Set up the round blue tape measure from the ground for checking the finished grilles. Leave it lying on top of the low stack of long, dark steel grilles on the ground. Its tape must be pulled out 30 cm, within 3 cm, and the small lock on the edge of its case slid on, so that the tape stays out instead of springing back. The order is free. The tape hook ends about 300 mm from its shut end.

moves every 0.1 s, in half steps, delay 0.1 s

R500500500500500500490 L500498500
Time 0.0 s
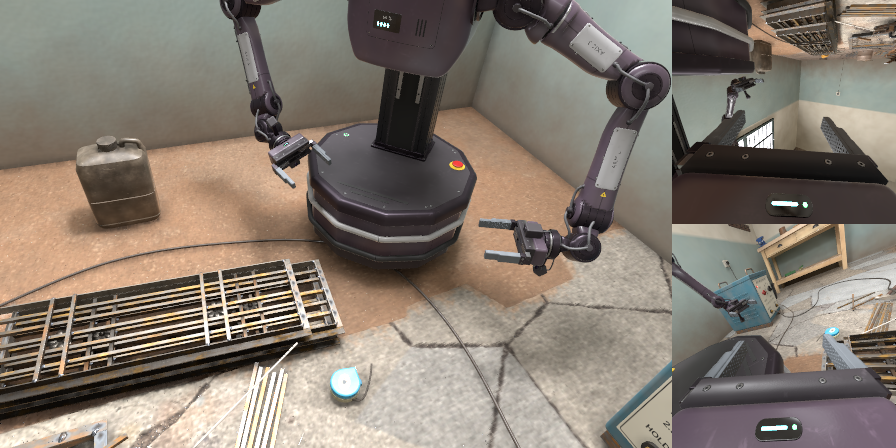C541 R495669495564511424424528441110e438588581 L599670443401507513486493401110e663586474

R503500491501502502500 L500498500524498497500
R507498474505502504500 L501500502561496492500
R514496448513506509500 L501500502583494489500
R521498422518508512500 L500498500589494490500
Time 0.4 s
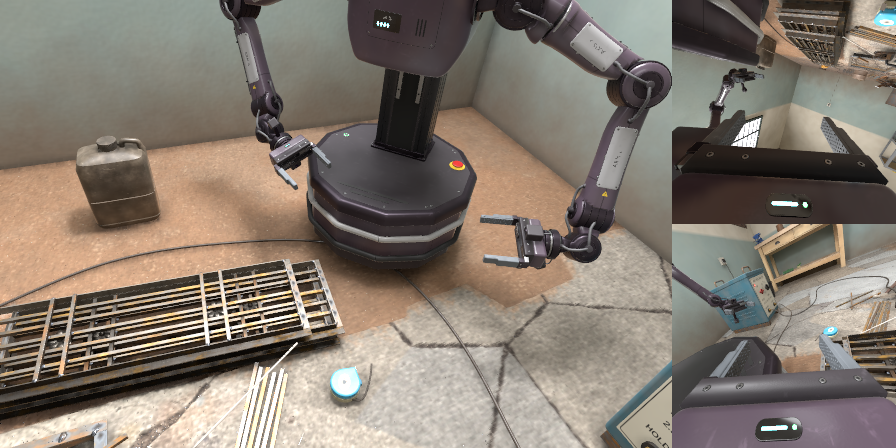C541 R497669489561517423422528444100e438588579 L599670443401508513490532406110e663585474

R528498406520510516500 L500498500591494489500
R527498402522510516500 L498500501591494489500
R527496402522510516500 L498498501588494489500
R527496402524512518500 L500498500588494489460
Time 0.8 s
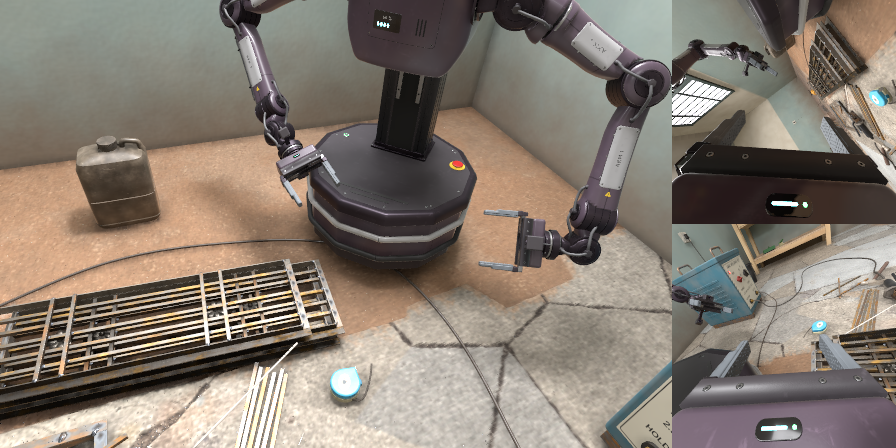C541 R503669467552536423415527455100e439595574 L598670443401507513499585448110e663586475

R529496401524512518500 L496488498568492492460
R527496402522510516500 L487474491534492497460
R525496406522510516500 L478454484516488502500
R524496411522510516500 L468436473515484505460
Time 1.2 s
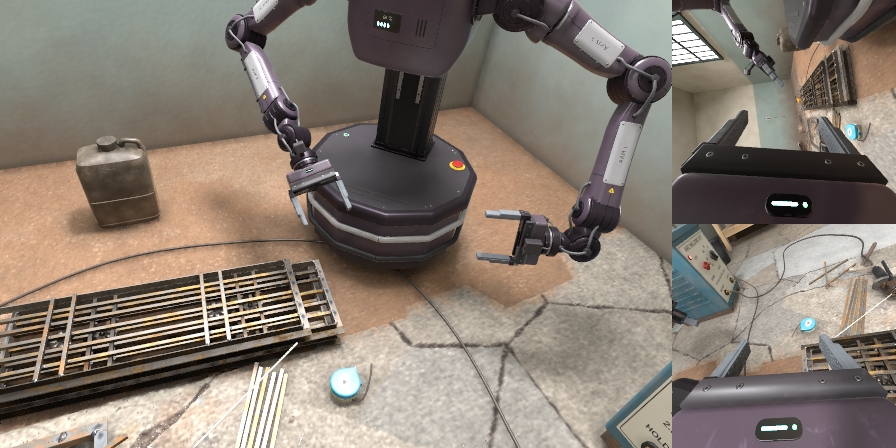C541 R509668445540555427409523467100e445609560 L596665441401506509504598480088e666584479

R523496414521510515500 L463422469518480505460
R523498409521512515500 L457412463518478505460
R525496406522512516500 L456408462520476506460
R527494404522512516500 L457406459520476506500e511494565
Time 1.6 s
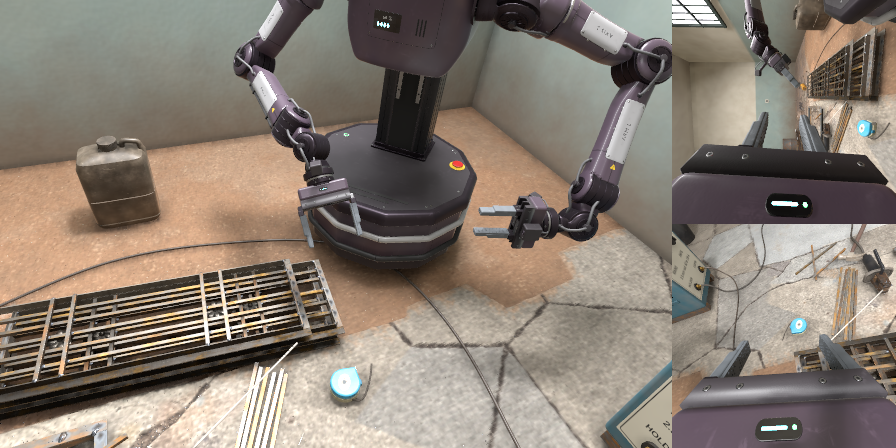C541 R514668425527570434404517478100e455618538 L586646433400502493503600496030e670579491

R527492404522512516500 L457404459520476506500
R525492403522510516500 L457404459520476506500
R525492406522510516500e590480378 L458406460520476506500e487526565
R526492407522512516500e594466383 L456406462520476506500e478546566
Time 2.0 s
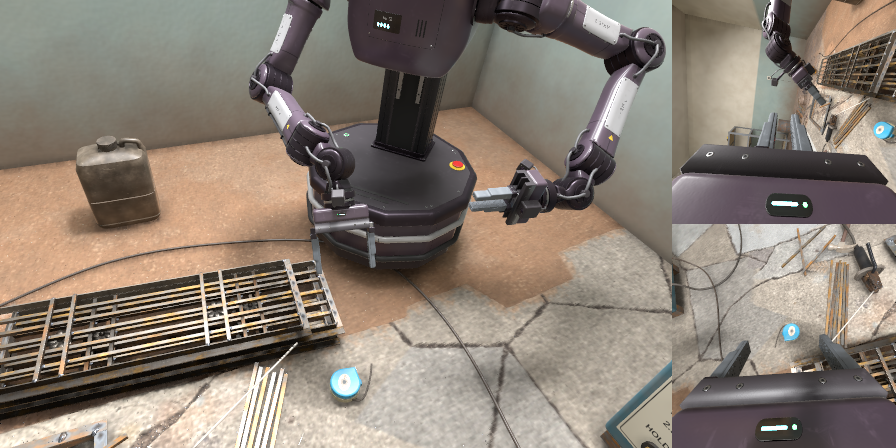C541 R519667403513583446401507488100e472618510 L576626424403501476498599513019e670581505

R525492420519510514500 L456406462520476506500
R517492441514506510500 L456408462520476506500
R509496466509504506500 L456408464520476506500
R503498486 L456408464520476506500
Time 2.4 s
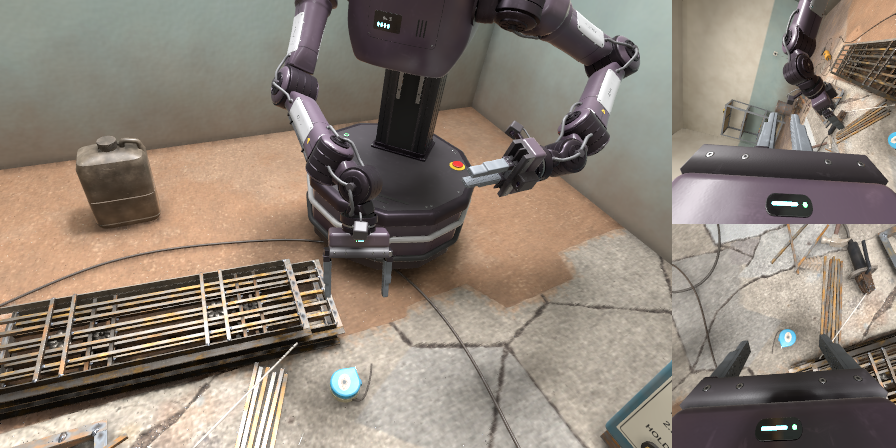C541 R524666389503590456400500494100e485609492 L567606415409503459490596528019e666589512

L457408463522476505500
L457408463522476505500
L458410465520476506500
L458414465520476506500e507484407
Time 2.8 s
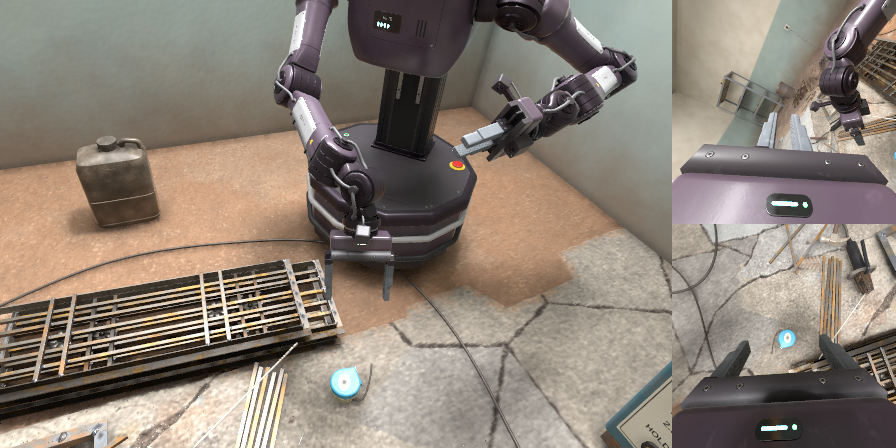C541 R524666389503590456400500494100e486608492 L557586407418508444481589541019e665592501

L463424469519480504500
L474442478514484503500
L487464487508488502500
L493484497
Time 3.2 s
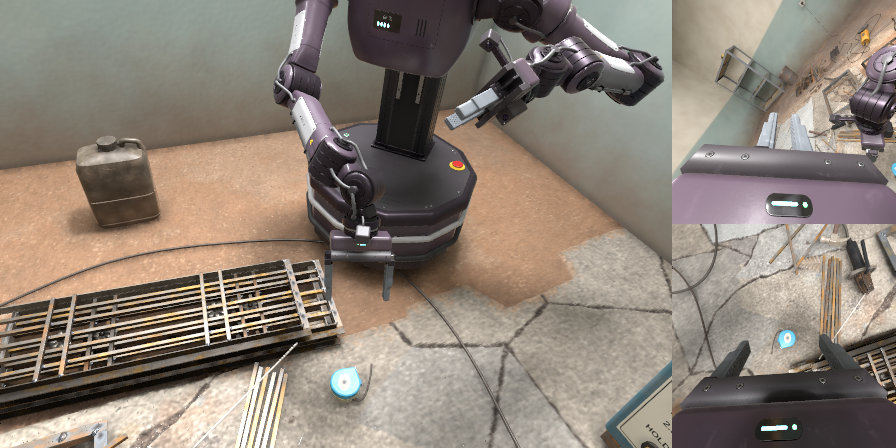C541 R524666389503590456400500494100e486608492 L551574402425513435473584548019e667585484

L498494501
hold
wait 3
R498496501 L498498504
hold
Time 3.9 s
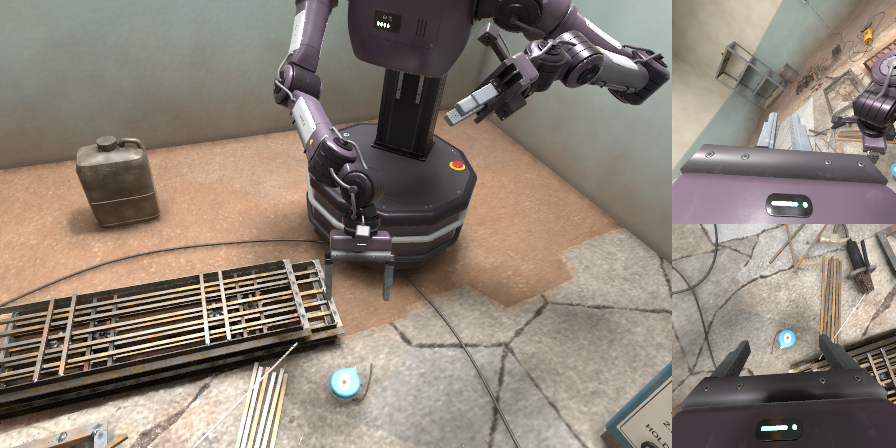C541 R524666389503590456400500494100e485608492 L551573402425513435473584548019e667584483

hold
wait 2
R501498502e490484485
Re481470474
Re480464472
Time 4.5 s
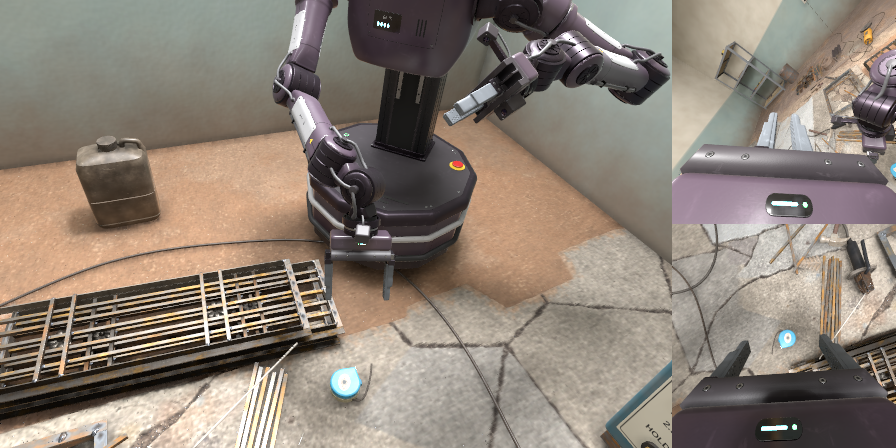C541 R524665389503590456400500494100e483605490 L551573402425513435473584548019e667584483

Re483462473
Re486460471
Re489460472
Re493468478
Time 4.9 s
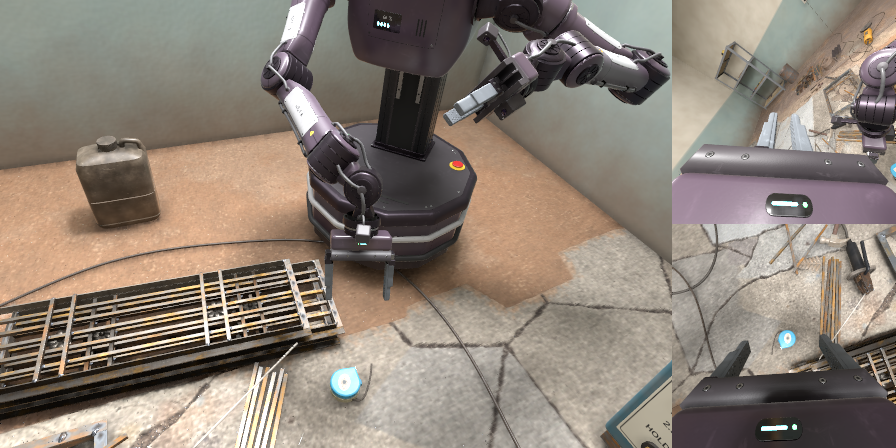C541 R524666389503590456400500494100e479597484 L551573402425513435473584548019e667585483

hold
R499498503
hold
hold
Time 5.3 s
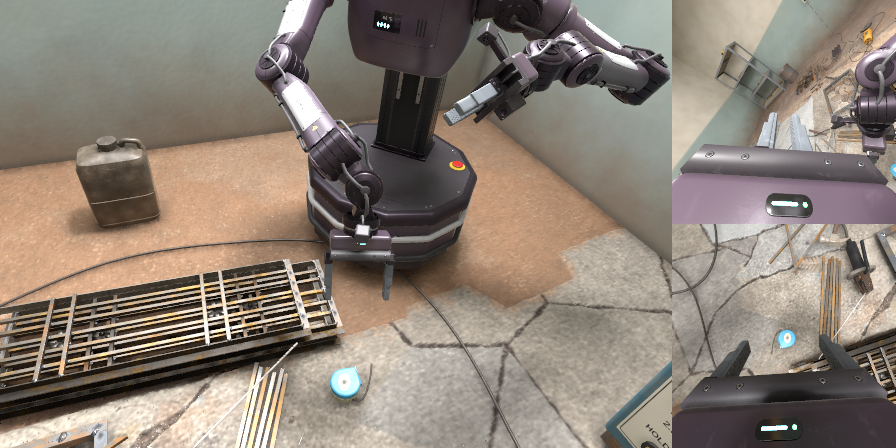C541 R524665389503590456400500494100e478595483 L551573402425513435473584548019e667585483

hold
R501500502 L498502501
R500508500e505508497 L498508501e501506497
R498518501e505518497 L499518503e501518497
R498526501e503528498 L499528503e502528499
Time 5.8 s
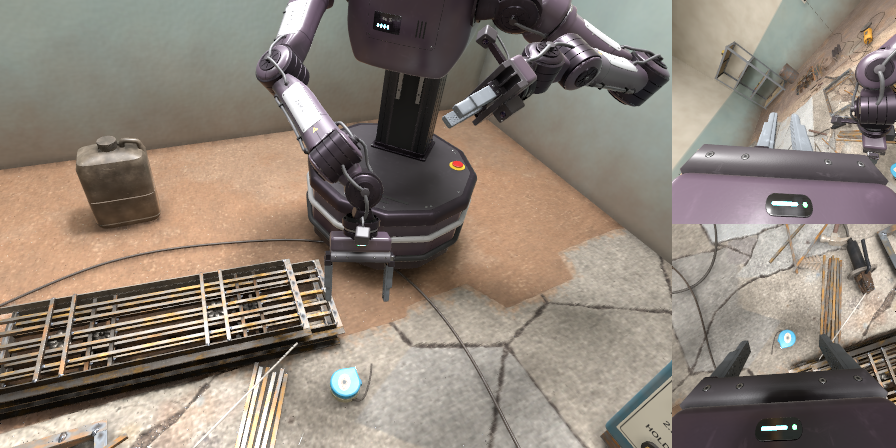C541 R524668389503590456400500494100e478597483 L551575402425513435473584548019e667586483

R498534501e503534498 L499534503e502534499
R499542503e504540500 L501542502e500540500
R501548502e506542498 L501550502e499544503
R500548500e506542498 L499548503e499544503
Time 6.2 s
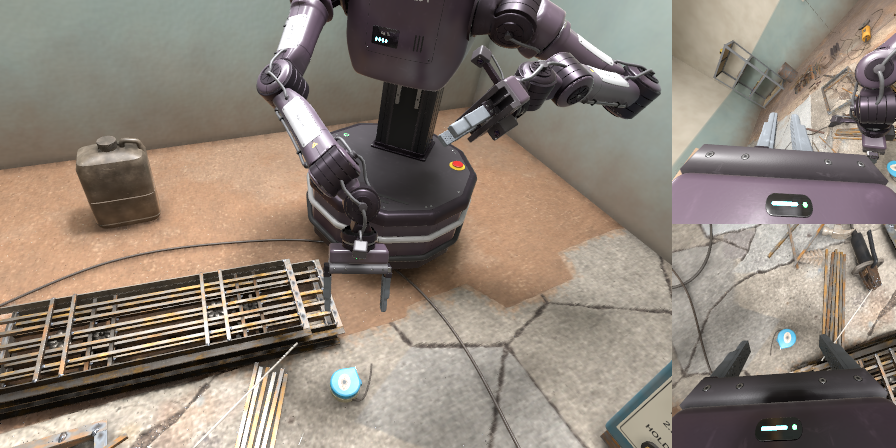C541 R524677389503590456400500494100e479606483 L551585402425513435473584548019e667595484

R498540501e504540500 L498540501e499540498
R498532501e502536499 L498532501e501536497
R498532501e503536498 L501530502e501534497
R501536502e503538498 L501534502e502536499
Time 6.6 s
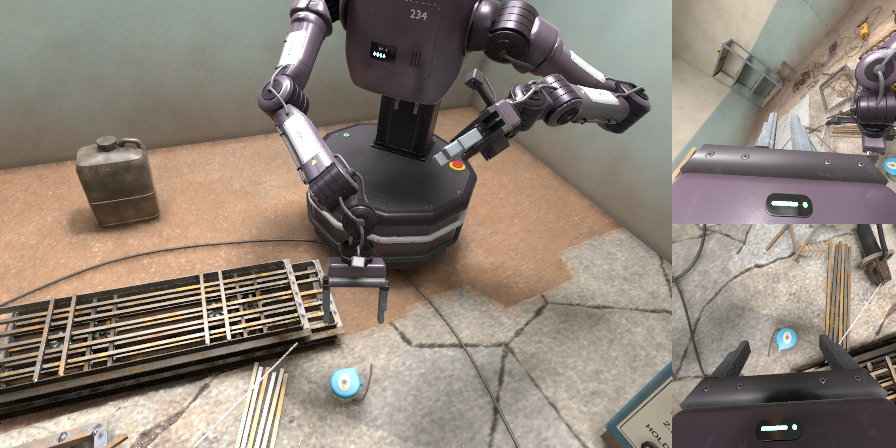C541 R523686389503590456400500494100e479614483 L551594402425513435473584548019e666604484

R501536502e503538498 L499536503e501536497
R500538500e503540498 L498540501e501538497
R498536501e503540498 L498538501e501540497
R499534503e503540498 L499534503e501538497
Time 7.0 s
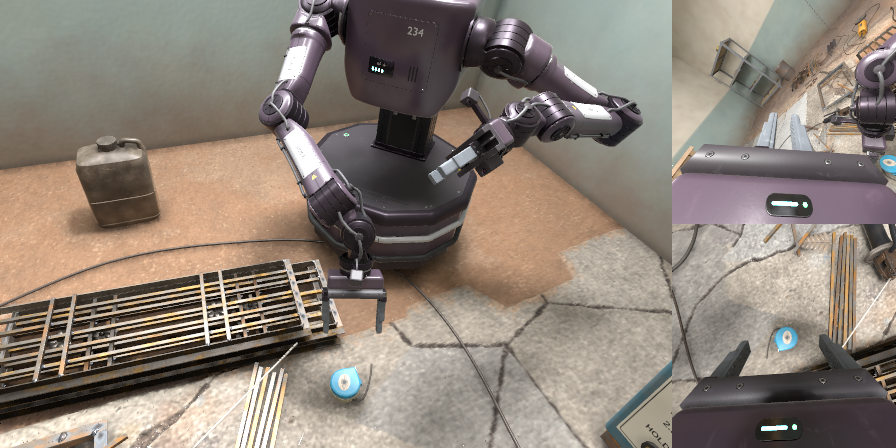C541 R524695389503590456400500494100e479623483 L551603402425513435473584548019e666613484

R500538500e504540500 L499536503e500538500
R500540500e506538498 L501538502e500538500
R501536502e503538498 L500536500e502538499
R498532501e502538499 L499534503e501536497
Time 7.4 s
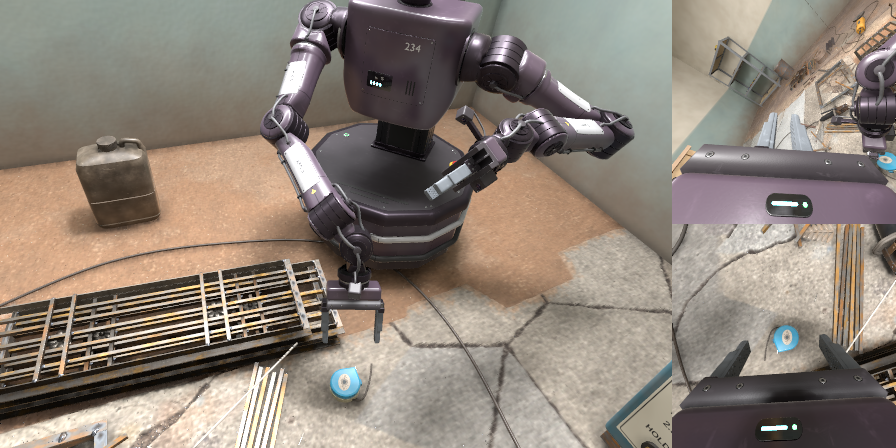C541 R524704389503590456400500494100e479631483 L551611402425513435473584548019e666621484

R498536501e502538499 L499538503e502536499
R498536501e503538498 L498536501e501538497
R500536500e503538498 L500536500e499538498
R500536500e503538498 L501536502e500538500
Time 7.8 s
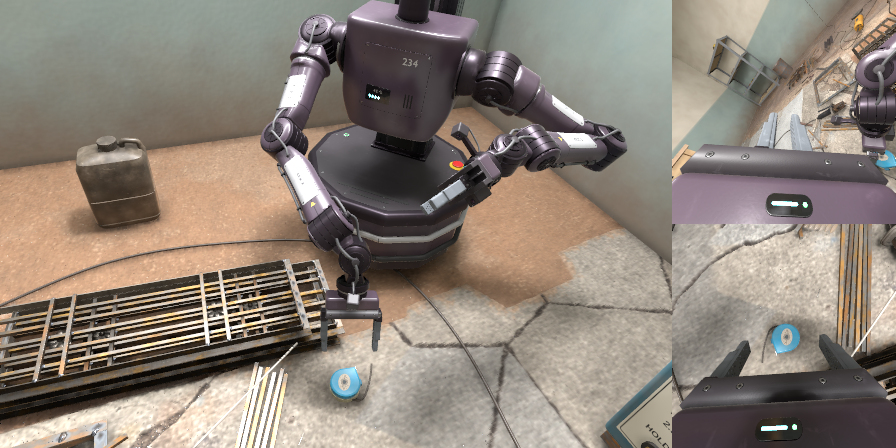C541 R524712389503590456400500494100e479640483 L551619402425513435473584548019e666630484

R501536502e503540498 L501538502e502538499
R501538502e503542498 L498540501e501540497
R498540501e504542500 L498540501e499540498
R498538501e504538500 L501536502e500538500
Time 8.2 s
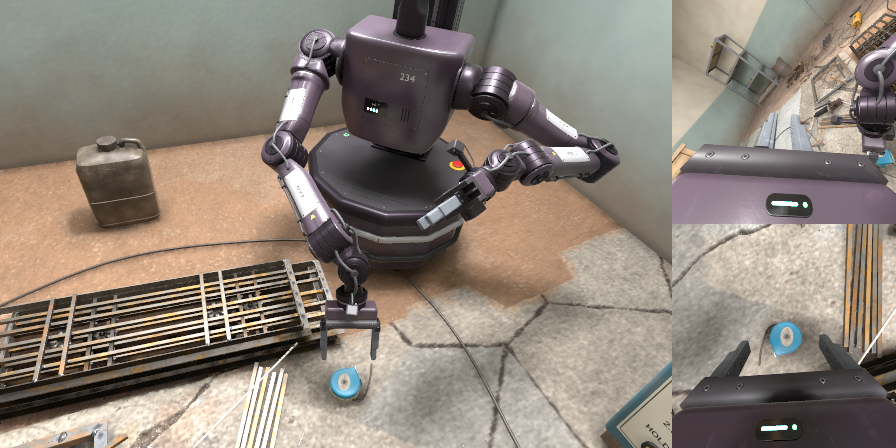C541 R524721389503590456400500494100e479649483 L551629402425513435473584548019e666639484

R500534500e503536498 L501532502e502536499
R500532500e502538499 L499532503e501536497
R500526500e501536497 L498526501e501534494
R498518501e501528497 L498518501e501524494
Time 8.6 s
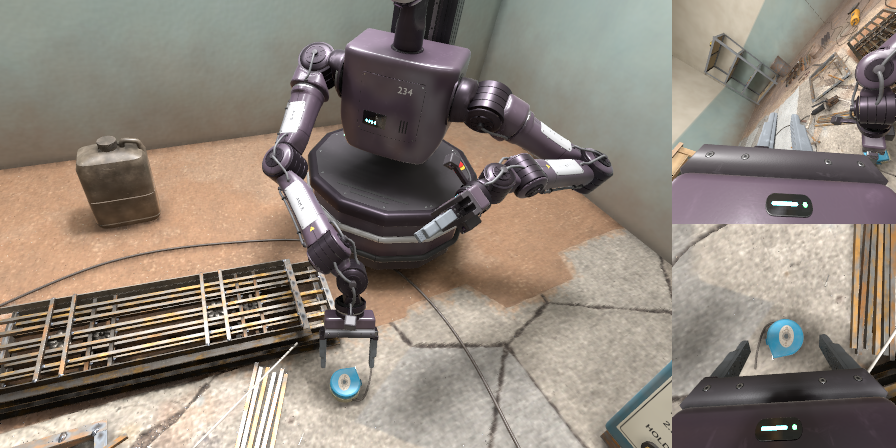C541 R524728389503590456400500494100e479657483 L551636402425513435473584548019e667647483

R498508501e502516499 L499510503e502512496
hold
R501500502500500500500
hold
R500500500 L500500500
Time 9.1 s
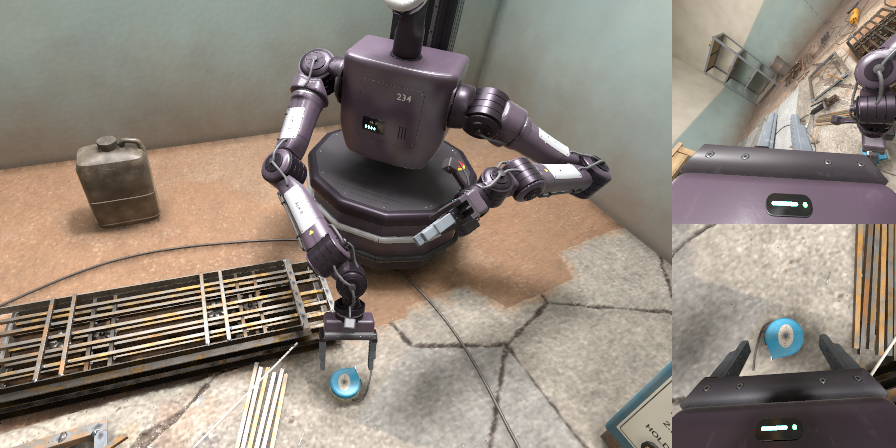C541 R524730389503590456400500494100e478659483 L551637402425513435473584548019e667648483

hold
R502506499
R503522498
R502542496
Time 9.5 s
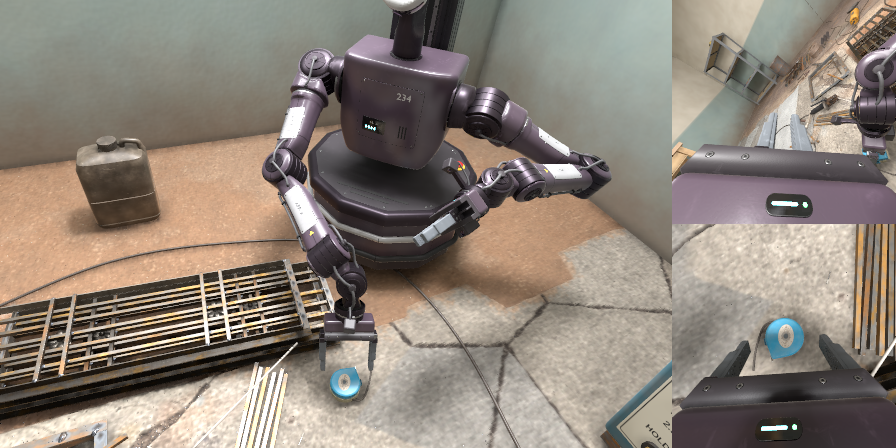C541 R524731389503590456400500494100e480659483 L551637402425513435473584548019e667648483

R502554492
R503554491
R502546492
R501530494
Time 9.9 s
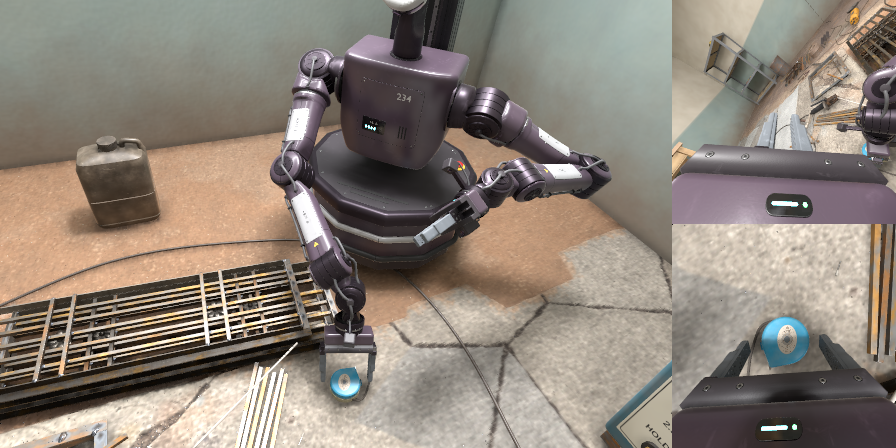C541 R524742387503590457400500494100e486660482 L551637402425513435473584548019e667648483

R501514497
R499504498
R500500500
hold
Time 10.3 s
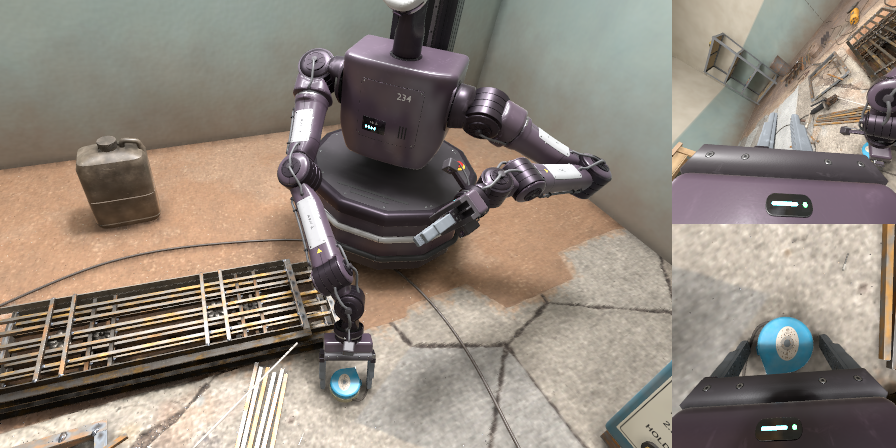C541 R524746386503590456400500494100e488660482 L551637402425513435473584548019e667648483

hold
hold
R500498500500500500476
hold
R500498500
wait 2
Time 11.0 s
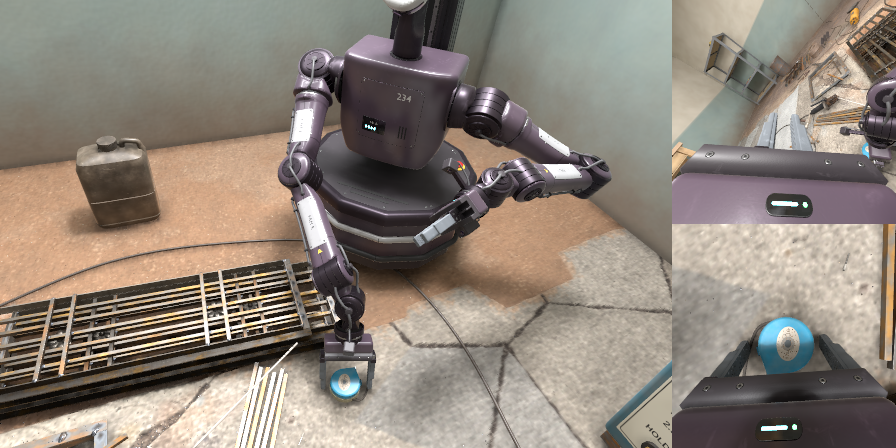C541 R524746386503590456400500494089e489660482 L551637402425513435473584548019e667648483

hold
R500498500500500500497
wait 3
R499496503
R499492503
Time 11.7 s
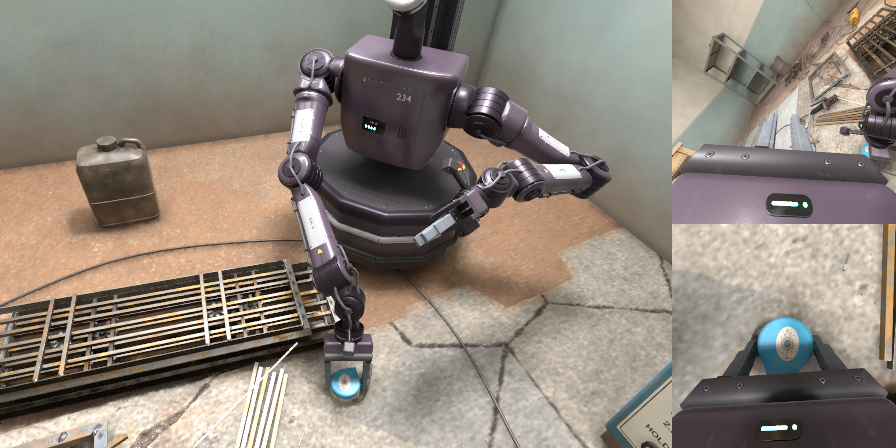C541 R524746386503590456400500494078e488660482 L551637402425513435473584548019e667648483

R499482503
R501470502
R498462504499502498500
R493454507498506494500
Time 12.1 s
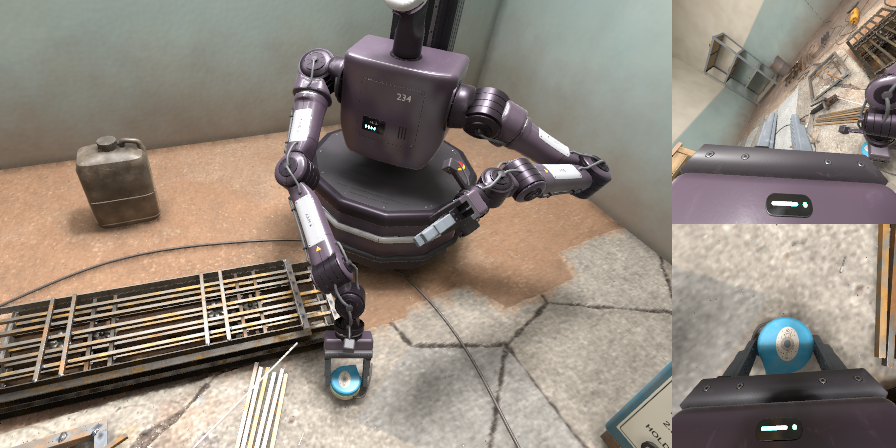C541 R524742386503590456400500494078e484660482 L551637402425513435473584548019e667648483

R485448510497510488500
R478444514498516482500
R475442516499520479500
R472440516498520478500
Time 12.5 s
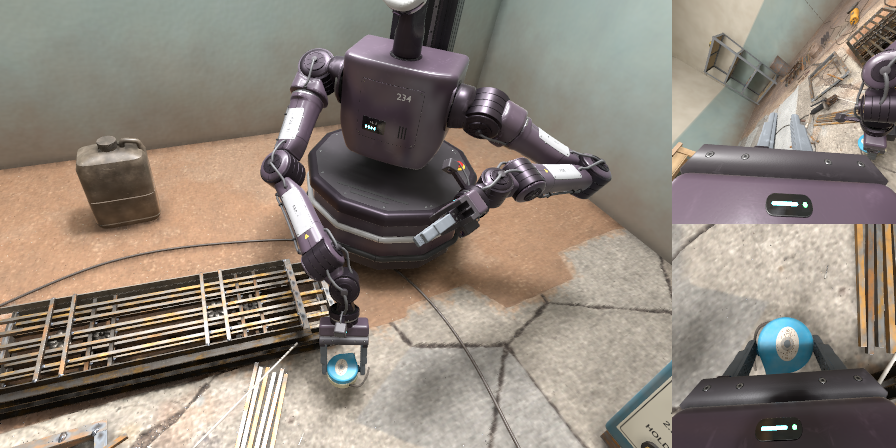C541 R521730389507589454401510504078e473662487 L551637402425513435473584548019e667648483

R469440515497520476500 L498498501
R469438515495522474500 L495500503
R469438515497524473500 L484502505
R469438515498522475500e475518531 L470506509
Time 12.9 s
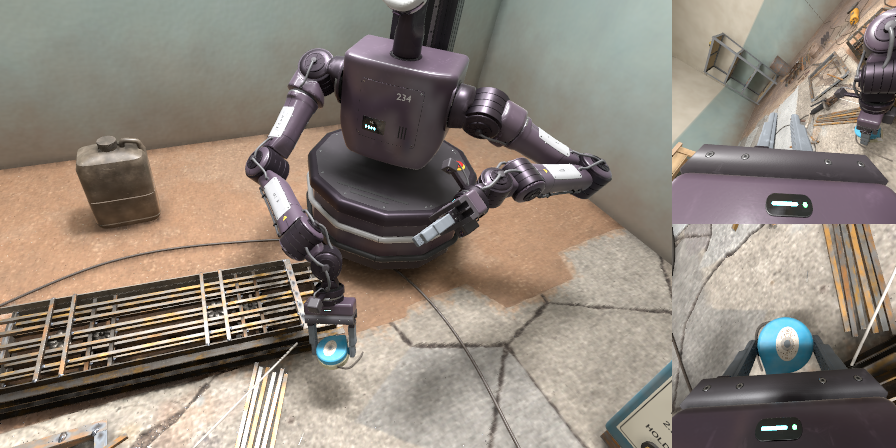C541 R514717393516585450406529519078e463665494 L550638402425513435473584548019e667647481

R471440514497522476500e479516530 L458508513
R471442514498520478500 L452512514e489480450
R471442514498520478500 L449514514e472530456
R472440516497522476500 L443514515e455570463
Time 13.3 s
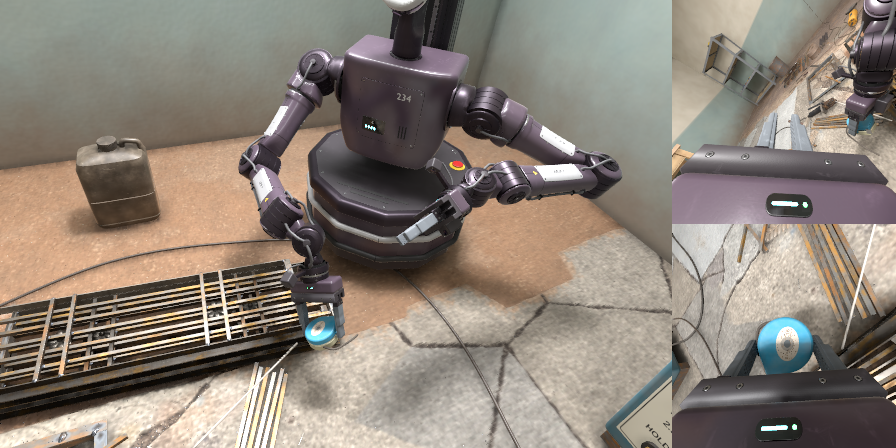C541 R507704396522580445417545533078e458667500 L540640405426513435473584548019e664646472

R469440515497522476500 L438516518
R468438513497522476500 L438516518
R469438515497522476500 L440516517
R468436516497522476500 L439514520
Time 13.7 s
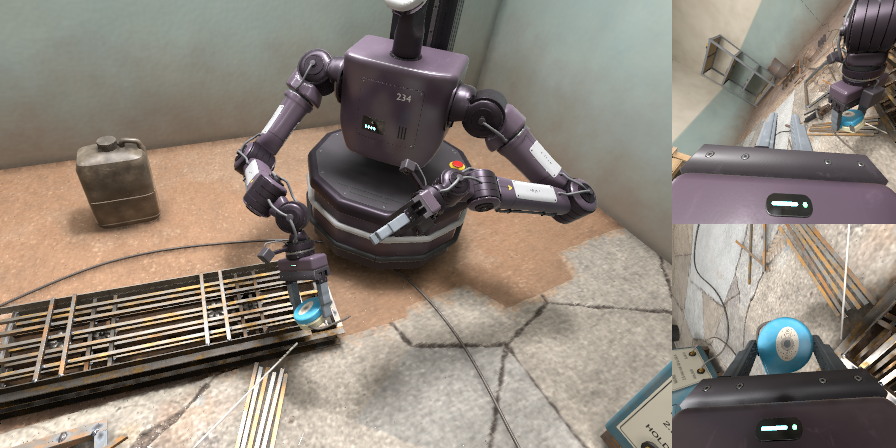C541 R501691399526574438434560545078e454669506 L527644408426513435473584548019e650663466

R469438515497522473500 L439516520
R469438515497522473500 L440516517
R468438516497520476500 L440516517
R466438514498520478500e469484518 L440514517
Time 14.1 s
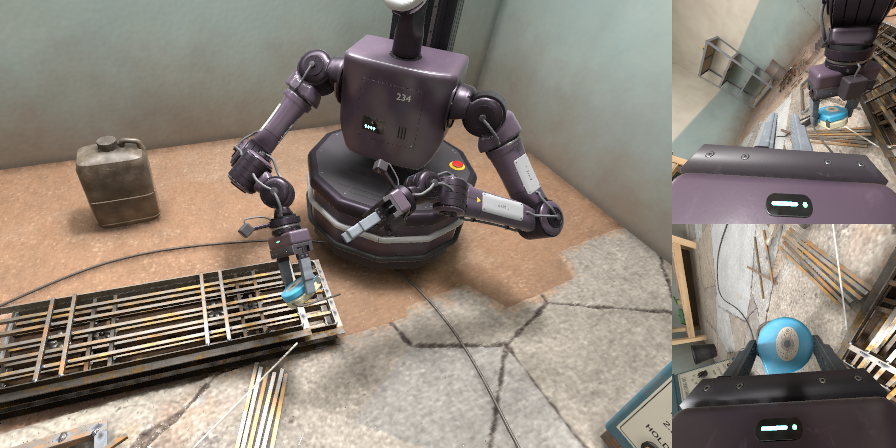C541 R494678403529567432455572553078e451669510 L514647412425513435473584548019e635675465

R470440512498520478500e457472518 L444514517
R473446513497518481500e463476519 L450514515
R479456511496514483500e479488516 L458510513
R485470507498510489500 L472506508
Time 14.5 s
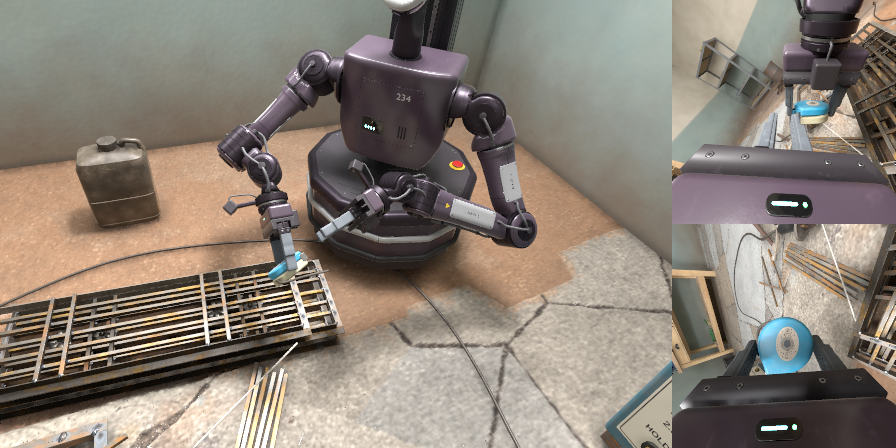C541 R487666406529561426475579556078e444664514 L502651416425513435473584548019e622681464

R492484503498506494500 L484504505
R498490501
L498500501
R498496501500500500500
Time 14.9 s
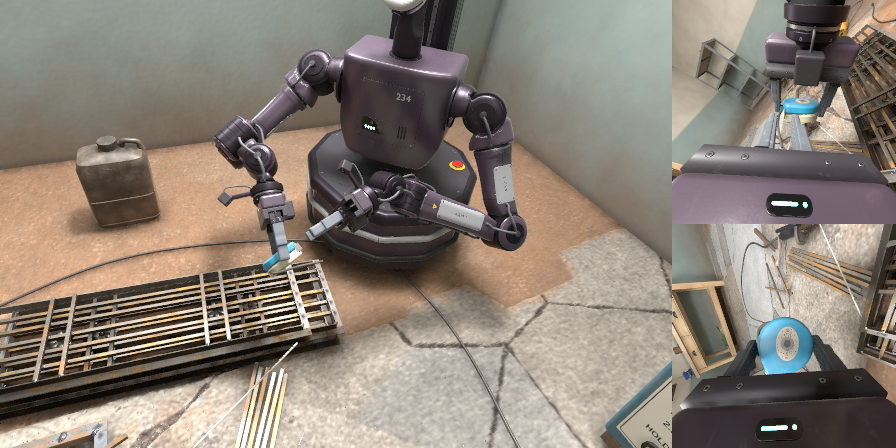C541 R486663406528559425481581556078e443664514 L499652416425513435473584548019e620681464

hold
hold
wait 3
L503498501
hold
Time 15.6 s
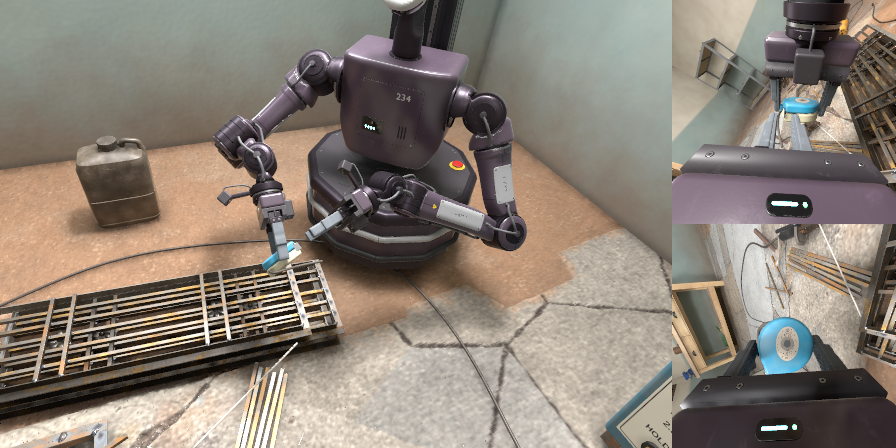C541 R485663407528559425481580556078e443664514 L499652416425513435473584548019e620681464

hold
L495500496498502501497
L489502490
L480502484
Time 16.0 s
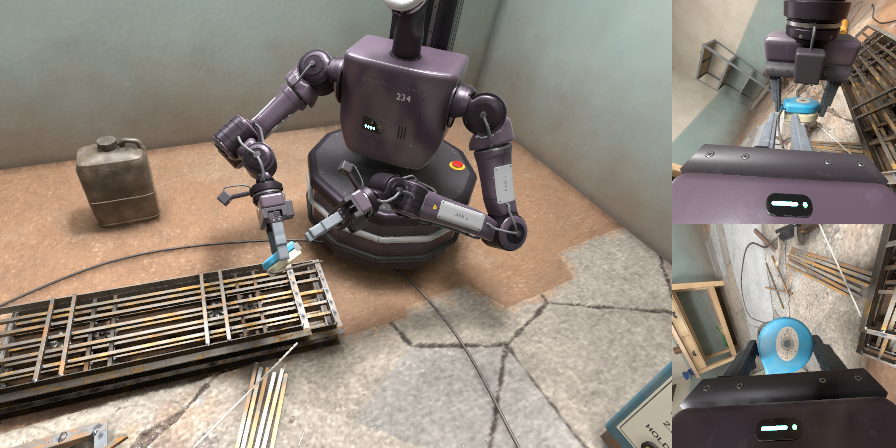C541 R485663407528559425481580556078e443664514 L498652415425512435473584547019e620681463

L475502483498498501500
L479502485
L486502490
L494500494
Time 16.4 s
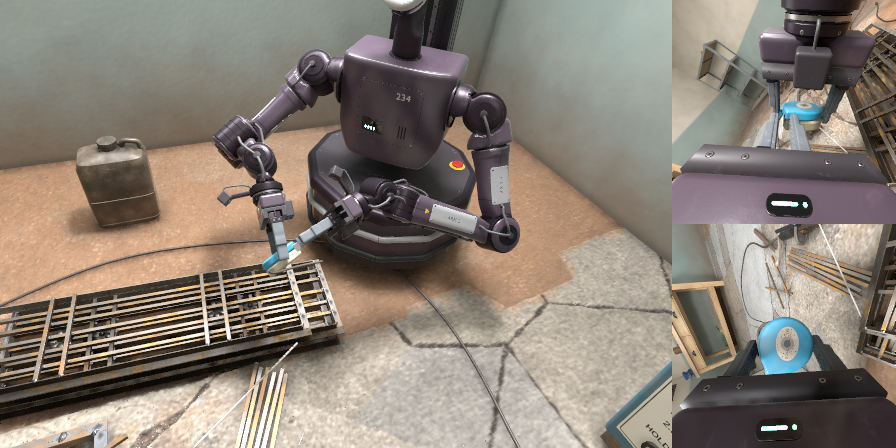C541 R485663407528559425481580556078e443664514 L493653412425512434472584547016e615682462

hold
L500498500
L500498500500500500494
hold
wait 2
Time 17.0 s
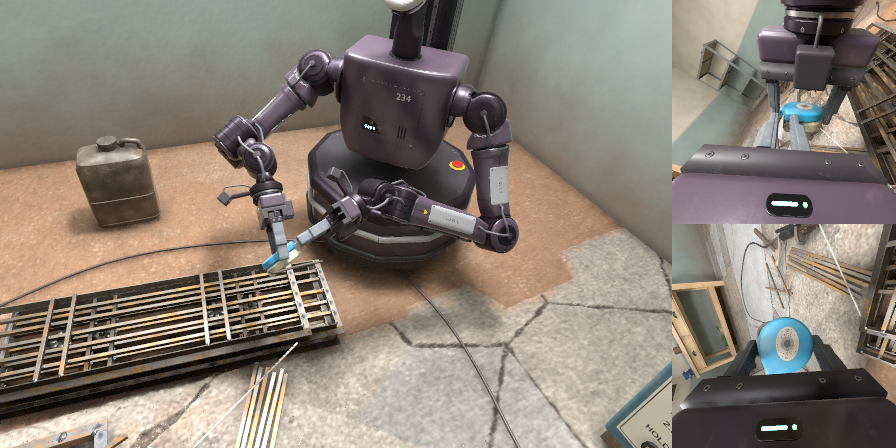C541 R485663407528559425481581556078e443664514 L493653411425512435472584547016e615682462

L500498500500500500497
hold
L501498502500500500497
hold
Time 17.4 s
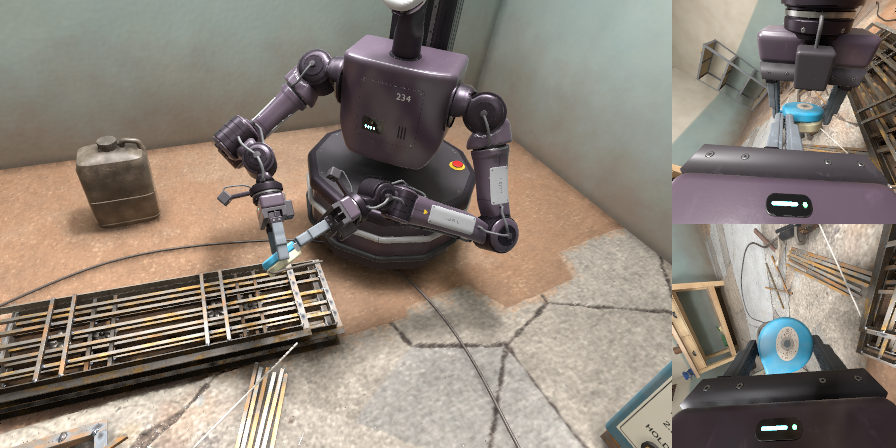C541 R485662406528559425481581556078e443664514 L492653411425512435472584547001e615682462

R501498502
hold
hold
L502498499
R499502503 L502494499
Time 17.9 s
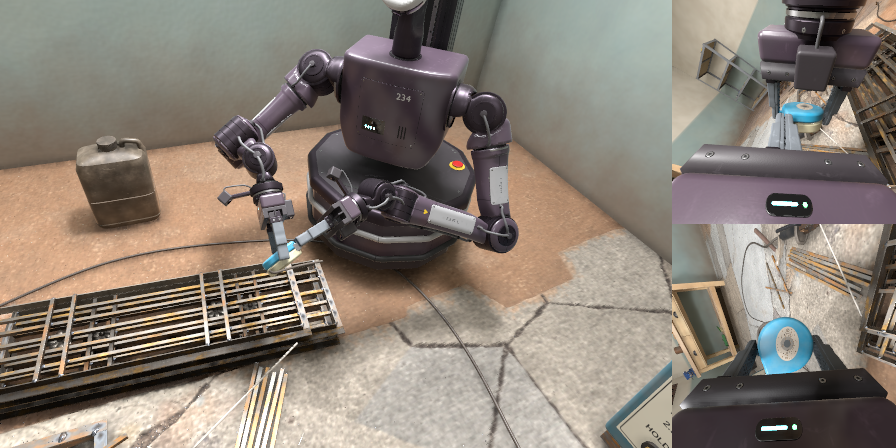C541 R485662407529559424481581556078e443664515 L493653411425512435472584547000e615682462

R499506506 L505488497
R495510508 L508482495
R492516510 L509478492
R491522513 L510472489
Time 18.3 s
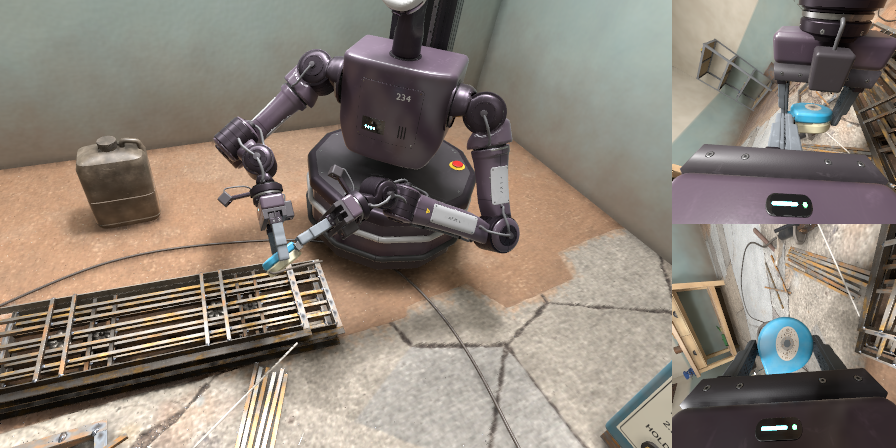C541 R485665408529559424481581556078e443666517 L494650410425512434472584547000e615681461

R491526515 L513468487
R491528515 L515464486
R489532516 L515460483
R489534519 L515458483
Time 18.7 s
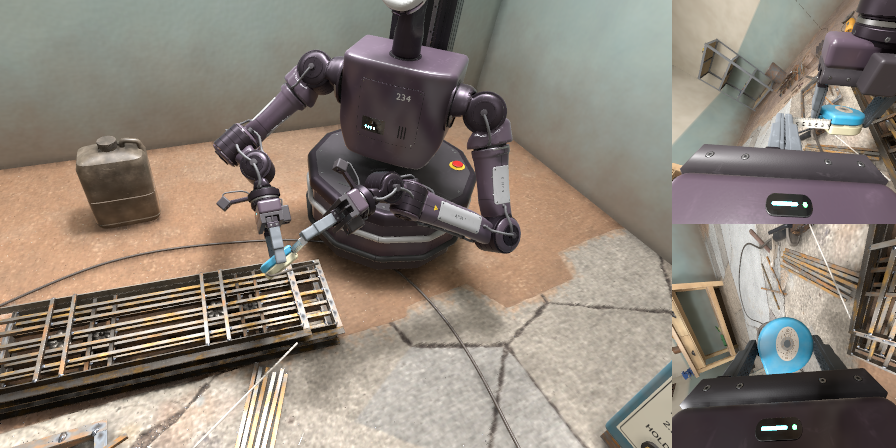C541 R483671411529559424481581555078e442668524 L496643406426512434472584547000e614680459

R487538520 L517454482498502501500
R487538520 L516452480
R488538522 L516452480
R488540522 L518452479
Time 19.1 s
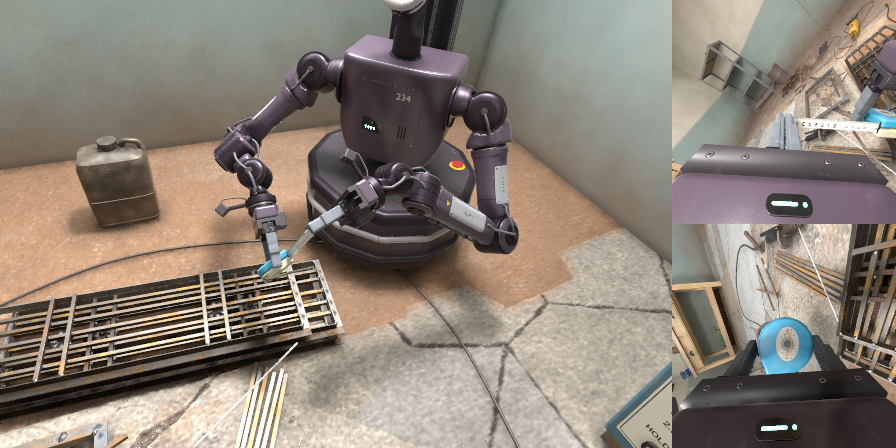C541 R480679416529558424481581555078e442671534 L500633402425512435472584547001e612679456

R488540522 L518452479
R488538522 L518452479
R488536522 L518456479
R490532518 L514462481
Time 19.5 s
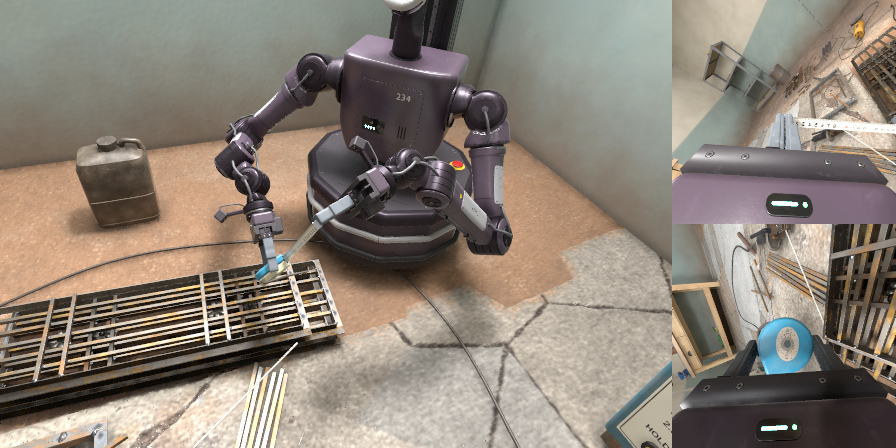C541 R477688421529558424481581555078e442672543 L503623397425512435473584547001e606676452

R493522512 L511470488
R495514508 L507480493
R496508505 L503490498
L502494499
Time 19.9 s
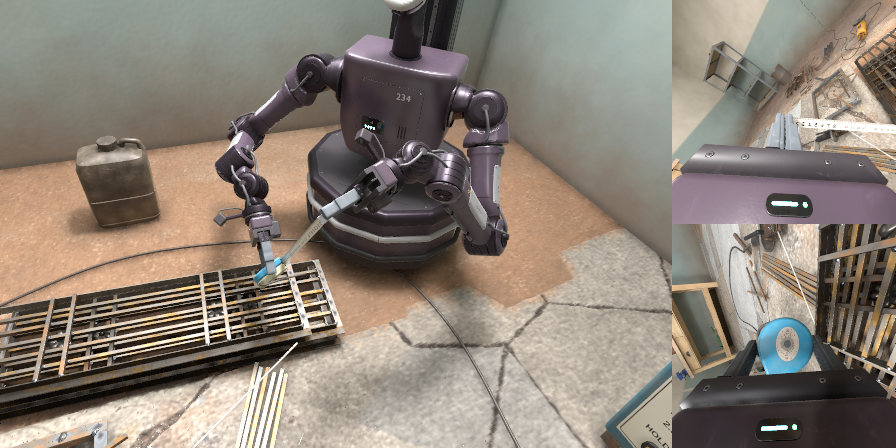C541 R476692423529558424481581555078e442672546 L505619395425512435473584547001e603675450

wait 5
R501500502503500501490
R501500502503500501490
R500500500501500502490
hold
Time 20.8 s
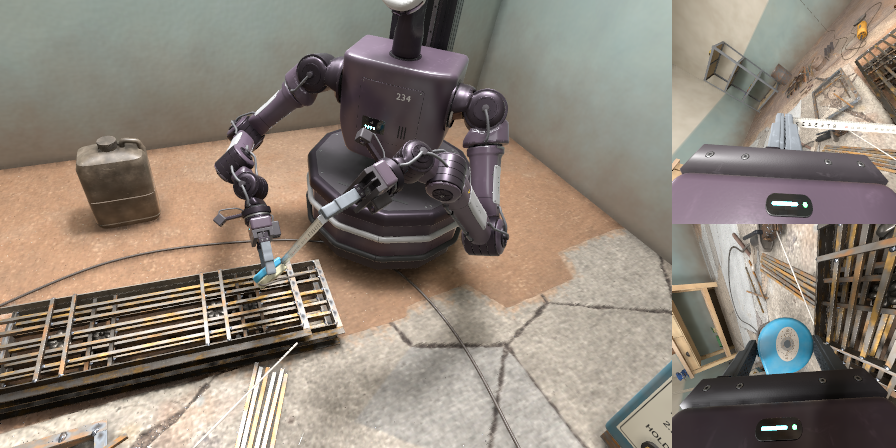C541 R476692423529559424481581555078e442672546 L505619395425512435473584547001e603675450

hold
R501498502
R501498502499500503500
R502498503497496507500
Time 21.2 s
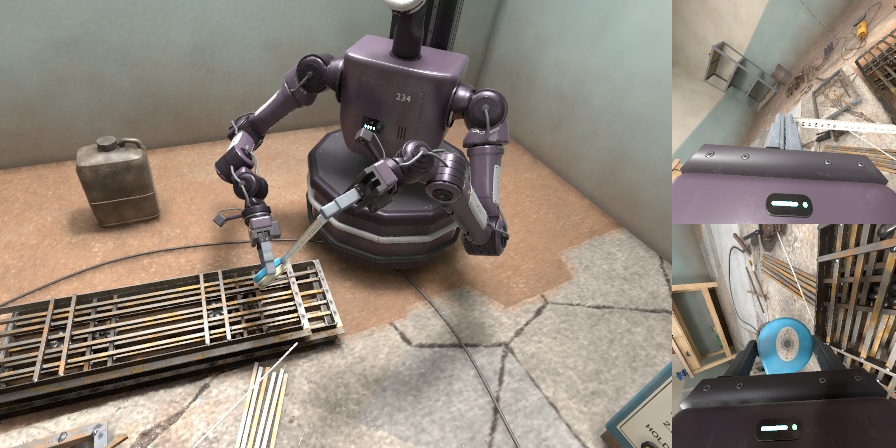C541 R476692423529558424481581555077e442672546 L505619395425512435473584547001e603675450

R502498503494494509500
R503500505494494509500
R502500503495496508500
hold
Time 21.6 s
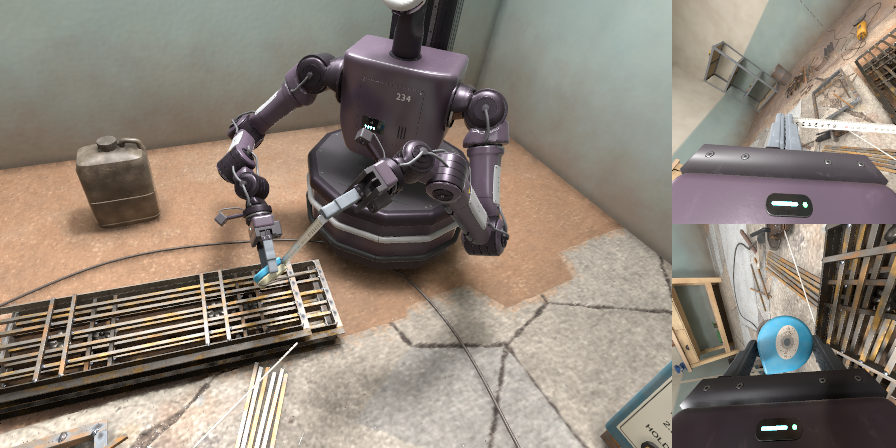C541 R477692423529555422475583550076e442672549 L505619395425512435473584547001e603675450

hold
hold
L502496499500500500523
hold
R501500502499498503500
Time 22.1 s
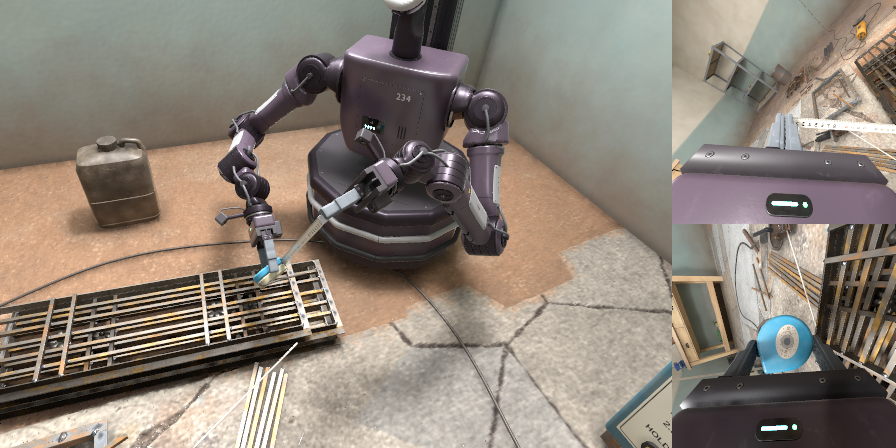C541 R477691423529555422475583549076e442672549 L505619395425512435473584547001e603675450

L501496502
hold
hold
hold
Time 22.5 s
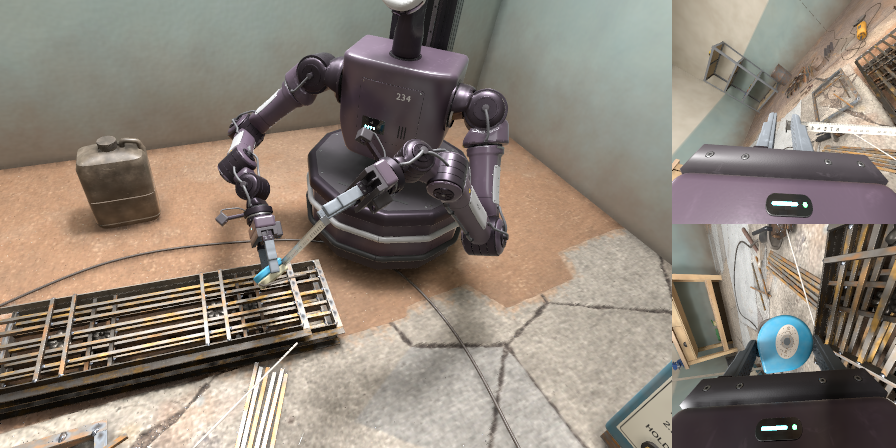C541 R477692423529556422473583549076e442672549 L505619395425512435473584547024e603674450

hold
hold
R500496500
L508496505500500500540
L518490510500500500540
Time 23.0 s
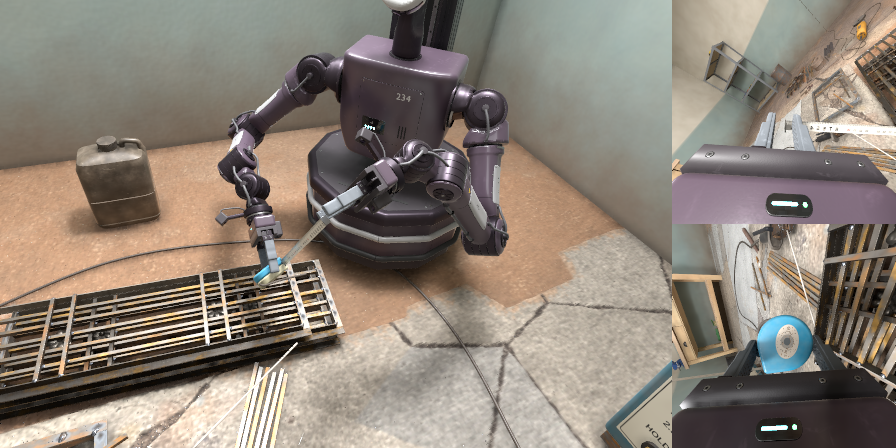C541 R477692423529556422473583549076e442672549 L505619395425512435473584547024e603675450

R496498500499498503500 L528472506500500500540
R486502500499494506500 L536448493500500500540
R471508500500488512500 L535440485500500500540
R456514498503482519500 L524450482500500500540
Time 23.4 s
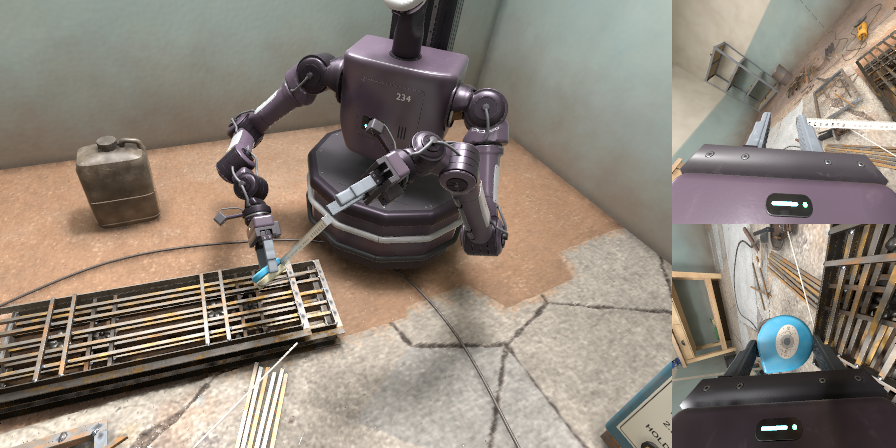C541 R475693423530556423469582548076e440670548 L511611394425511435472584546052e599670445

R446516497502478525500 L513466487500500500540
R441518497502476525500 L505484497500500500540
R440518498503476527500 L503496501500500500540
R438518497501474528500 L503498501500500500533
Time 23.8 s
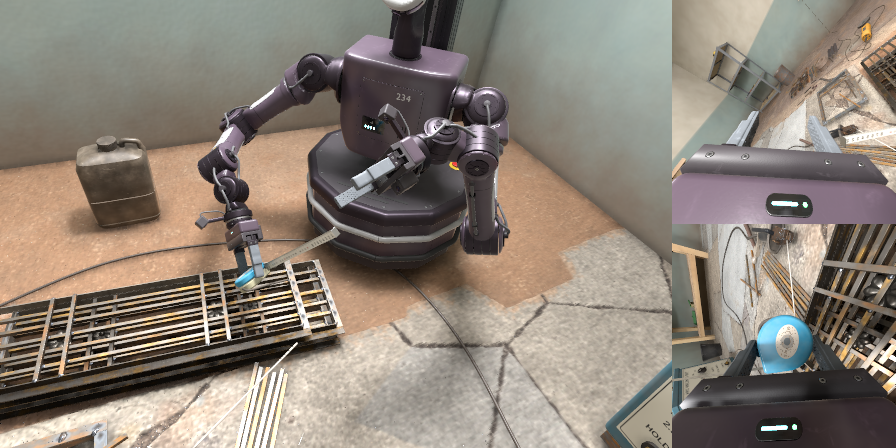C541 R462697423532564430447573543076e435664544 L514606392425512435473584547085e598666442

R437518498501474528500
R438518500503476527500
R440518498503476527500
R438518497503476527500
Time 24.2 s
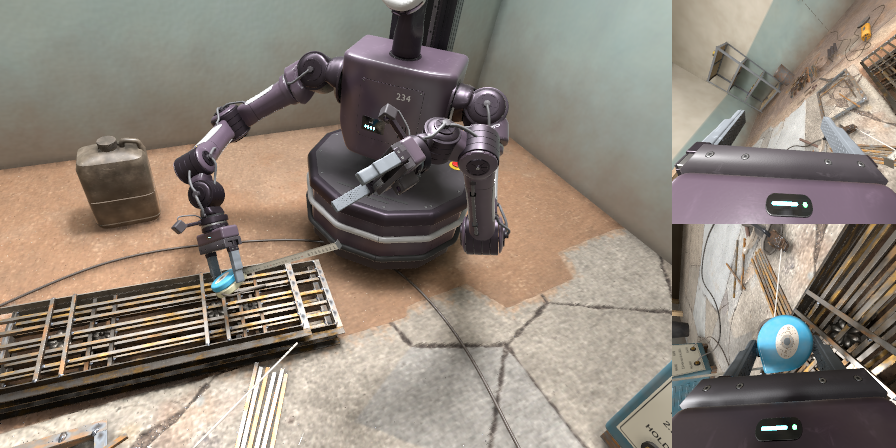C541 R449702422531572437426559531076e432659538 L514605392425512435473584547110e598666442

R437518498501476528500
R438518497501474528500
R438518497503474527500
R437516495503476527500
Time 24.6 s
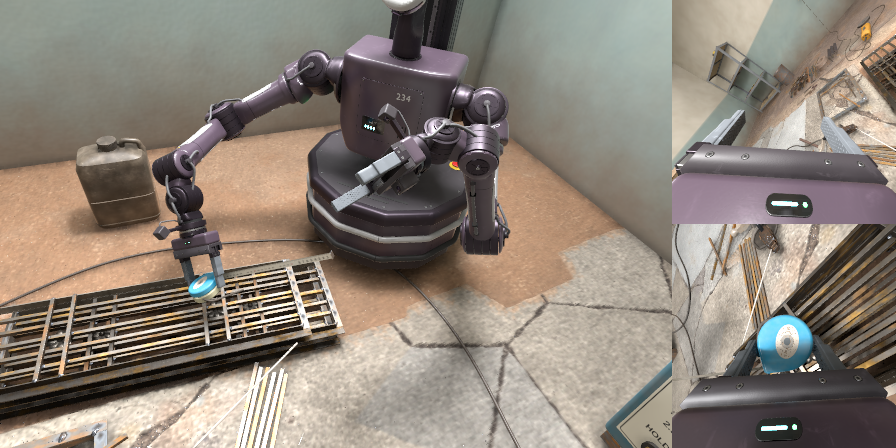C541 R435706422527579444410542516076e430654531 L514605392425512435473584547110e598666442

R437516498501476528500
R437516498501476528500
R437516498503474527500
R436516496503474527500
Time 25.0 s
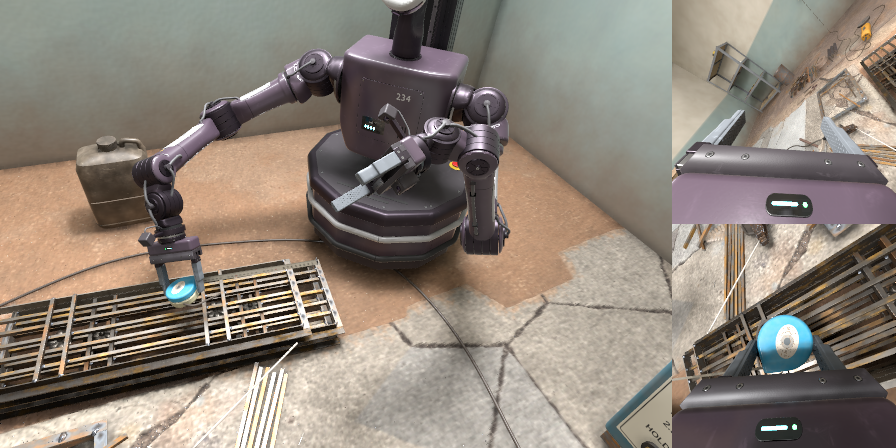C541 R421711421520585451403522498076e430649524 L514605392425512435473584547110e598666442

R436516496501476528500
R438516497501476528500
R448512497501480523500
R466506498501488516500
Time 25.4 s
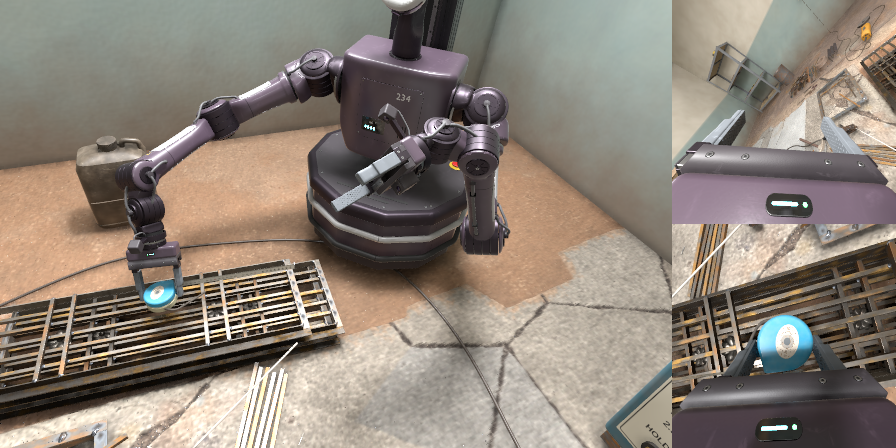C541 R407715421512589455402503480076e431644517 L514605392425512435473584547110e598666442

R480502499501492509500
R490500499500496504500
hold
hold
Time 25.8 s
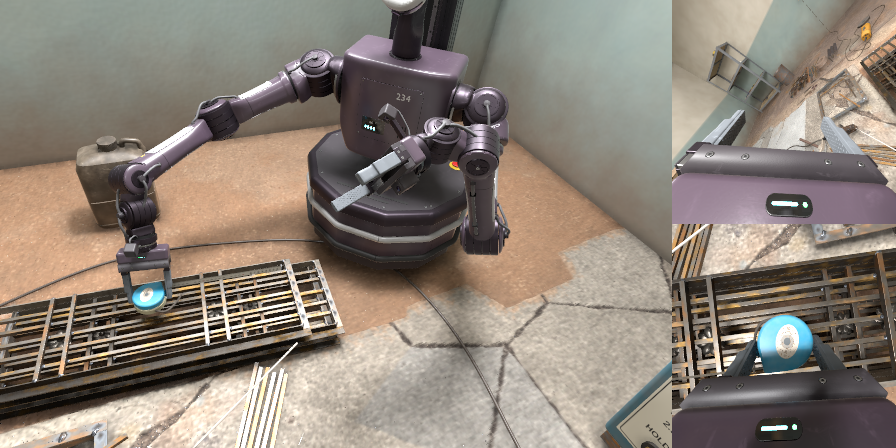C541 R403717420509590457403497474076e431644515 L514605392425512435473584547110e598666442

hold
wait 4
R503494501
hold
hold
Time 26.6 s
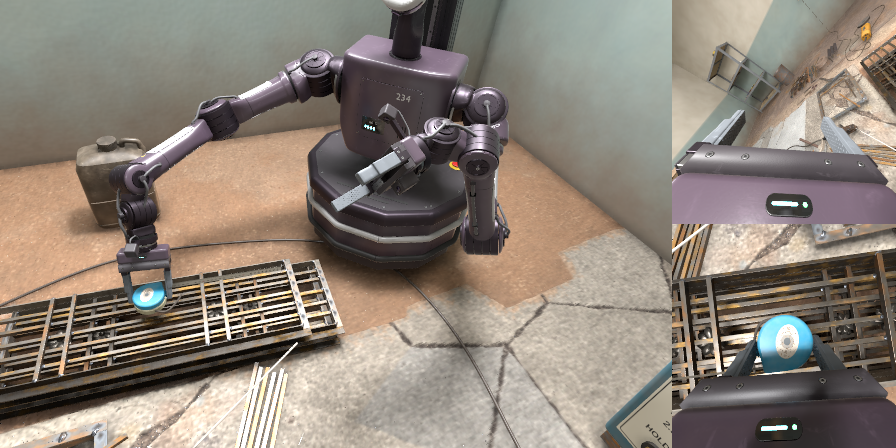C541 R403716420509590457403497475076e431644515 L514605392425512435473584547110e598666442

hold
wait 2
R500504500
R499514498
R499524498500498500500
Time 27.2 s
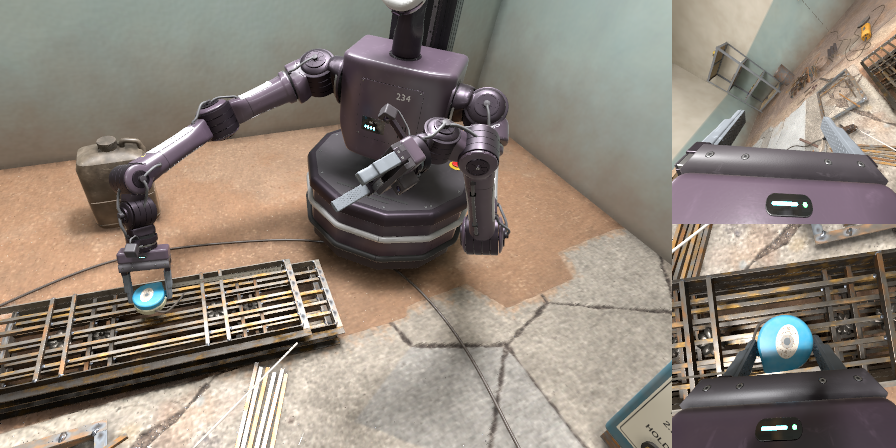C541 R403718420509590457403497475076e432644514 L514605392425512435473584547110e598666442

R501526497
R501520497
R500514500500500500500
R498506501
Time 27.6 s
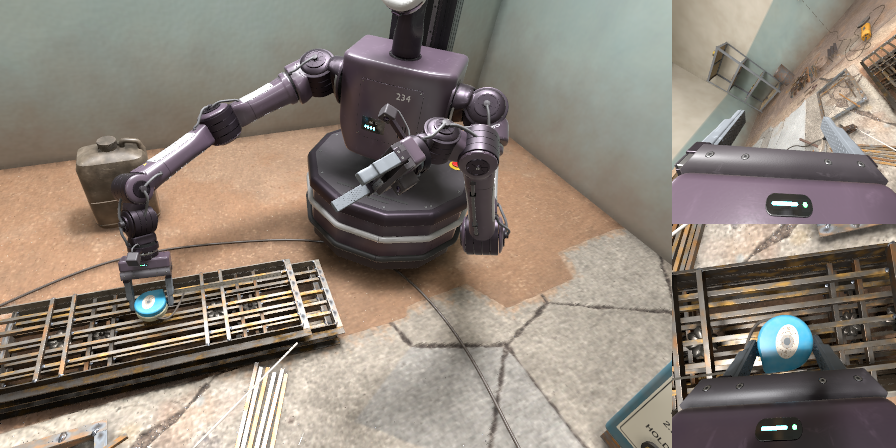C541 R403723419510590457404498474076e434645511 L514605392425512435473584547110e598666442

R500502500
hold
R500500500
hold
hold
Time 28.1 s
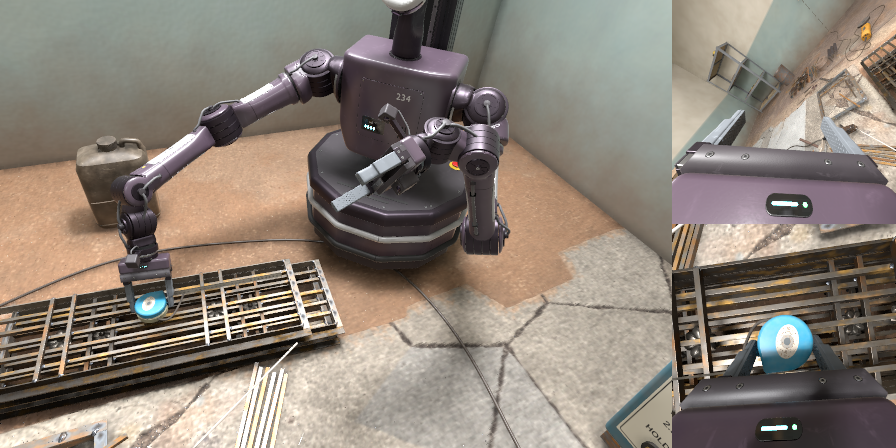C541 R403724420511590457403499474076e434645510 L514605392425512435473584547110e598666442

R500500500498500504522
hold
hold
R499500498499500503500 L500500500
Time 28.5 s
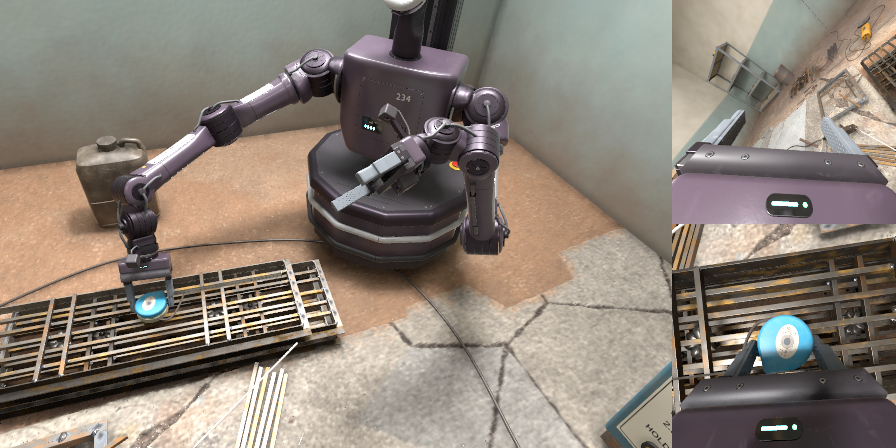C541 R403724420511590457404499474087e434645511 L514605392425512435473584547110e598666442

hold
hold
hold
hold
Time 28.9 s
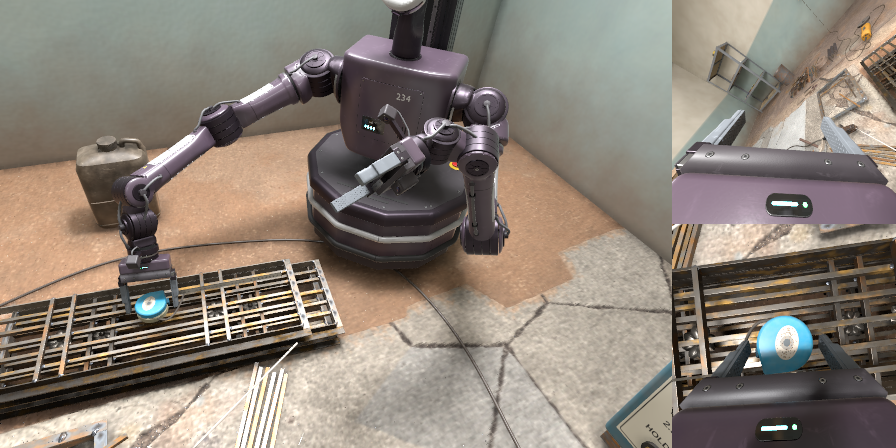C541 R403724419510590457403498474098e434645510 L514606392425512435473584547110e598666442

R501492502498500501512
R500484504
R500472507500500500500
R499458510
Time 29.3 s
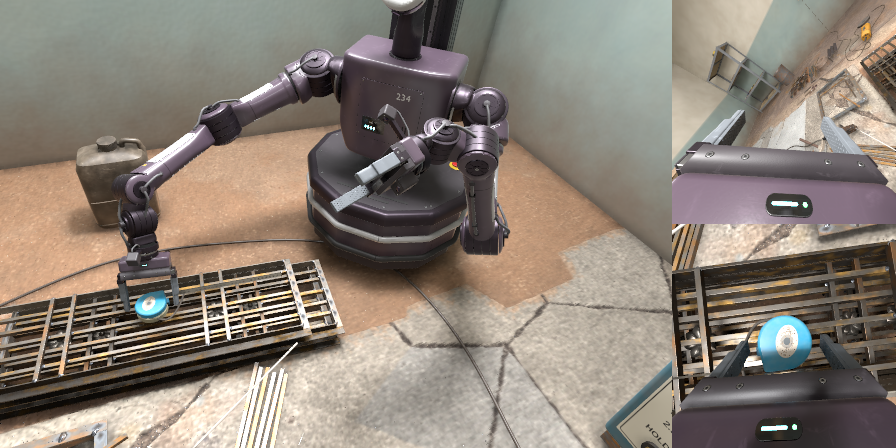C541 R403721420510589456403498474110e432645513 L514606392425512435473584547110e598666442

R503446508
R509438506
R518434505e489492516
R521434503
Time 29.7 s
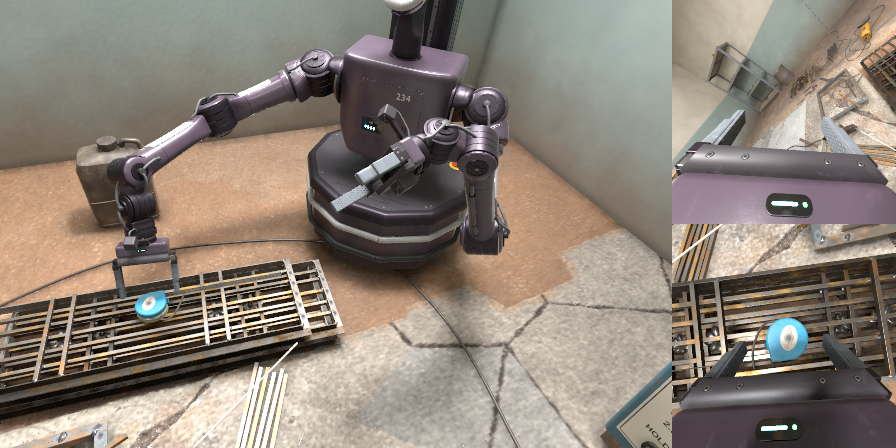C541 R404708421509589456403498474110e429642518 L514606392425512435473584547110e598666442

R520446501
R516460499
R510478501
R504488500
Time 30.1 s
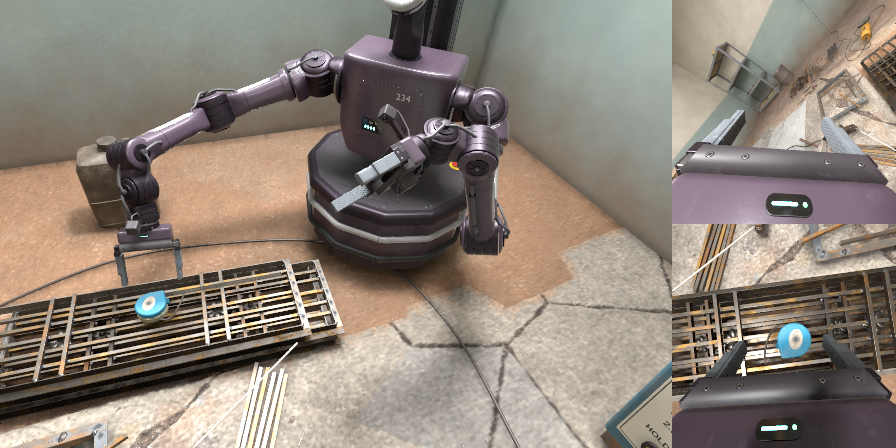C541 R408700421510590457403498474110e428640520 L514606392425512435473584547110e598666442

hold
hold
hold
hold
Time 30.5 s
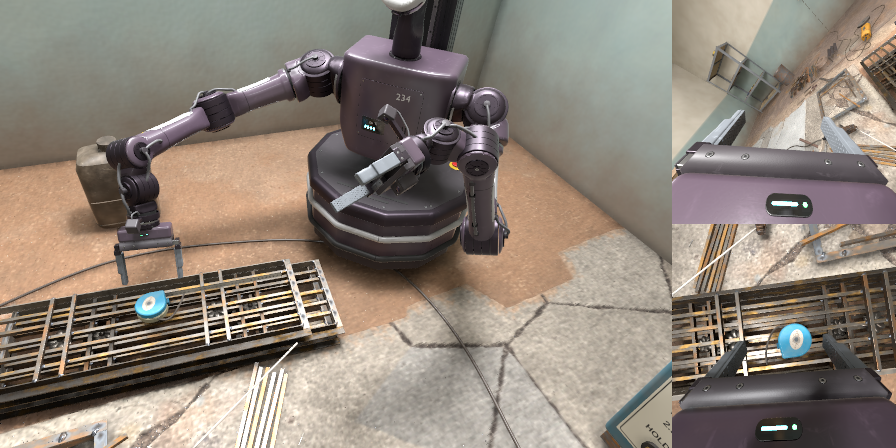C541 R408700421510590457403498474110e428640519 L514606392425512435473584547110e598666442

hold
hold
hold
hold
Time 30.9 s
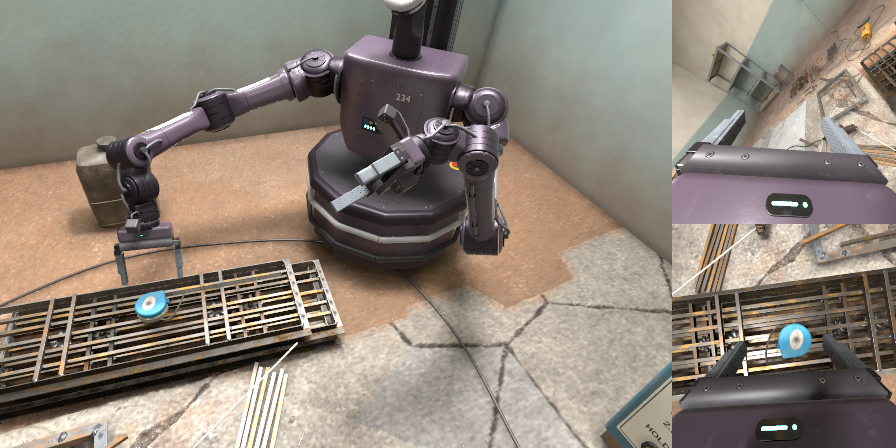C541 R408700421510590457404498474110e428640519 L514606392425512435473584547110e598666442

done
